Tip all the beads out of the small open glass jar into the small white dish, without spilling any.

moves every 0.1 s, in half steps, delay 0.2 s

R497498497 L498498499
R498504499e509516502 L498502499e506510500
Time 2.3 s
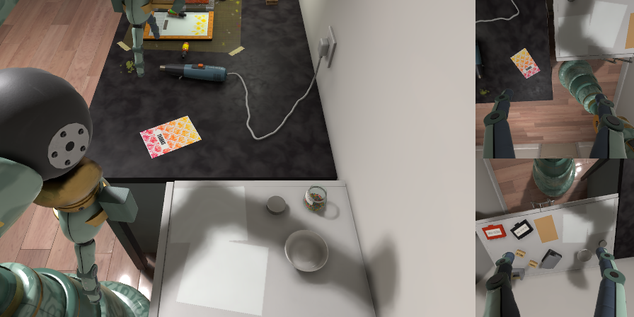C553 R470578283500600500511500599083t500451596i500549597e434546232 L465583367500600500490500401083t500550596i500451597e412558397

R498514499e518544499 L497514497e513534502
R498528499e525568499 L497528497e518556503
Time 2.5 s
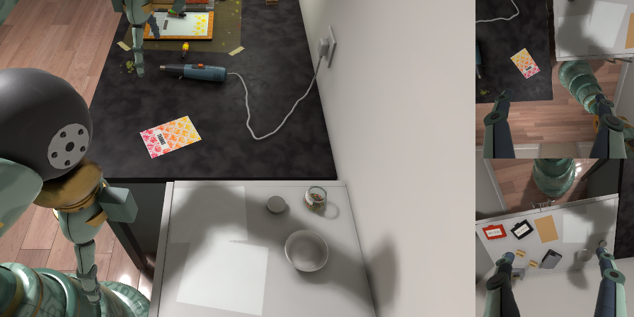C553 R470578283500600500510500599083t500450596i500549597e435547232 L465583367500600500490500401083t500550596i500451597e412559397

R499542496e525580499 L499540498e518566503
R497552497e523584499 L499550498e515570502
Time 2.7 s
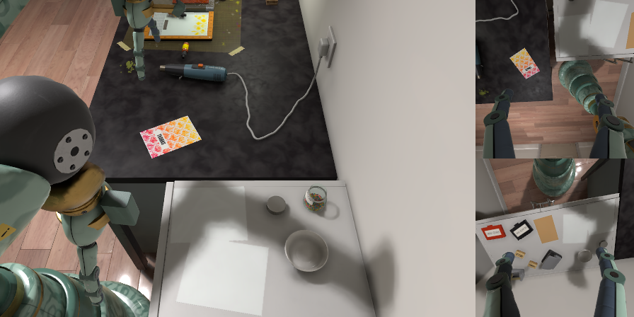C553 R470581283500600500510500599083t500450596i500549597e437554231 L465586367500600500490500401083t500550596i500451597e414565398

R497550497e519578501 L498550499e515568502
R498544499e518570503 L495546497e513562500
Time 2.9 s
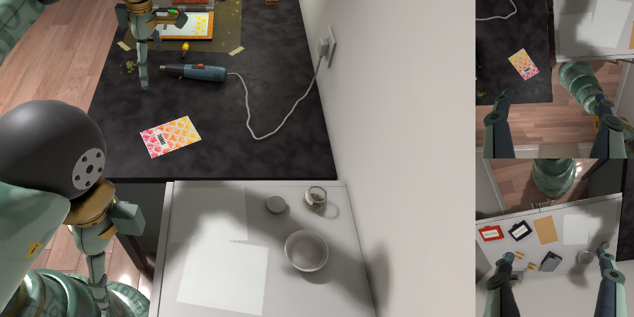C553 R470587283500600500510500599083t500450596i500549597e439563231 L465592367500600500490500401083t500550596i500451597e415572398

R496538499e514560504 L495538497e512552499
R496540499e514560504 L498538499e510550499
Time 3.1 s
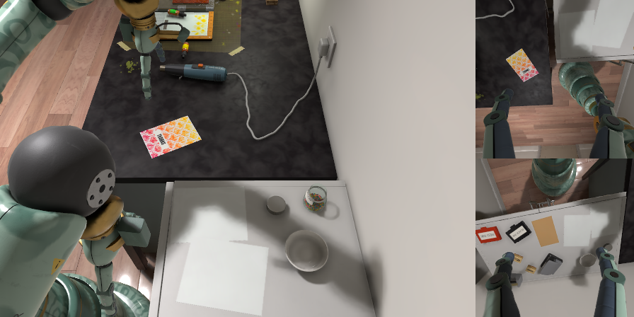C553 R470592283500600500511500599083t500450596i500549597e441571231 L465597367500600500490500401083t500550596i500451597e416579398

R497538497e512558505 L498536499e510546499
R498540499e514560504 L498540499e508544498
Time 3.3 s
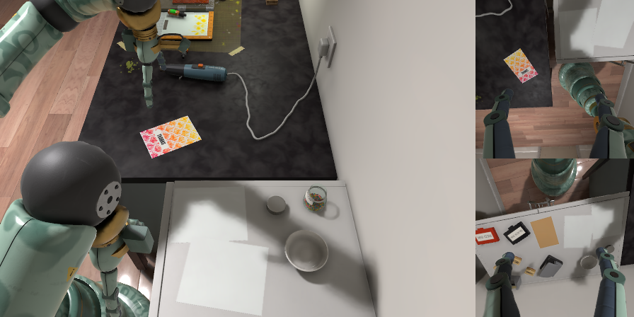C553 R470597283500600500510500599083t500450596i500549597e442577231 L465601367500600500490500401083t500550596i500451597e417585398

R498540499e514560504 L497540497e504542499
R497540497e511556503 L497540497e506540498
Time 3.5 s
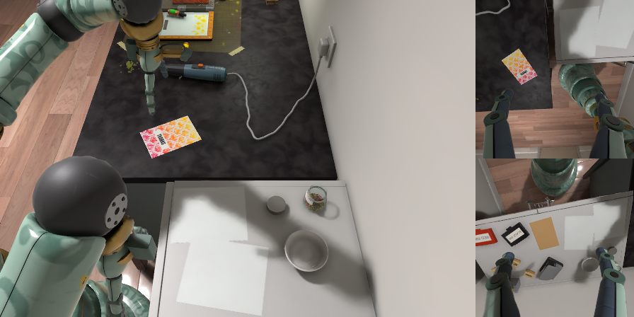C553 R470601283500600500511500599083t500450596i500549597e444583231 L465606367500600500490500401083t500550596i500451597e417590399

R497538497e509548502 L498538499e506542498
R496532499e507540502 L496530499e508540498
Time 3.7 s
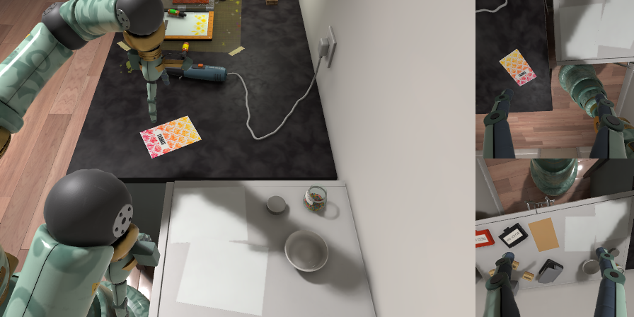C553 R470606283500600500510500599083t500450596i500549597e445590232 L465611367500600500490500401083t500550596i500451597e417594399

R496518499e505528503 L496518499e506528498
hold
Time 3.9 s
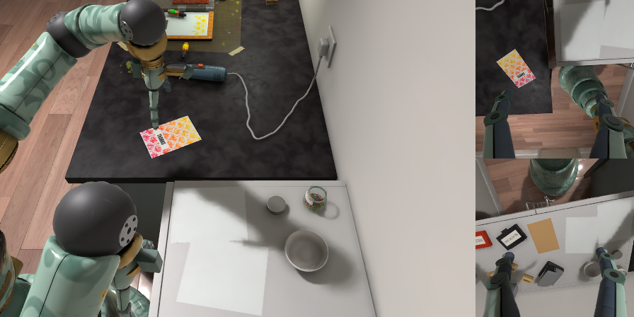C553 R470610283500600500511500599083t500450596i500549597e446594232 L465614367500600500490500401083t500550596i500451597e418599399

L497498497
hold
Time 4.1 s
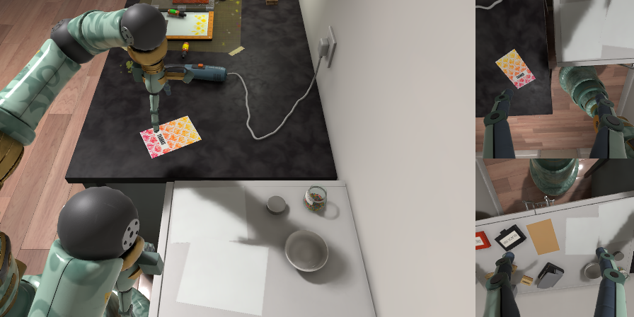C553 R470610283500600500510500599083t500450596i500549597e446595232 L465615367500600500490500401083t500550596i500451597e418601399

hold
L498500499
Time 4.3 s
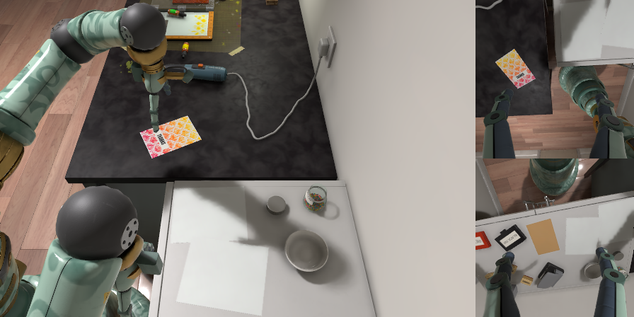C553 R470610283500600500510500599083t500450596i500549597e446595232 L465615367500600500490500401083t500550596i500451597e418600399

L499500498t500495500i500505500
L505502496499500498500
L513506496498502494500t500495500i500505500
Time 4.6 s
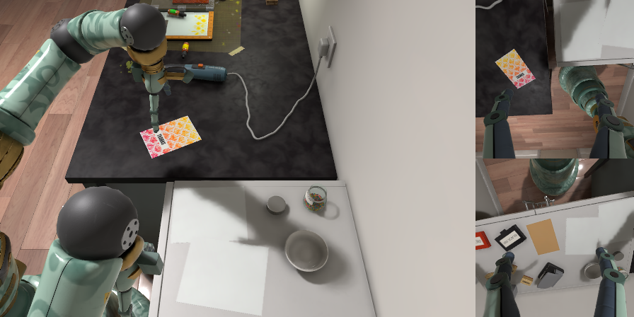C553 R470610283500600500510500599083t500450596i500549597e446595232 L465615367500600500490500401083t500549596i500451597e418600399

L527512494499502490500t500497500
L543516489498502486500t500488502i500519502
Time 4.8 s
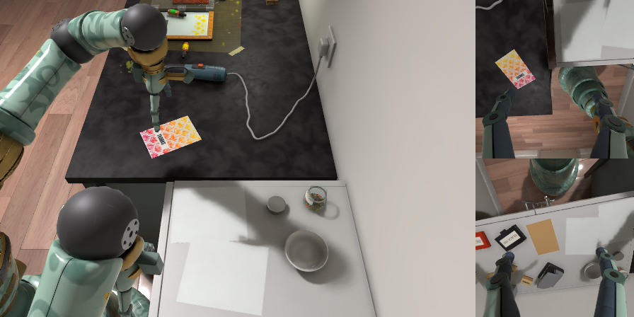C553 R470610283500600500510500599083t500450596i500549597e446595232 L466615367501600499490499401079t500545597i500455597e418600398

L559522487496504480500t500498500i500501500
L569530486493504477500t500489501i500519500
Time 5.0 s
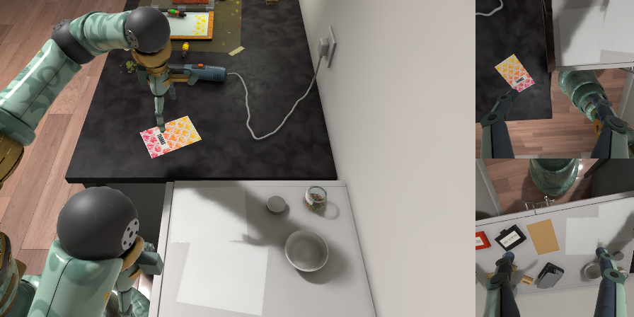C553 R470610283500600500510500599083t500450596i500549597e446595232 L470617366505600499489499401075t500543597i500457597e420600398

L578536483492506473500t500505498i500493498
L585538483493506469500t500505499
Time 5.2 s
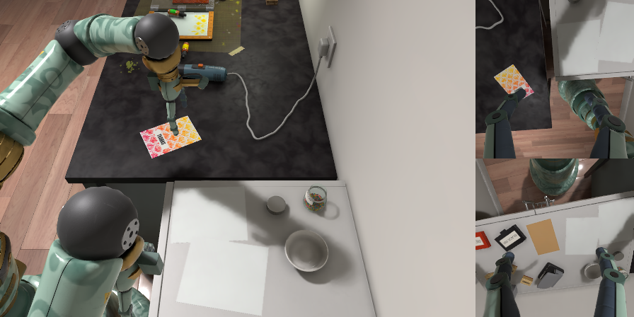C553 R470610283500600500510500599083t500450596i500549597e446595232 L477620365513599497487499401063t500538598i500464598e422601397

L585540483492506465500
L585540483492506465500e523506487
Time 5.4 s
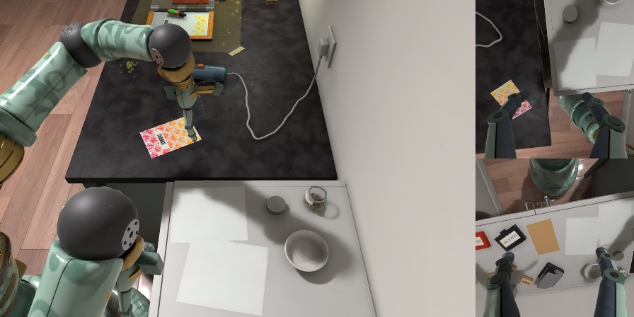C553 R470610283500600500510500599083t500450596i500549597e446595232 L486624363523597494485497401060t500538597i500467598e425602396

L582542482491506463500
L580544482491508461500
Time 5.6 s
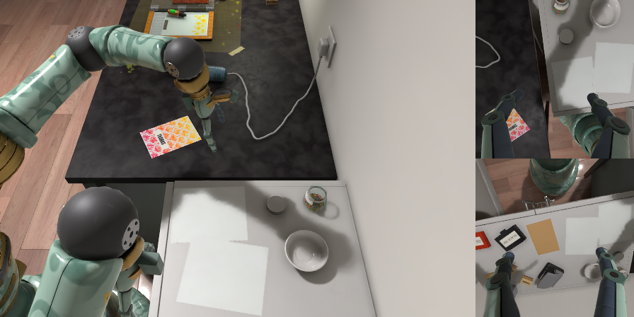C553 R470610283500600500510500599083t500450596i500549597e446595232 L496629362535593490482496402071t500542597i500460597e427603395

L578546483490508459500
L576548482489508457500
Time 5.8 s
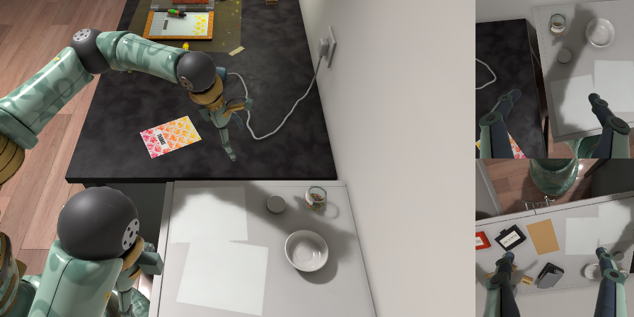C553 R470610283500600500510500599083t500450596i500549597e446595232 L505633360547587486479496402073t500542597i500459597e429605393

L572552483488508453500
L566552484488508451500
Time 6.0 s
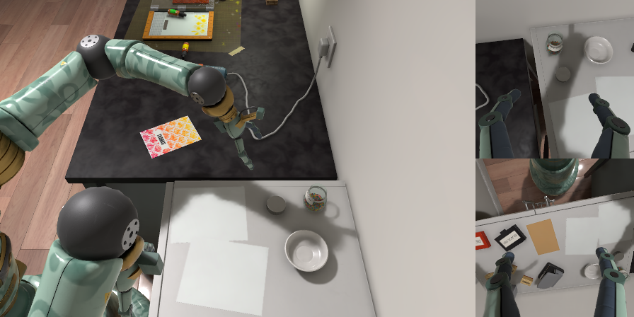C553 R470610283500600500510500599083t500450596i500549597e446595232 L514639359559579482476496403073t500542597i500459597e432608392

L556550485488508453500
L546546486489508455500
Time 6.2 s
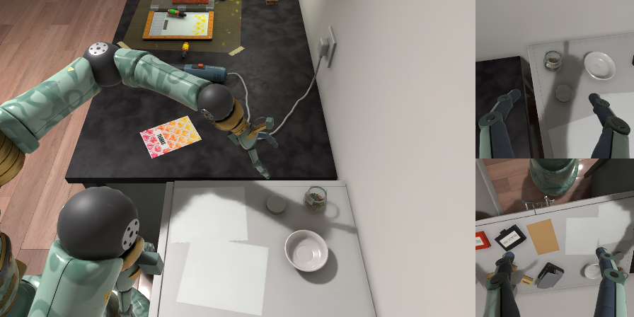C553 R470610283500600500510500599083t500450596i500549597e446595232 L523644357571567477472496404073t500542597i500459597e434612391

L531538486491508461500
L520528490493506471500
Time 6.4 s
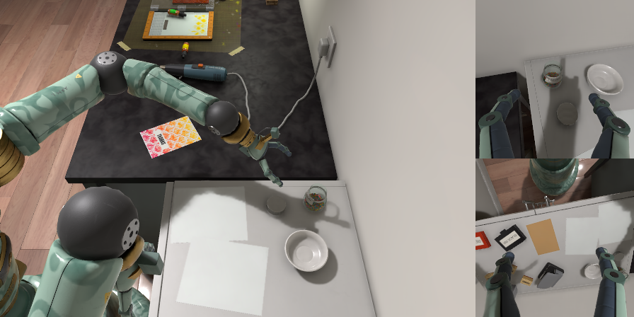C553 R470610283500600500510500599083t500450596i500549597e446595232 L529650356580553472469498405073t500542597i500459597e436617389

L510518493496504480500
L503510495497502488500
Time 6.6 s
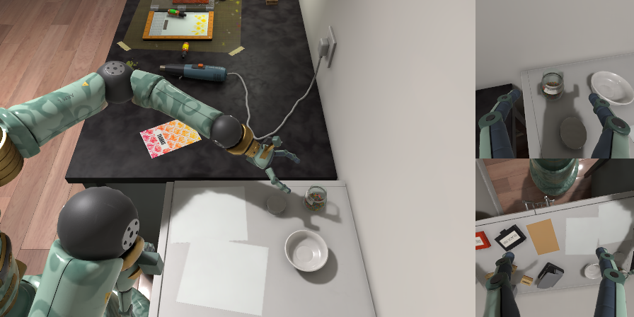C553 R470610283500600500510500599083t500450596i500549597e446595232 L532654354585541468466499406073t500542597i500459597e437621388

hold
hold
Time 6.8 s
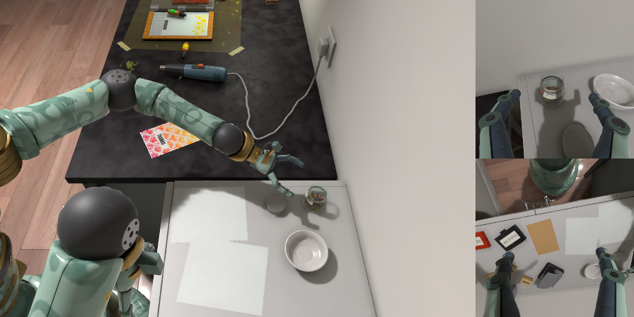C553 R470610283500600500510500599083t500450596i500549597e446595232 L533655354587536467465500407073t500542597i500459597e437624387

hold
hold
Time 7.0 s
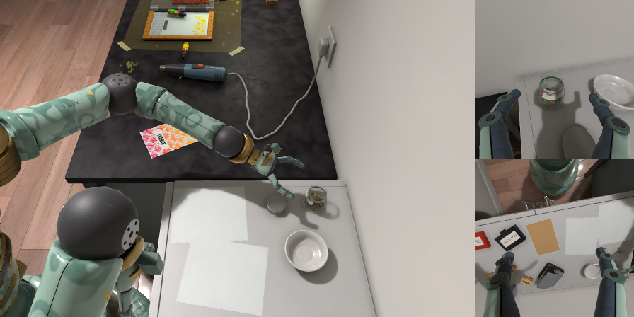C553 R470610283500600500510500599083t500450596i500549597e446595232 L534656354588534466464500407073t500542597i500459597e437624387

hold
hold
L493496496
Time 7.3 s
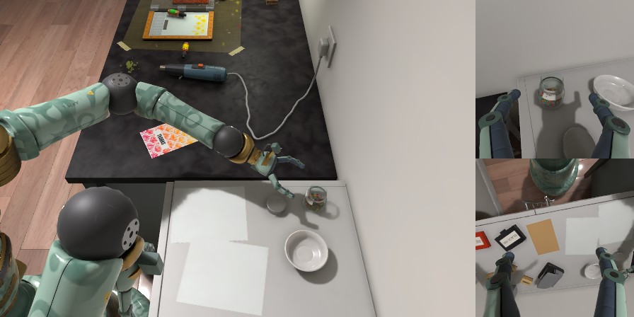C553 R470610283500600500510500599083t500450596i500549597e446595232 L534656354588534466464500407073t500542597i500459597e437624387

L492496494
hold
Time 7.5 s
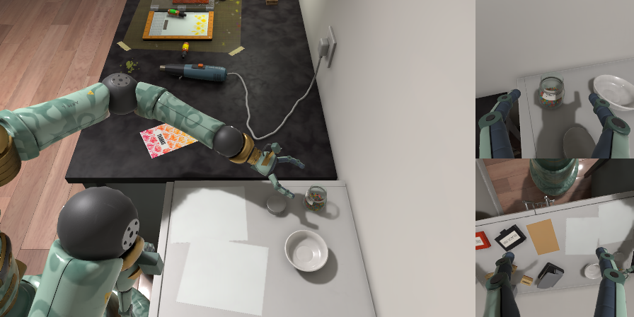C553 R470610283500600500510500599083t500450596i500549597e446595232 L533656354588534467464500407073t500542597i500459597e437624387

hold
hold
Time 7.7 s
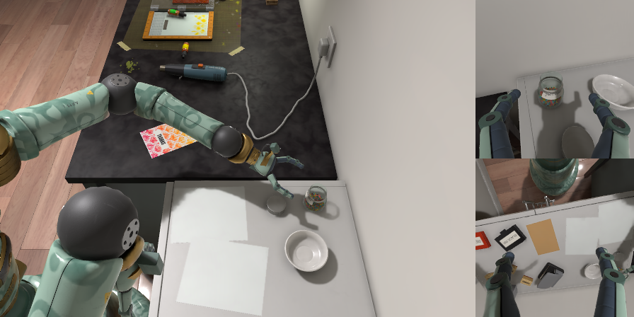C553 R470610283500600500510500599083t500450596i500549597e446595232 L533655354588534467464500407073t500542597i500459597e436625387

L503504495
L508514493
L521528492
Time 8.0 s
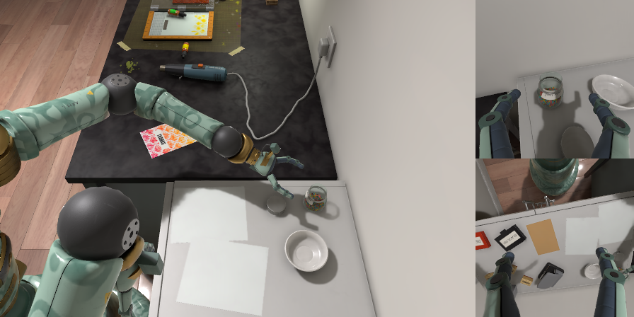C553 R470610283500600500510500599083t500450596i500549597e446595232 L533656354588535467464500407073t500542597i500459597e437625387

L528540490
L534540488
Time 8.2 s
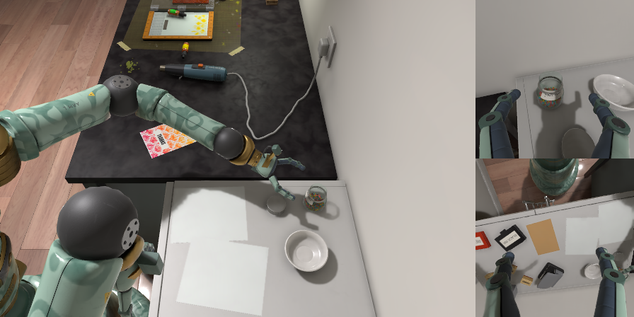C553 R470610283500600500510500599083t500450596i500549597e446595232 L535658353588535466464499407073t500542597i500459597e440626384

L531536486
L528528488
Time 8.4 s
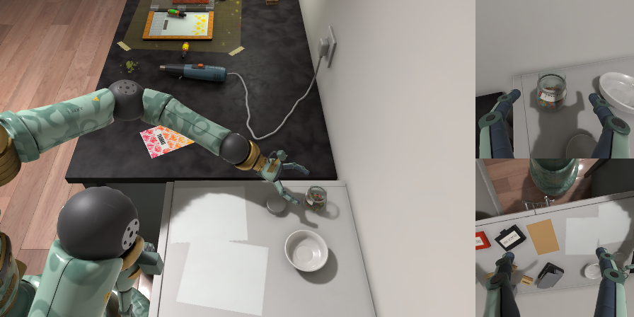C553 R470610283500600500510500599083t500450596i500549597e446595232 L539663352588535466464499407073t500542597i500459597e444625379

L520520490
L512512492
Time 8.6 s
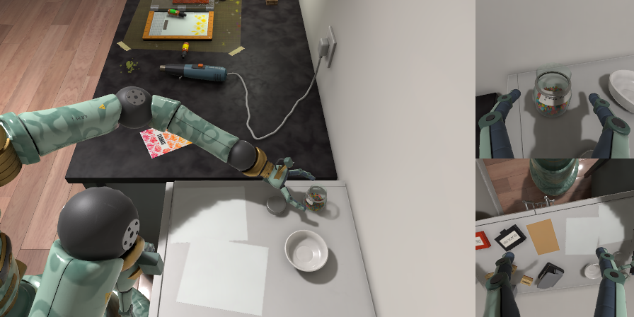C553 R470610283500600500510500599083t500450596i500549597e446595232 L543667351588534466464500407073t500542597i500459597e449625374

L507506494
hold
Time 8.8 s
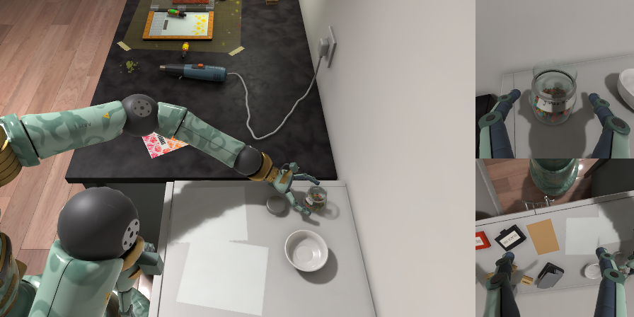C553 R470610283500600500510500599083t500450596i500549597e446595232 L545669350588534466464500407073t500542597i500459597e451626370

hold
hold
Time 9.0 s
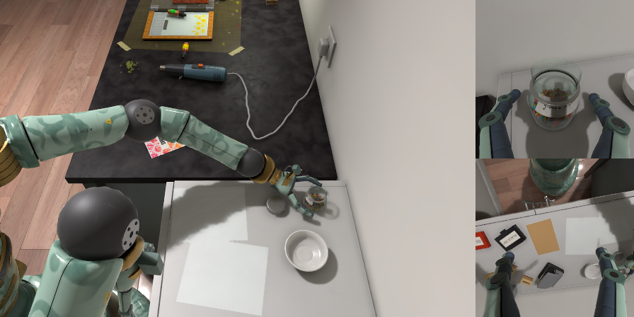C553 R470610283500600500510500599083t500450596i500549597e446595232 L546670350588534466464500407073t500542597i500459597e452626368

L495498497
Lt500494500i500507500
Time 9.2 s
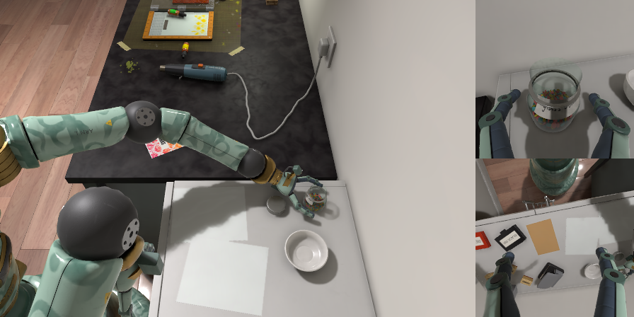C553 R470610283500600500510500599083t500450596i500549597e446595232 L546670350588534466464500407073t500542597i500459597e452626368

Lt500487500i500513500
Li500513500
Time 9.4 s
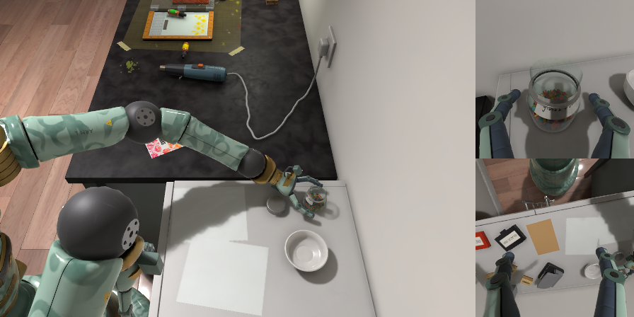C553 R470610283500600500510500599083t500450596i500549597e446595232 L546670350588534466464500407071t500541597i500460597e452626368

Lt500492500i500512500
Lt500496500i500510500
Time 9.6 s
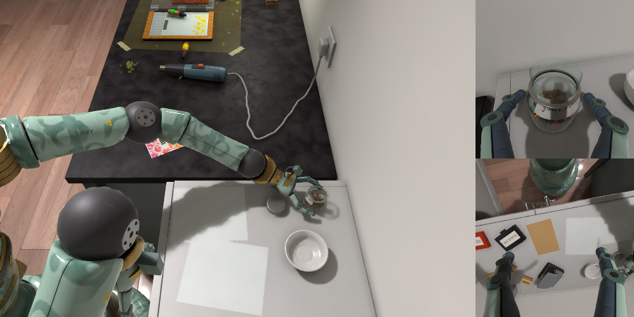C553 R470610283500600500510500599083t500450596i500549597e446595232 L546670350588534466464500407052t500532597i500469597e452626368

Lt500502500i500501500
Lt500492500i500520496
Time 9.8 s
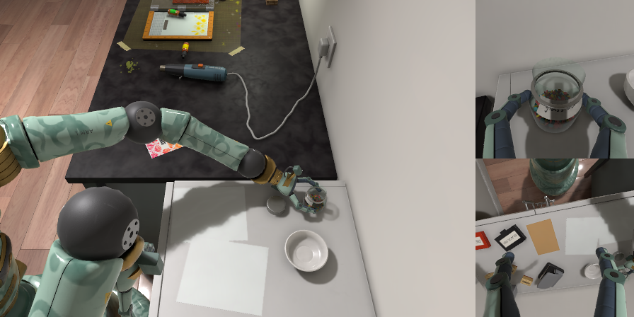C553 R470610283500600500510500599083t500450596i500549597e446595232 L546670350588534466464500407047t500531597i500472597e452626368

Lt500476495i500537484
Lt500465488i500545472
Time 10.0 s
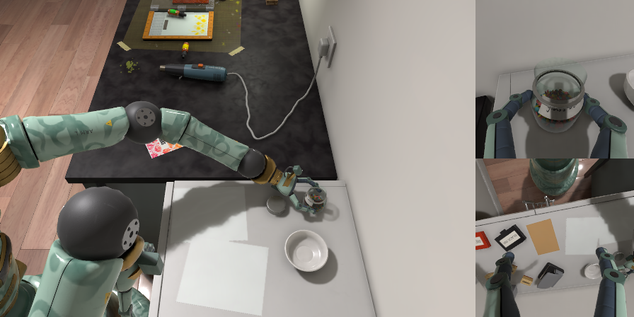C553 R470610283500600500510500599083t500450596i500549597e446595232 L546670350588534466464500407047t500532597i500473597e452626368

L495492497i500542474
L494484495501500498500t500462483i500545468
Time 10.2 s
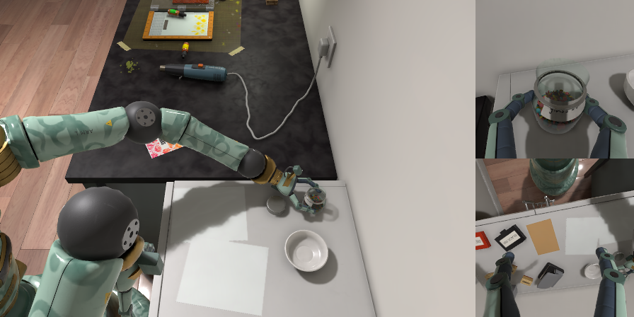C553 R470610283500600500510500599083t500450596i500549597e446595232 L546670350588535466464500407043t500530597i500476596e452626368

L493468492505502496500t500464484
L494456487511506495500
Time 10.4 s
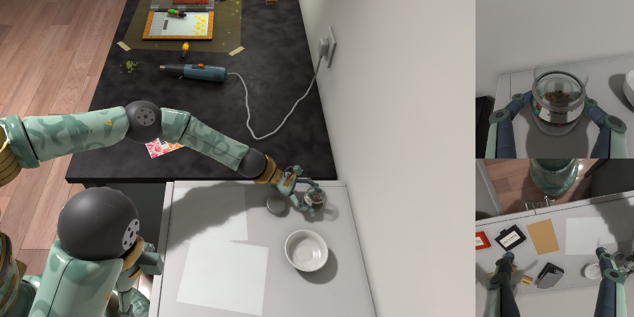C553 R470610283500600500510500599083t500450596i500549597e446595232 L546668350588534467464500407042t500529596i500476596e451625369

L496456478526512490500t500466486
L496464474541518484500
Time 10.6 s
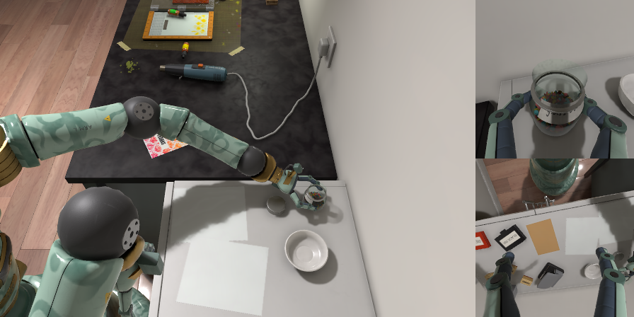C553 R470610283500600500510500599083t500450596i500549597e446595232 L546663348588534466462507408042t500528596i500475596e451623371

L496472472548522479500
L496480472550522479500
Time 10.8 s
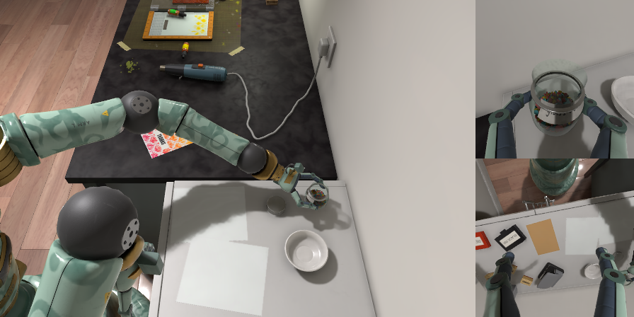C553 R470610283500600500510500599083t500450596i500549597e446595232 L546660346587534465457520412042t500528596i500475596e451621371

L496486472552522478500
L495488470552522478500
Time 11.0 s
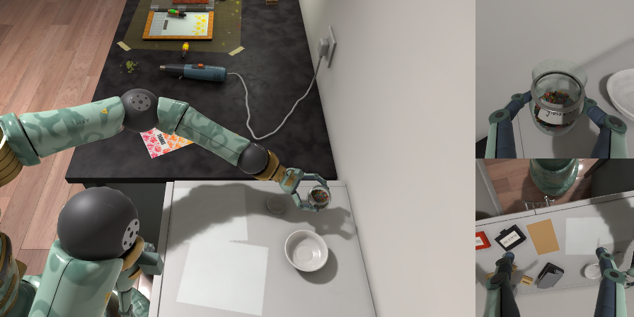C553 R470610283500600500510500599083t500450596i500549597e446595232 L547658344587534465453539421042t500528596i500475596e451621371

L495490470550522479500
L495492470550522479500
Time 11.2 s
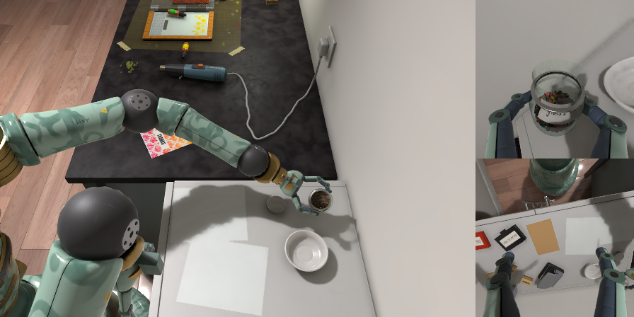C553 R470610283500600500510500599083t500450596i500549597e446595232 L547657341587534464451557435042t500528596i500475596e451621371

L497492470549520477500
L498494471549520477500
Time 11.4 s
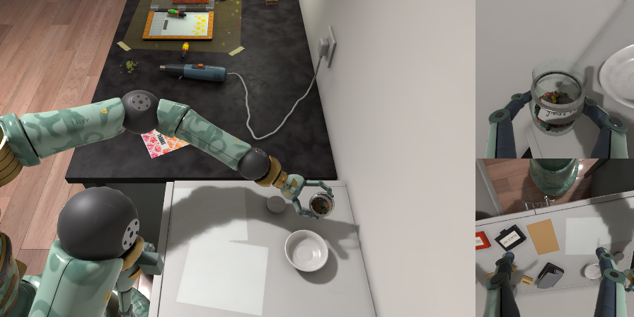C553 R470610283500600500510500599083t500450596i500549597e446595232 L547657338587534463451572451042t500528596i500475596e451621370

L496498472548520479500
L496498472542518481500
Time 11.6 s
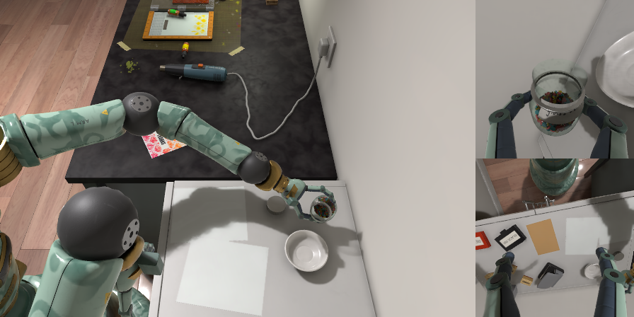C553 R470610283500600500510500599083t500450596i500549597e446595232 L547656335587534463454584469042t500528596i500475596e452622369

L498500478535514485500
L497502482528512488500t500465485i500546466
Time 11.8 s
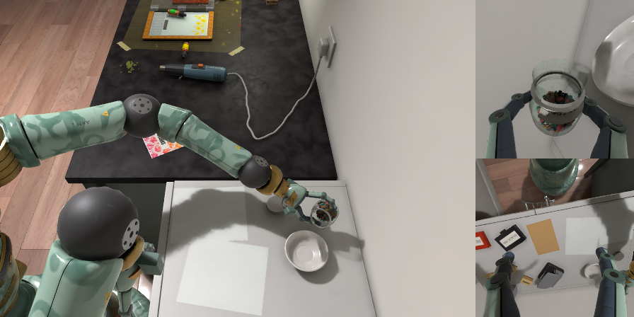C553 R470610283500600500510500599083t500450596i500549597e446595232 L547656332586534463459590487042t500528596i500475596e452622368

L496500487519508492500
L495502491511504495500
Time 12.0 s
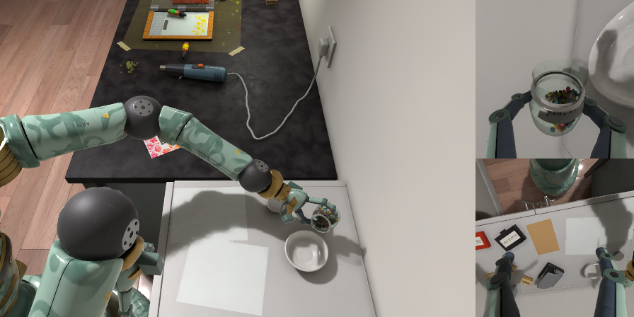C553 R470610283500600500510500599083t500450596i500549597e446595232 L547657330586534463463593499042t500528596i500475596e453622367

hold
hold
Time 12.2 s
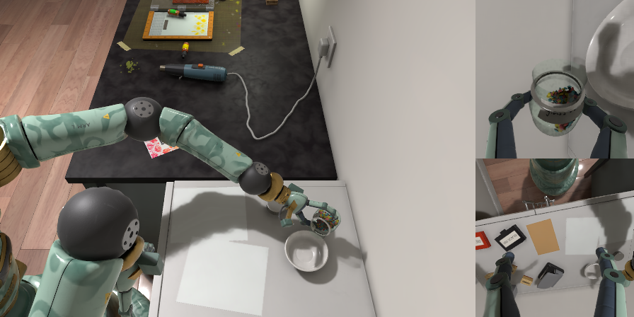C553 R470610283500600500510500599083t500450596i500549597e446595232 L547657329586534463465593503042t500528596i500475596e453622367

hold
hold
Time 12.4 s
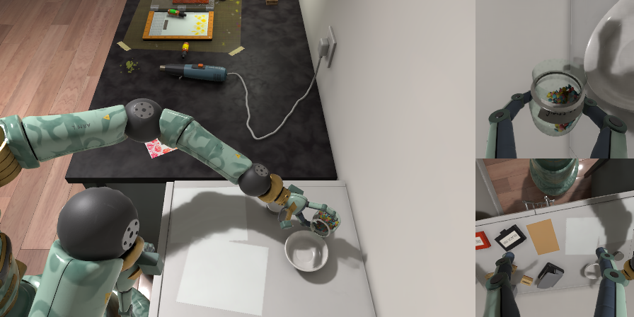C553 R470610283500600500510500599083t500450596i500549597e446595232 L547657329586534463465594504042t500528596i500475596e453623367

hold
L498496501
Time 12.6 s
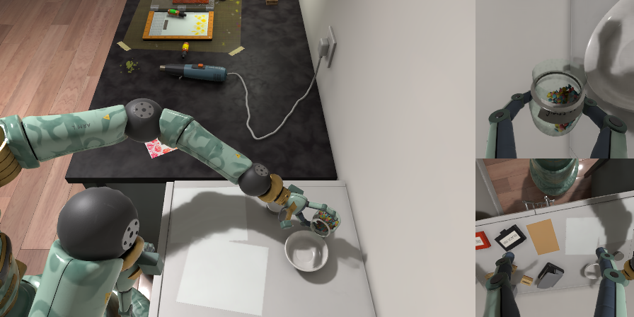C553 R470610283500600500510500599083t500450596i500549597e446595232 L547657329586534463465594504042t500528596i500475596e453623367

hold
hold
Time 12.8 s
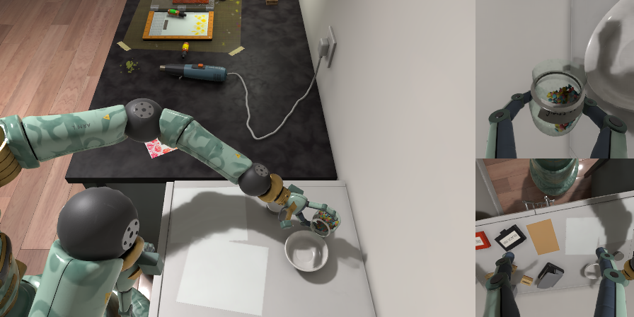C553 R470610283500600500510500599083t500450596i500549597e446595232 L547657329586534463465594504042t500528596i500475596e453622366

hold
L495498497506502498500
L497498497512504497500
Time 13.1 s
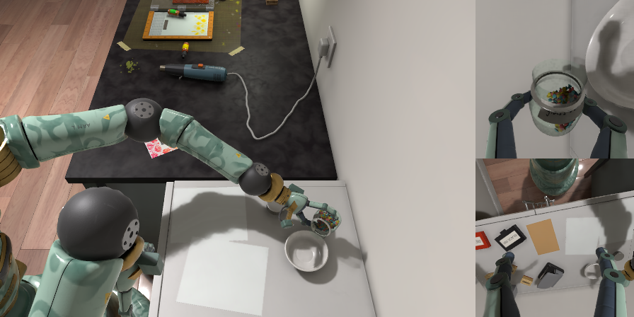C553 R470610283500600500510500599083t500450596i500549597e446595232 L547657329586534463465594504042t500528596i500475596e453622366

L498498494519508492500
L498498492526510488500
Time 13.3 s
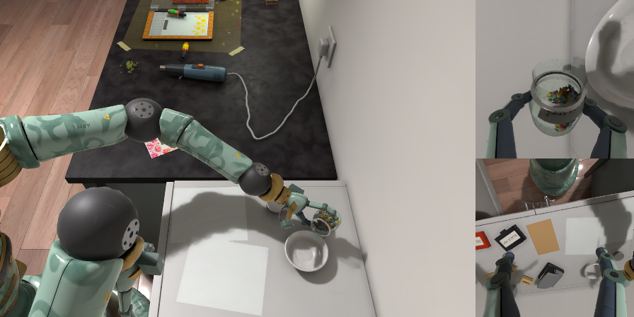C553 R470610283500600500510500599083t500450596i500549597e446595232 L547657329586534463466594507042t500528596i500475596e453622366

L497498490529512485500
L497500488528512483500
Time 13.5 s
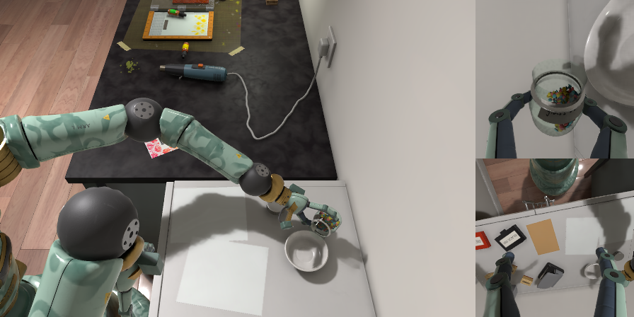C553 R470610283500600500510500599083t500450596i500549597e446595232 L548657329586534463469594515042t500528596i500475596e454622366

L497500490526512482500
L495500491526510484500
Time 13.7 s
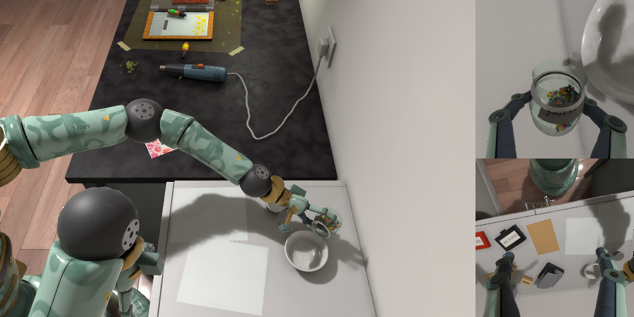C553 R470610283500600500510500599083t500450596i500549597e446595232 L548657328586534463475593526042t500528596i500475596e454623365

L495500491525508484500
L495498491521508486500
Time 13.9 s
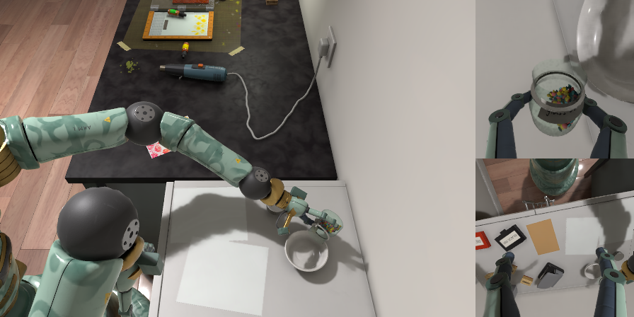C553 R470610283500600500510500599083t500450596i500549597e446595232 L548657327587532462483592536042t500528596i500475596e453624365

L493498492519508488500
L493496492519508488500
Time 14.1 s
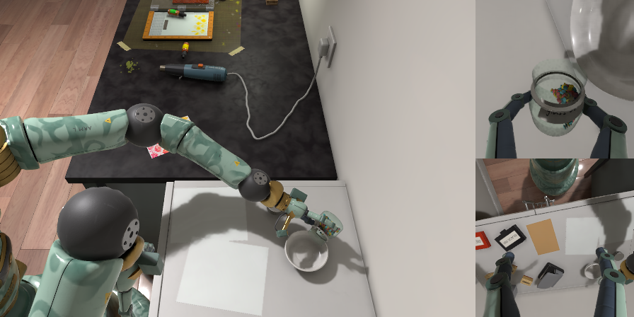C553 R470610283500600500510500599083t500450596i500549597e446595232 L548658326588530462489589545042t500528596i500475596e453626365

L494494493519506488500
L496494493517506489500
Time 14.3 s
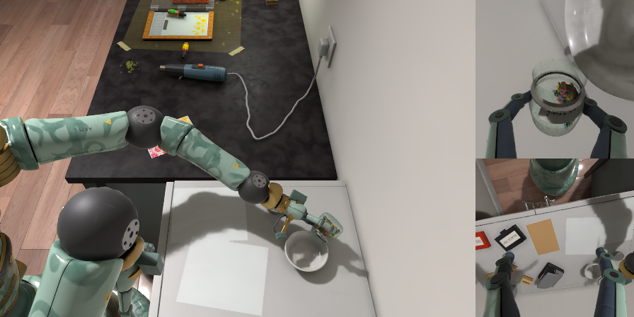C553 R470610283500600500510500599083t500450596i500549597e446595232 L547658325588529462494585552042t500528596i500475596e453626365

L496494493517506489500
L493494492519506488500
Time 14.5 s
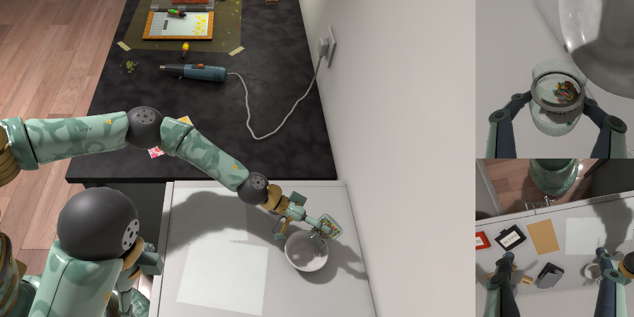C553 R470610283500600500510500599083t500450596i500549597e446595232 L547657324588528462499582558042t500528596i500475596e453627365

L493490492519506488500
L493490492519506488500
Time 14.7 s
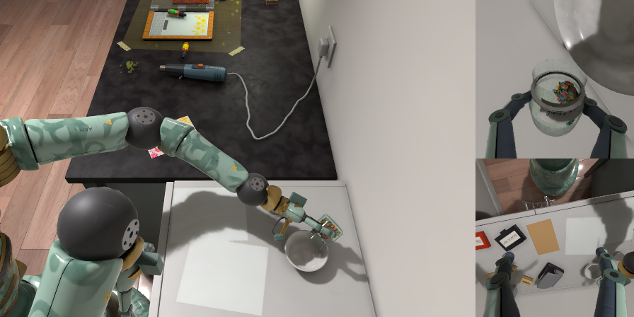C553 R470610283500600500510500599083t500450596i500549597e446595232 L547657324588527462504578563042t500528596i500475596e453627365

L493490492519506488500e503496495
L493492492517506489500e503496495
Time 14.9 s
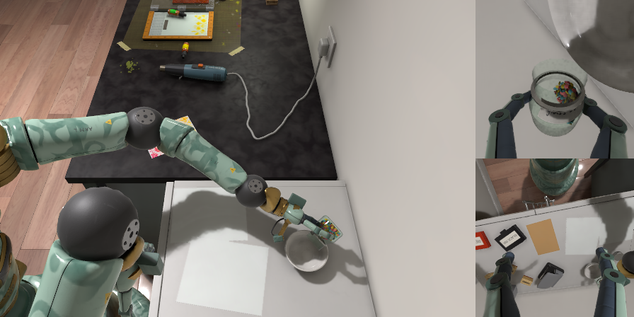C553 R470610283500600500510500599083t500450596i500549597e446595232 L546656323589526461509573568042t500528596i500475596e453627365

L491494492517506489500e503498495
L491494490519504488500
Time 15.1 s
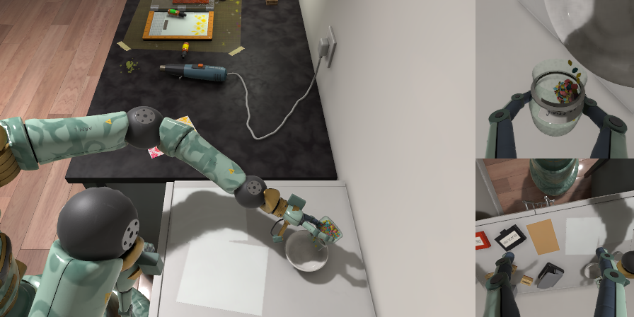C553 R470610283500600500510500599083t500450596i500549597e446595232 L546655322589525461513567573042t500528596i500475596e453626366

L489494491519504486500
L488494489519506486500
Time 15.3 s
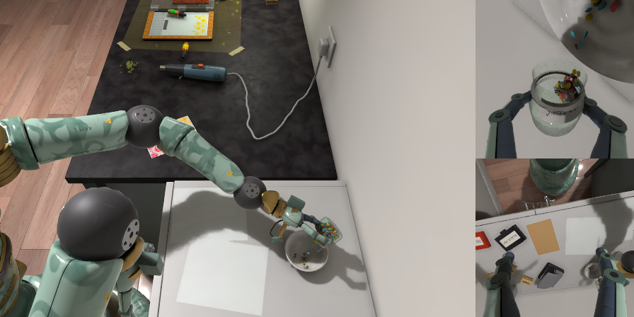C553 R470610283500600500510500599083t500450596i500549597e446595232 L546655321589524461517561577042t500528596i500475596e453625366

L489496491519506488500
L487496491521506487500
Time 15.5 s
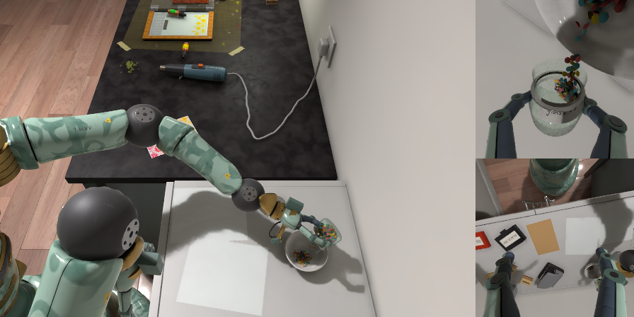C553 R470610283500600500510500599083t500450596i500549597e446595232 L545655320590522461522555581042t500528596i500475596e453626366

L487496491523504485500
L486496489523504485500
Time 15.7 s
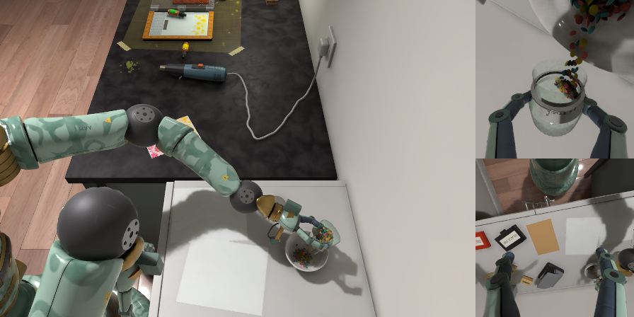C553 R470610283500600500510500599083t500450596i500549597e446595232 L544655319589521461526547584042t500528596i500475596e452626366

L489496491521504487500
L492496494519504488500
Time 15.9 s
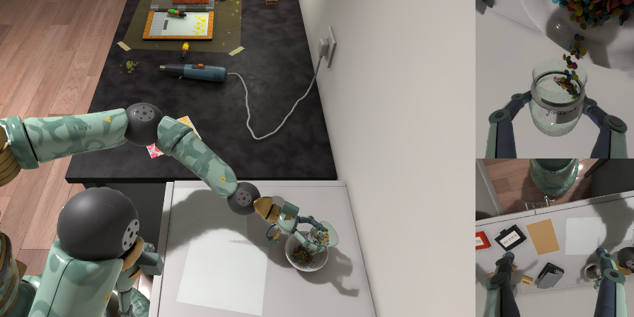C553 R470610283500600500510500599083t500450596i500549597e446595232 L543655318590519461530538587042t500528596i500475596e452625367

L494496495514504492500
L494498495509502495500
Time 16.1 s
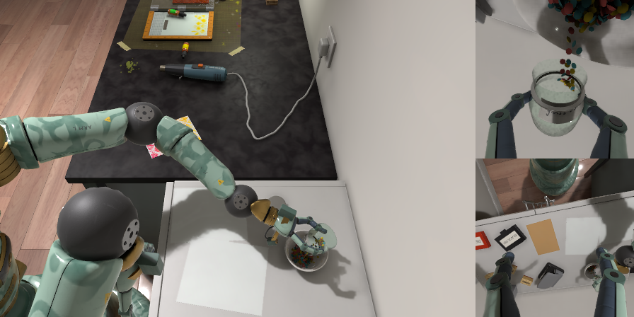C553 R470610283500600500510500599083t500450596i500549597e446595232 L542654318590518461533530590042t500528596i500475596e452625367

hold
hold
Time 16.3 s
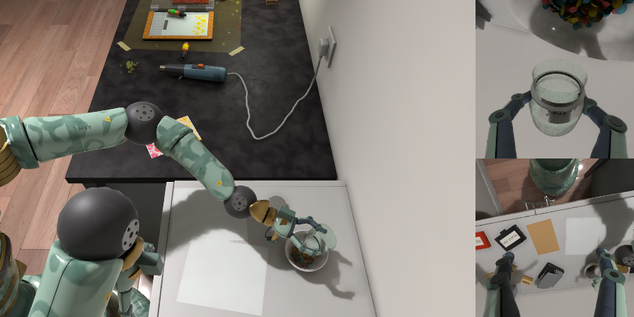C553 R470610283500600500510500599083t500450596i500549597e446595232 L542654317590518461534525591042t500528596i500475596e452625367

hold
hold
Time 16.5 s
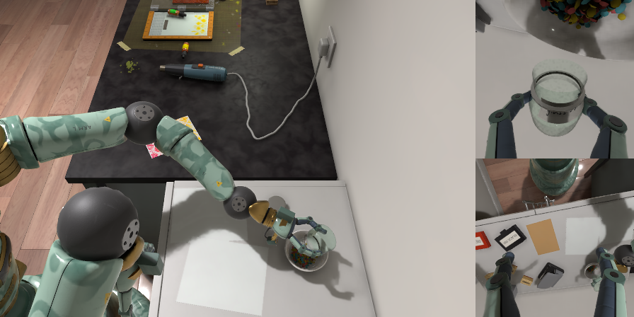C553 R470610283500600500510500599083t500450596i500549597e446595232 L542654317590518461535524591042t500528596i500475596e453625367

hold
hold
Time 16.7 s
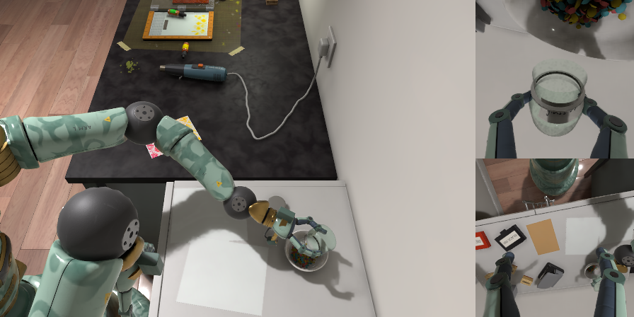C553 R470610283500600500510500599083t500450596i500549597e446595232 L542654317590518461535524591042t500528596i500475596e453625367

L497496503495500504500
L498494507486498508500
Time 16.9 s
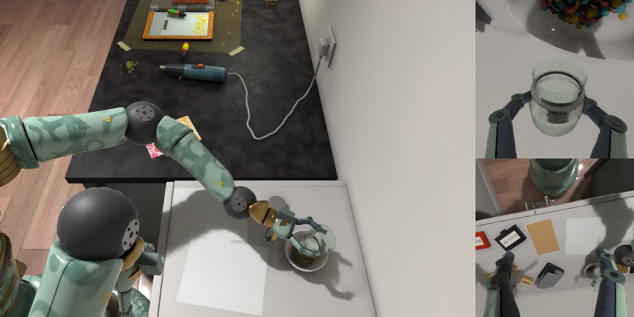C553 R470610283500600500510500599083t500450596i500549597e446595232 L542654317590518461535524591042t500528596i500475596e453625367

L498494515472494517500
L500496521457490525500
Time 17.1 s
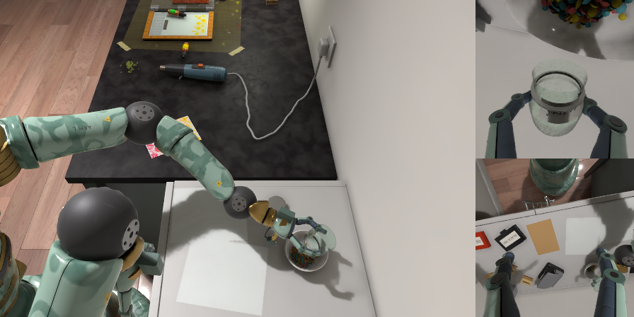C553 R470610283500600500510500599083t500450596i500549597e446595232 L542654318590518461533529590042t500528596i500475596e452625367

L502496527444484535500
L503498532433480543500
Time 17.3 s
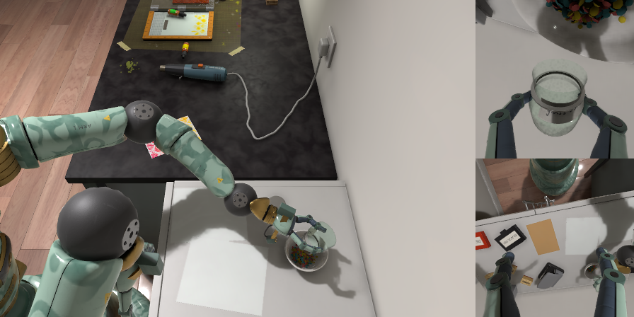C553 R470610283500600500510500599083t500450596i500549597e446595232 L542654320590520461529541587042t500528596i500475596e451625369

L502498535428476544500
L502500535426474545500
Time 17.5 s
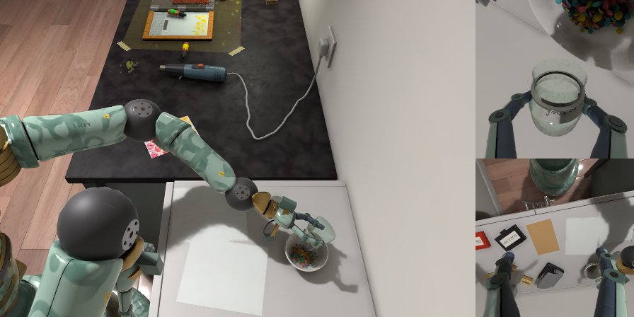C553 R470610283500600500510500599083t500450596i500549597e446595232 L542654323589524462516563576042t500528596i500475596e451624370

L501502533426472545500
L503504532425470543500
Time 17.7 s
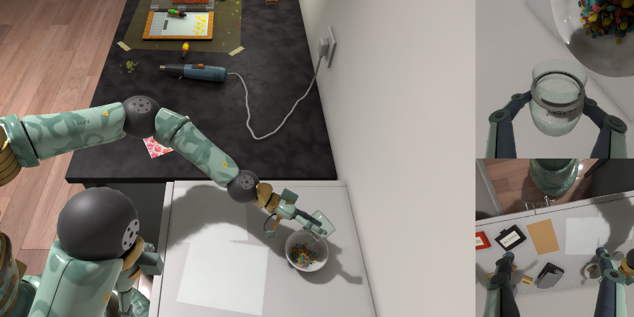C553 R470610283500600500510500599083t500450596i500549597e446595232 L543654327588528463498582557042t500528596i500475596e450623371

L503506532422470540500
L501506533421468536500
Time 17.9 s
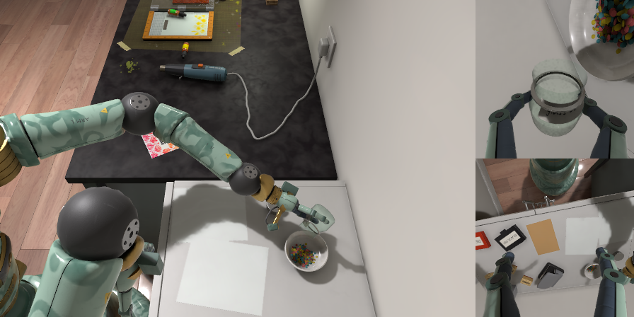C553 R470610283500600500510500599083t500450596i500549597e446595232 L543655330587532464478593530042t500528596i500475596e450622372

L501506531420468534500
L500508529420468534500
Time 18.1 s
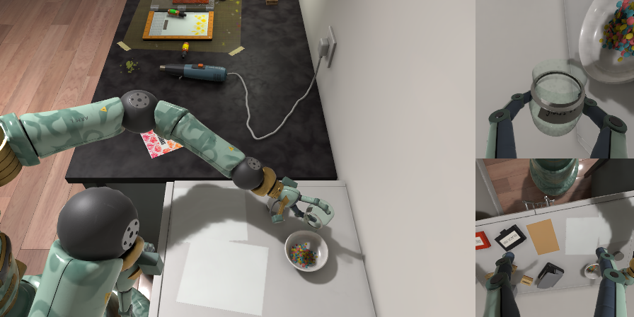C553 R470610283500600500510500599083t500450596i500549597e446595232 L544656334587534464463593499042t500528596i500475596e450622373

L500510529420468534500
L500512529422466532500
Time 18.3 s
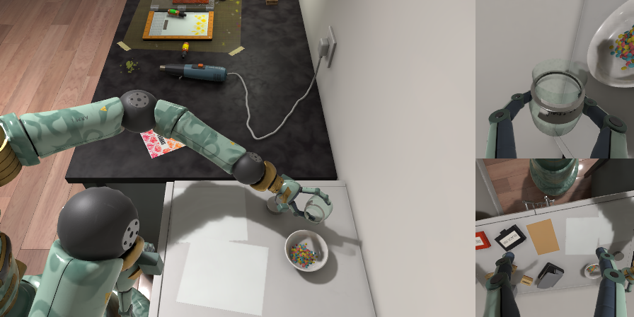C553 R470610283500600500510500599083t500450596i500549597e446595232 L544657338587534464454583467042t500528596i500475596e449623373

L500514529422466532500
L500518529422468532500
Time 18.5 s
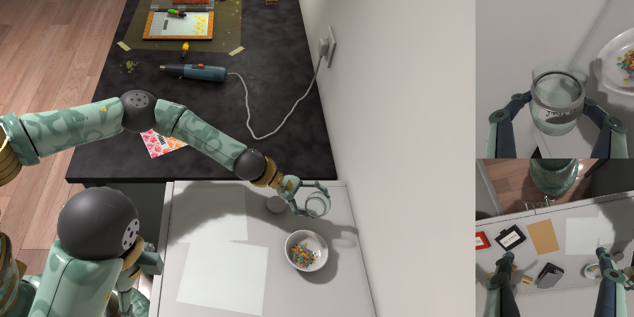C553 R470610283500600500510500599083t500450596i500549597e446595232 L545659342587534465451557433042t500528596i500475596e449623373

L500526529431472529500e511498482
L500534527444476523500e512510478
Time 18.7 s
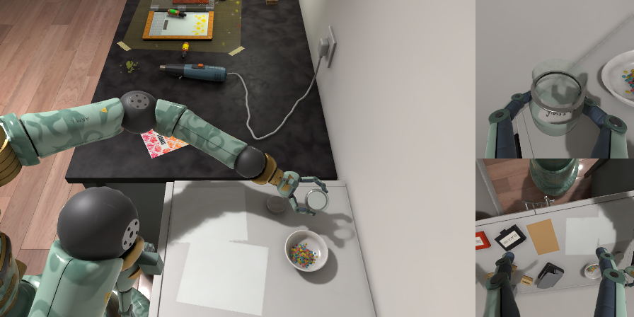C553 R470610283500600500510500599083t500450596i500549597e446595232 L545660345588534466454536419042t500528596i500475596e450622372

L497536518469486514500
L496528507488494503500
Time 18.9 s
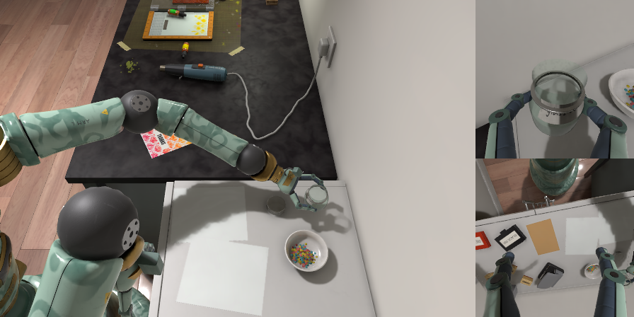C553 R470611283500600500511500599083t500450596i500549597e446595232 L546664348588534466460510409042t500528596i500475596e451623371

L494518502
L496508499
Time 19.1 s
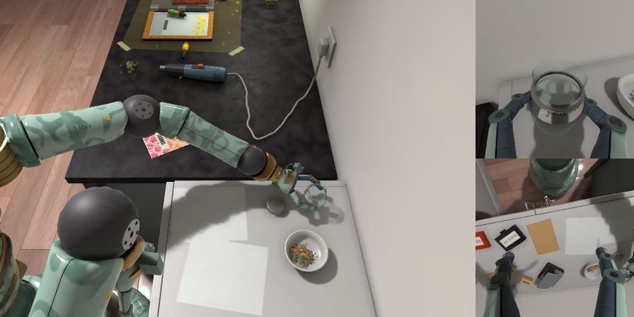C553 R470610283500600500510500599083t500450596i500549597e446595232 L546668350588534466464500407042t500528596i500475596e451625369

hold
hold
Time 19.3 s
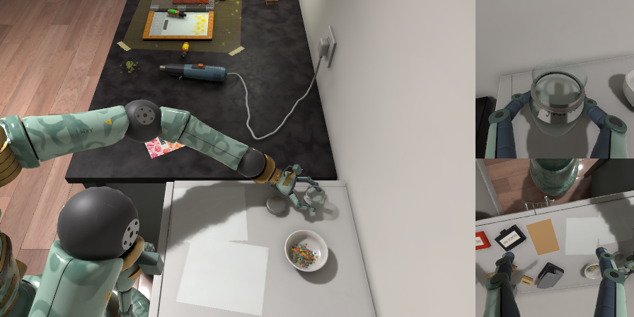C553 R470610283500600500510500599083t500450596i500549597e446595232 L546670350588534467464500407042t500528596i500475596e451626368

hold
hold
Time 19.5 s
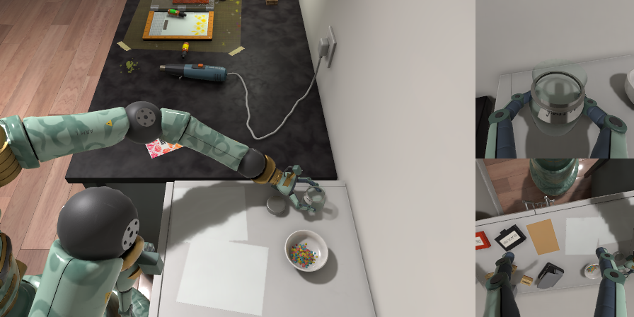C553 R470610283500600500510500599083t500450596i500549597e446595232 L546670350588534467464500407042t500528596i500475596e452626368

hold
L493496496
hold
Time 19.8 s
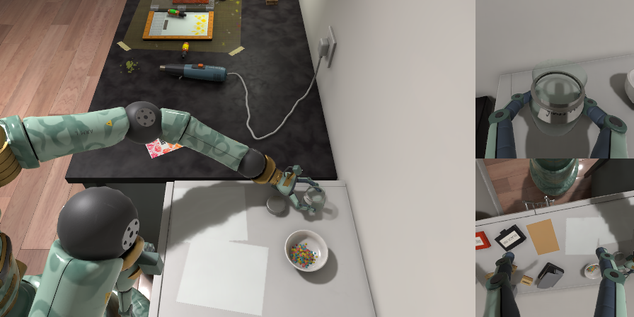C553 R470610283500600500510500599083t500450596i500549597e446595232 L546670350588534467464500407042t500528596i500475596e452626368

hold
hold
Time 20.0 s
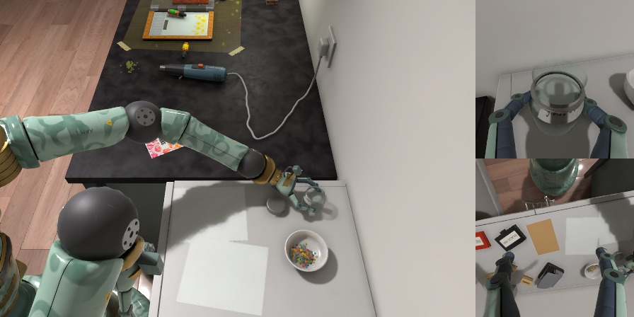C553 R470610283500600500510500599083t500450596i500549597e446595232 L546670350588534467464500407042t500528596i500475596e451626369

Lt500481496i500530489
Lt500499500i500501500
Lt500502500i500498500
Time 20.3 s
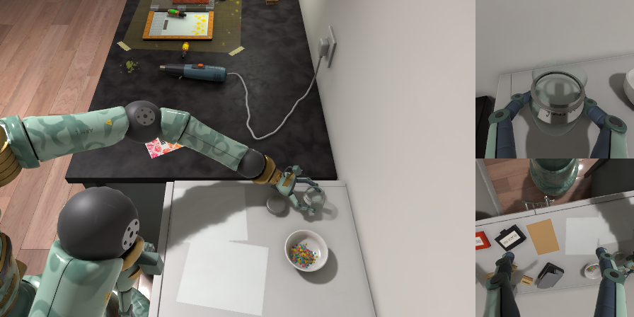C553 R470610283500600500510500599083t500450596i500549597e446595232 L546670350588534467464500407042t500529596i500475596e451626369

Lt500503500i500497500
Lt500509500i500490500
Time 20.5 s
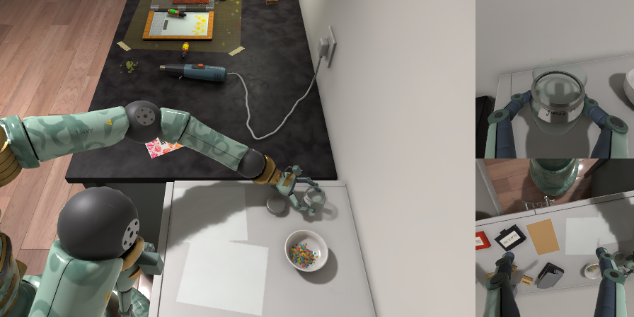C553 R470610283500600500510500599083t500450596i500549597e446595232 L546670350588534467464500407047t500530596i500473597e451626369

Lt500516500i500483500
Lt500510500i500487500
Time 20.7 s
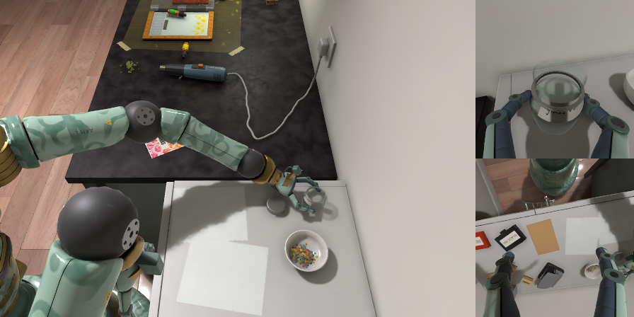C553 R470610283500600500510500599083t500450596i500549597e446595232 L546670350588534467464500407057t500536596i500468597e451626369

Lt500504500
Li500499500
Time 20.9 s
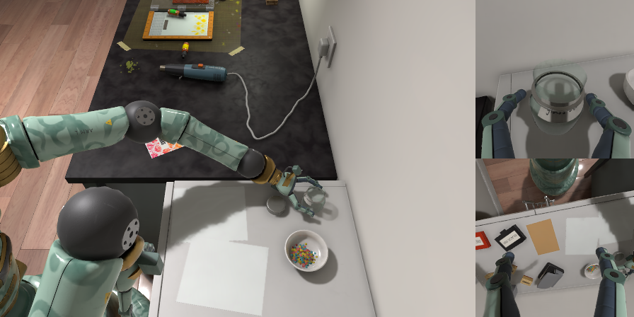C553 R470610283500600500510500599083t500450596i500549597e446595232 L546670350588534467464500407074t500544596i500459597e451626369

Lt500499500
hold
hold
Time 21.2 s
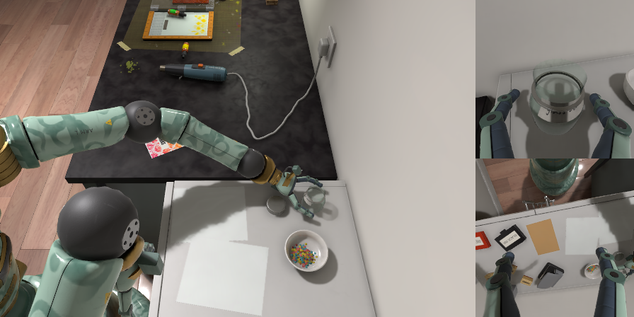C553 R470610283500600500510500599083t500450596i500549597e446595232 L546670350588534467464500407074t500543596i500458597e451626369

L491496498
L485492500
L476484505
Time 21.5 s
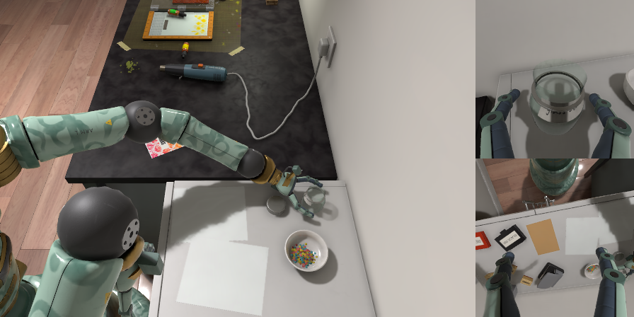C553 R470610283500600500510500599083t500450596i500549597e446595232 L546670350588534467464500407074t500543596i500458597e451626369

L465472510
L456460513
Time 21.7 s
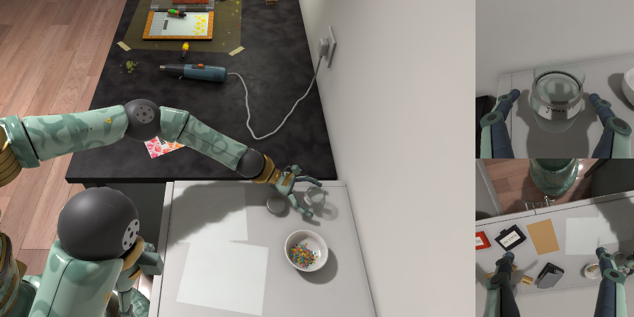C553 R470610283500600500510500599083t500450596i500549597e446595232 L545669350588534467464500407074t500543596i500458597e449626373

L451448512
L453444512
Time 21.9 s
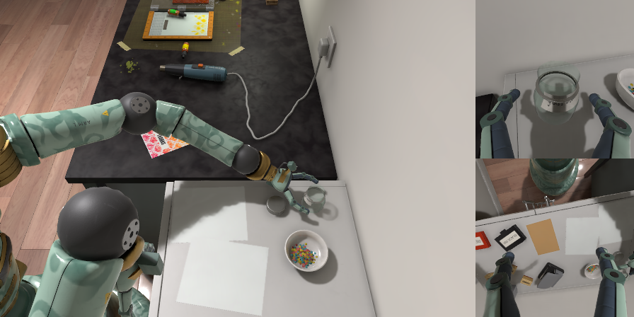C553 R470610283500600500510500599083t500450596i500549597e446595232 L541666352588534467465500406074t500543596i500458597e444626379

L457446511
L467458508
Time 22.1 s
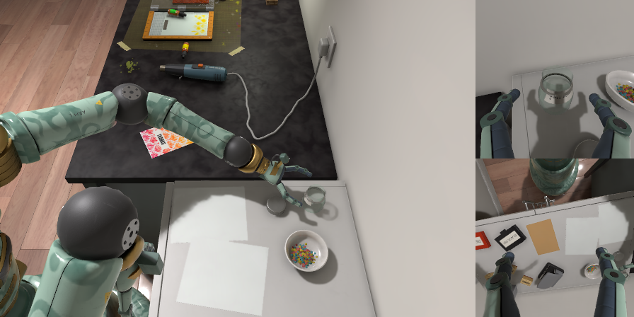C553 R470610283500600500510500599083t500450596i500549597e446595232 L536660354588534467465500406074t500543596i500458597e438626385

L478472504
L487484500
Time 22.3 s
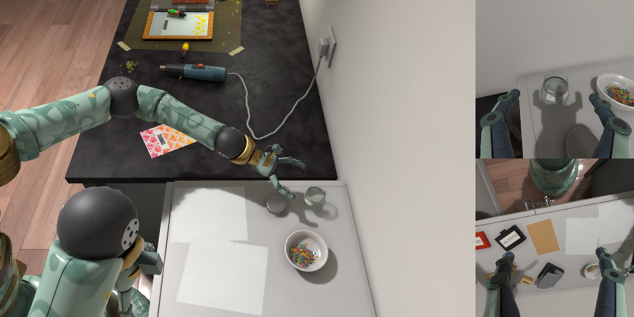C553 R470610283500600500510500599083t500450596i500549597e446595232 L532655355588534467465500407074t500543596i500458597e435625389

hold
hold
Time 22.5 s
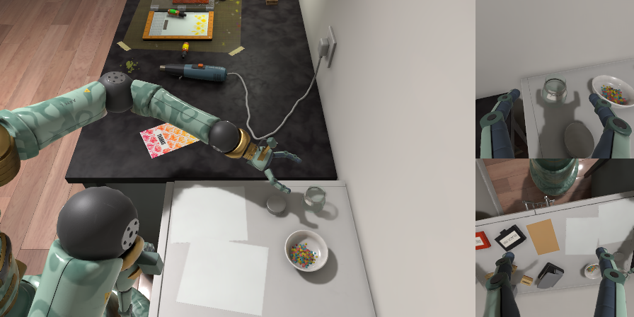C553 R470610283500600500510500599083t500450596i500549597e446595232 L531652356588534467464500407074t500543596i500458597e434625390

hold
hold
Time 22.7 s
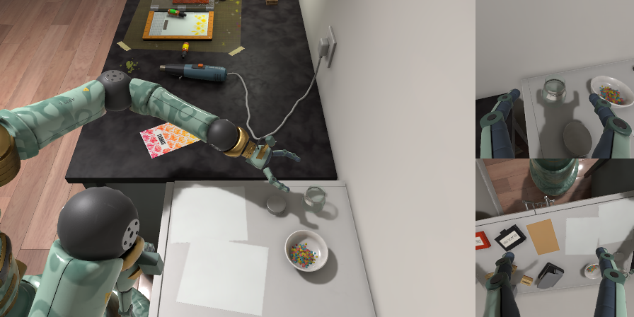C553 R470610283500600500510500599083t500450596i500549597e446595232 L531652356588534467464500407074t500543596i500458597e434625390

hold
L499498496
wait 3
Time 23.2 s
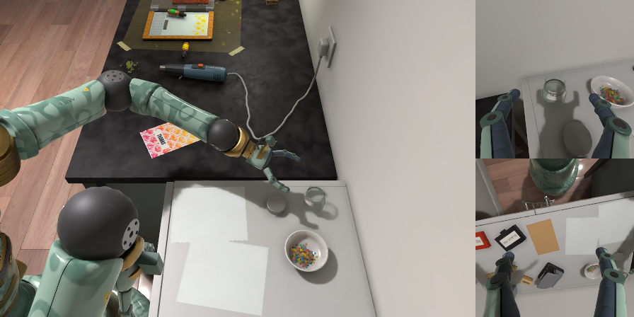C553 R470610283500600500510500599083t500450596i500549597e446595232 L531652356588534467464500407074t500543596i500458597e434625390

hold
hold
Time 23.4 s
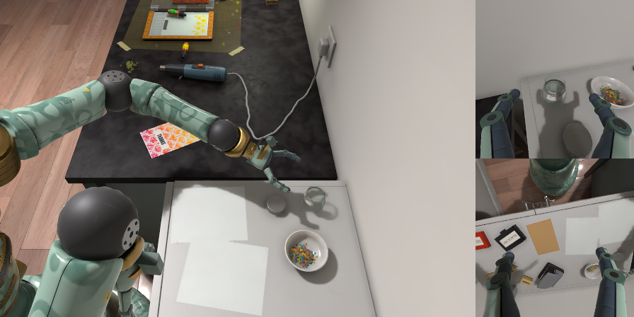C553 R470610283500600500510500599083t500450596i500549597e446595232 L531652356588534467464500407074t500543596i500458597e434625390

hold
hold
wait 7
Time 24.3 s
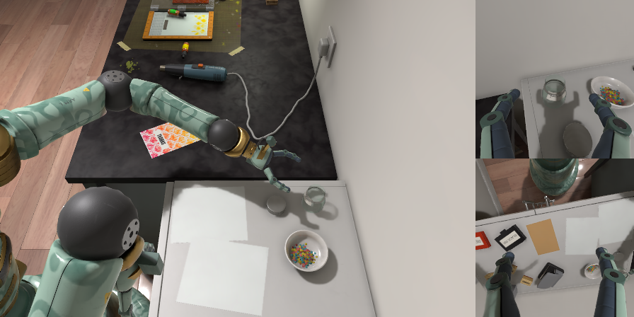C553 R470610283500600500510500599083t500450596i500549597e446595232 L531652356588534467464500407074t500543596i500458597e434625390

hold
hold
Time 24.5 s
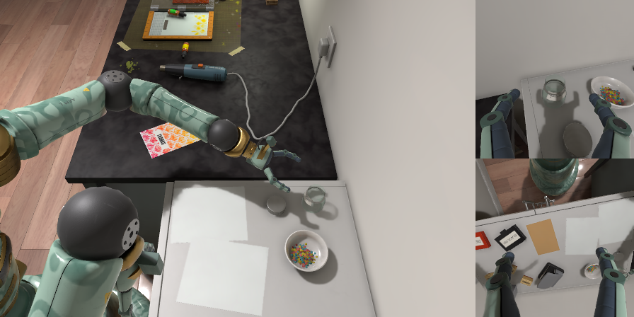C553 R470610283500600500510500599083t500450596i500549597e446595232 L531652356588534467464500407074t500543596i500458597e434625390

done
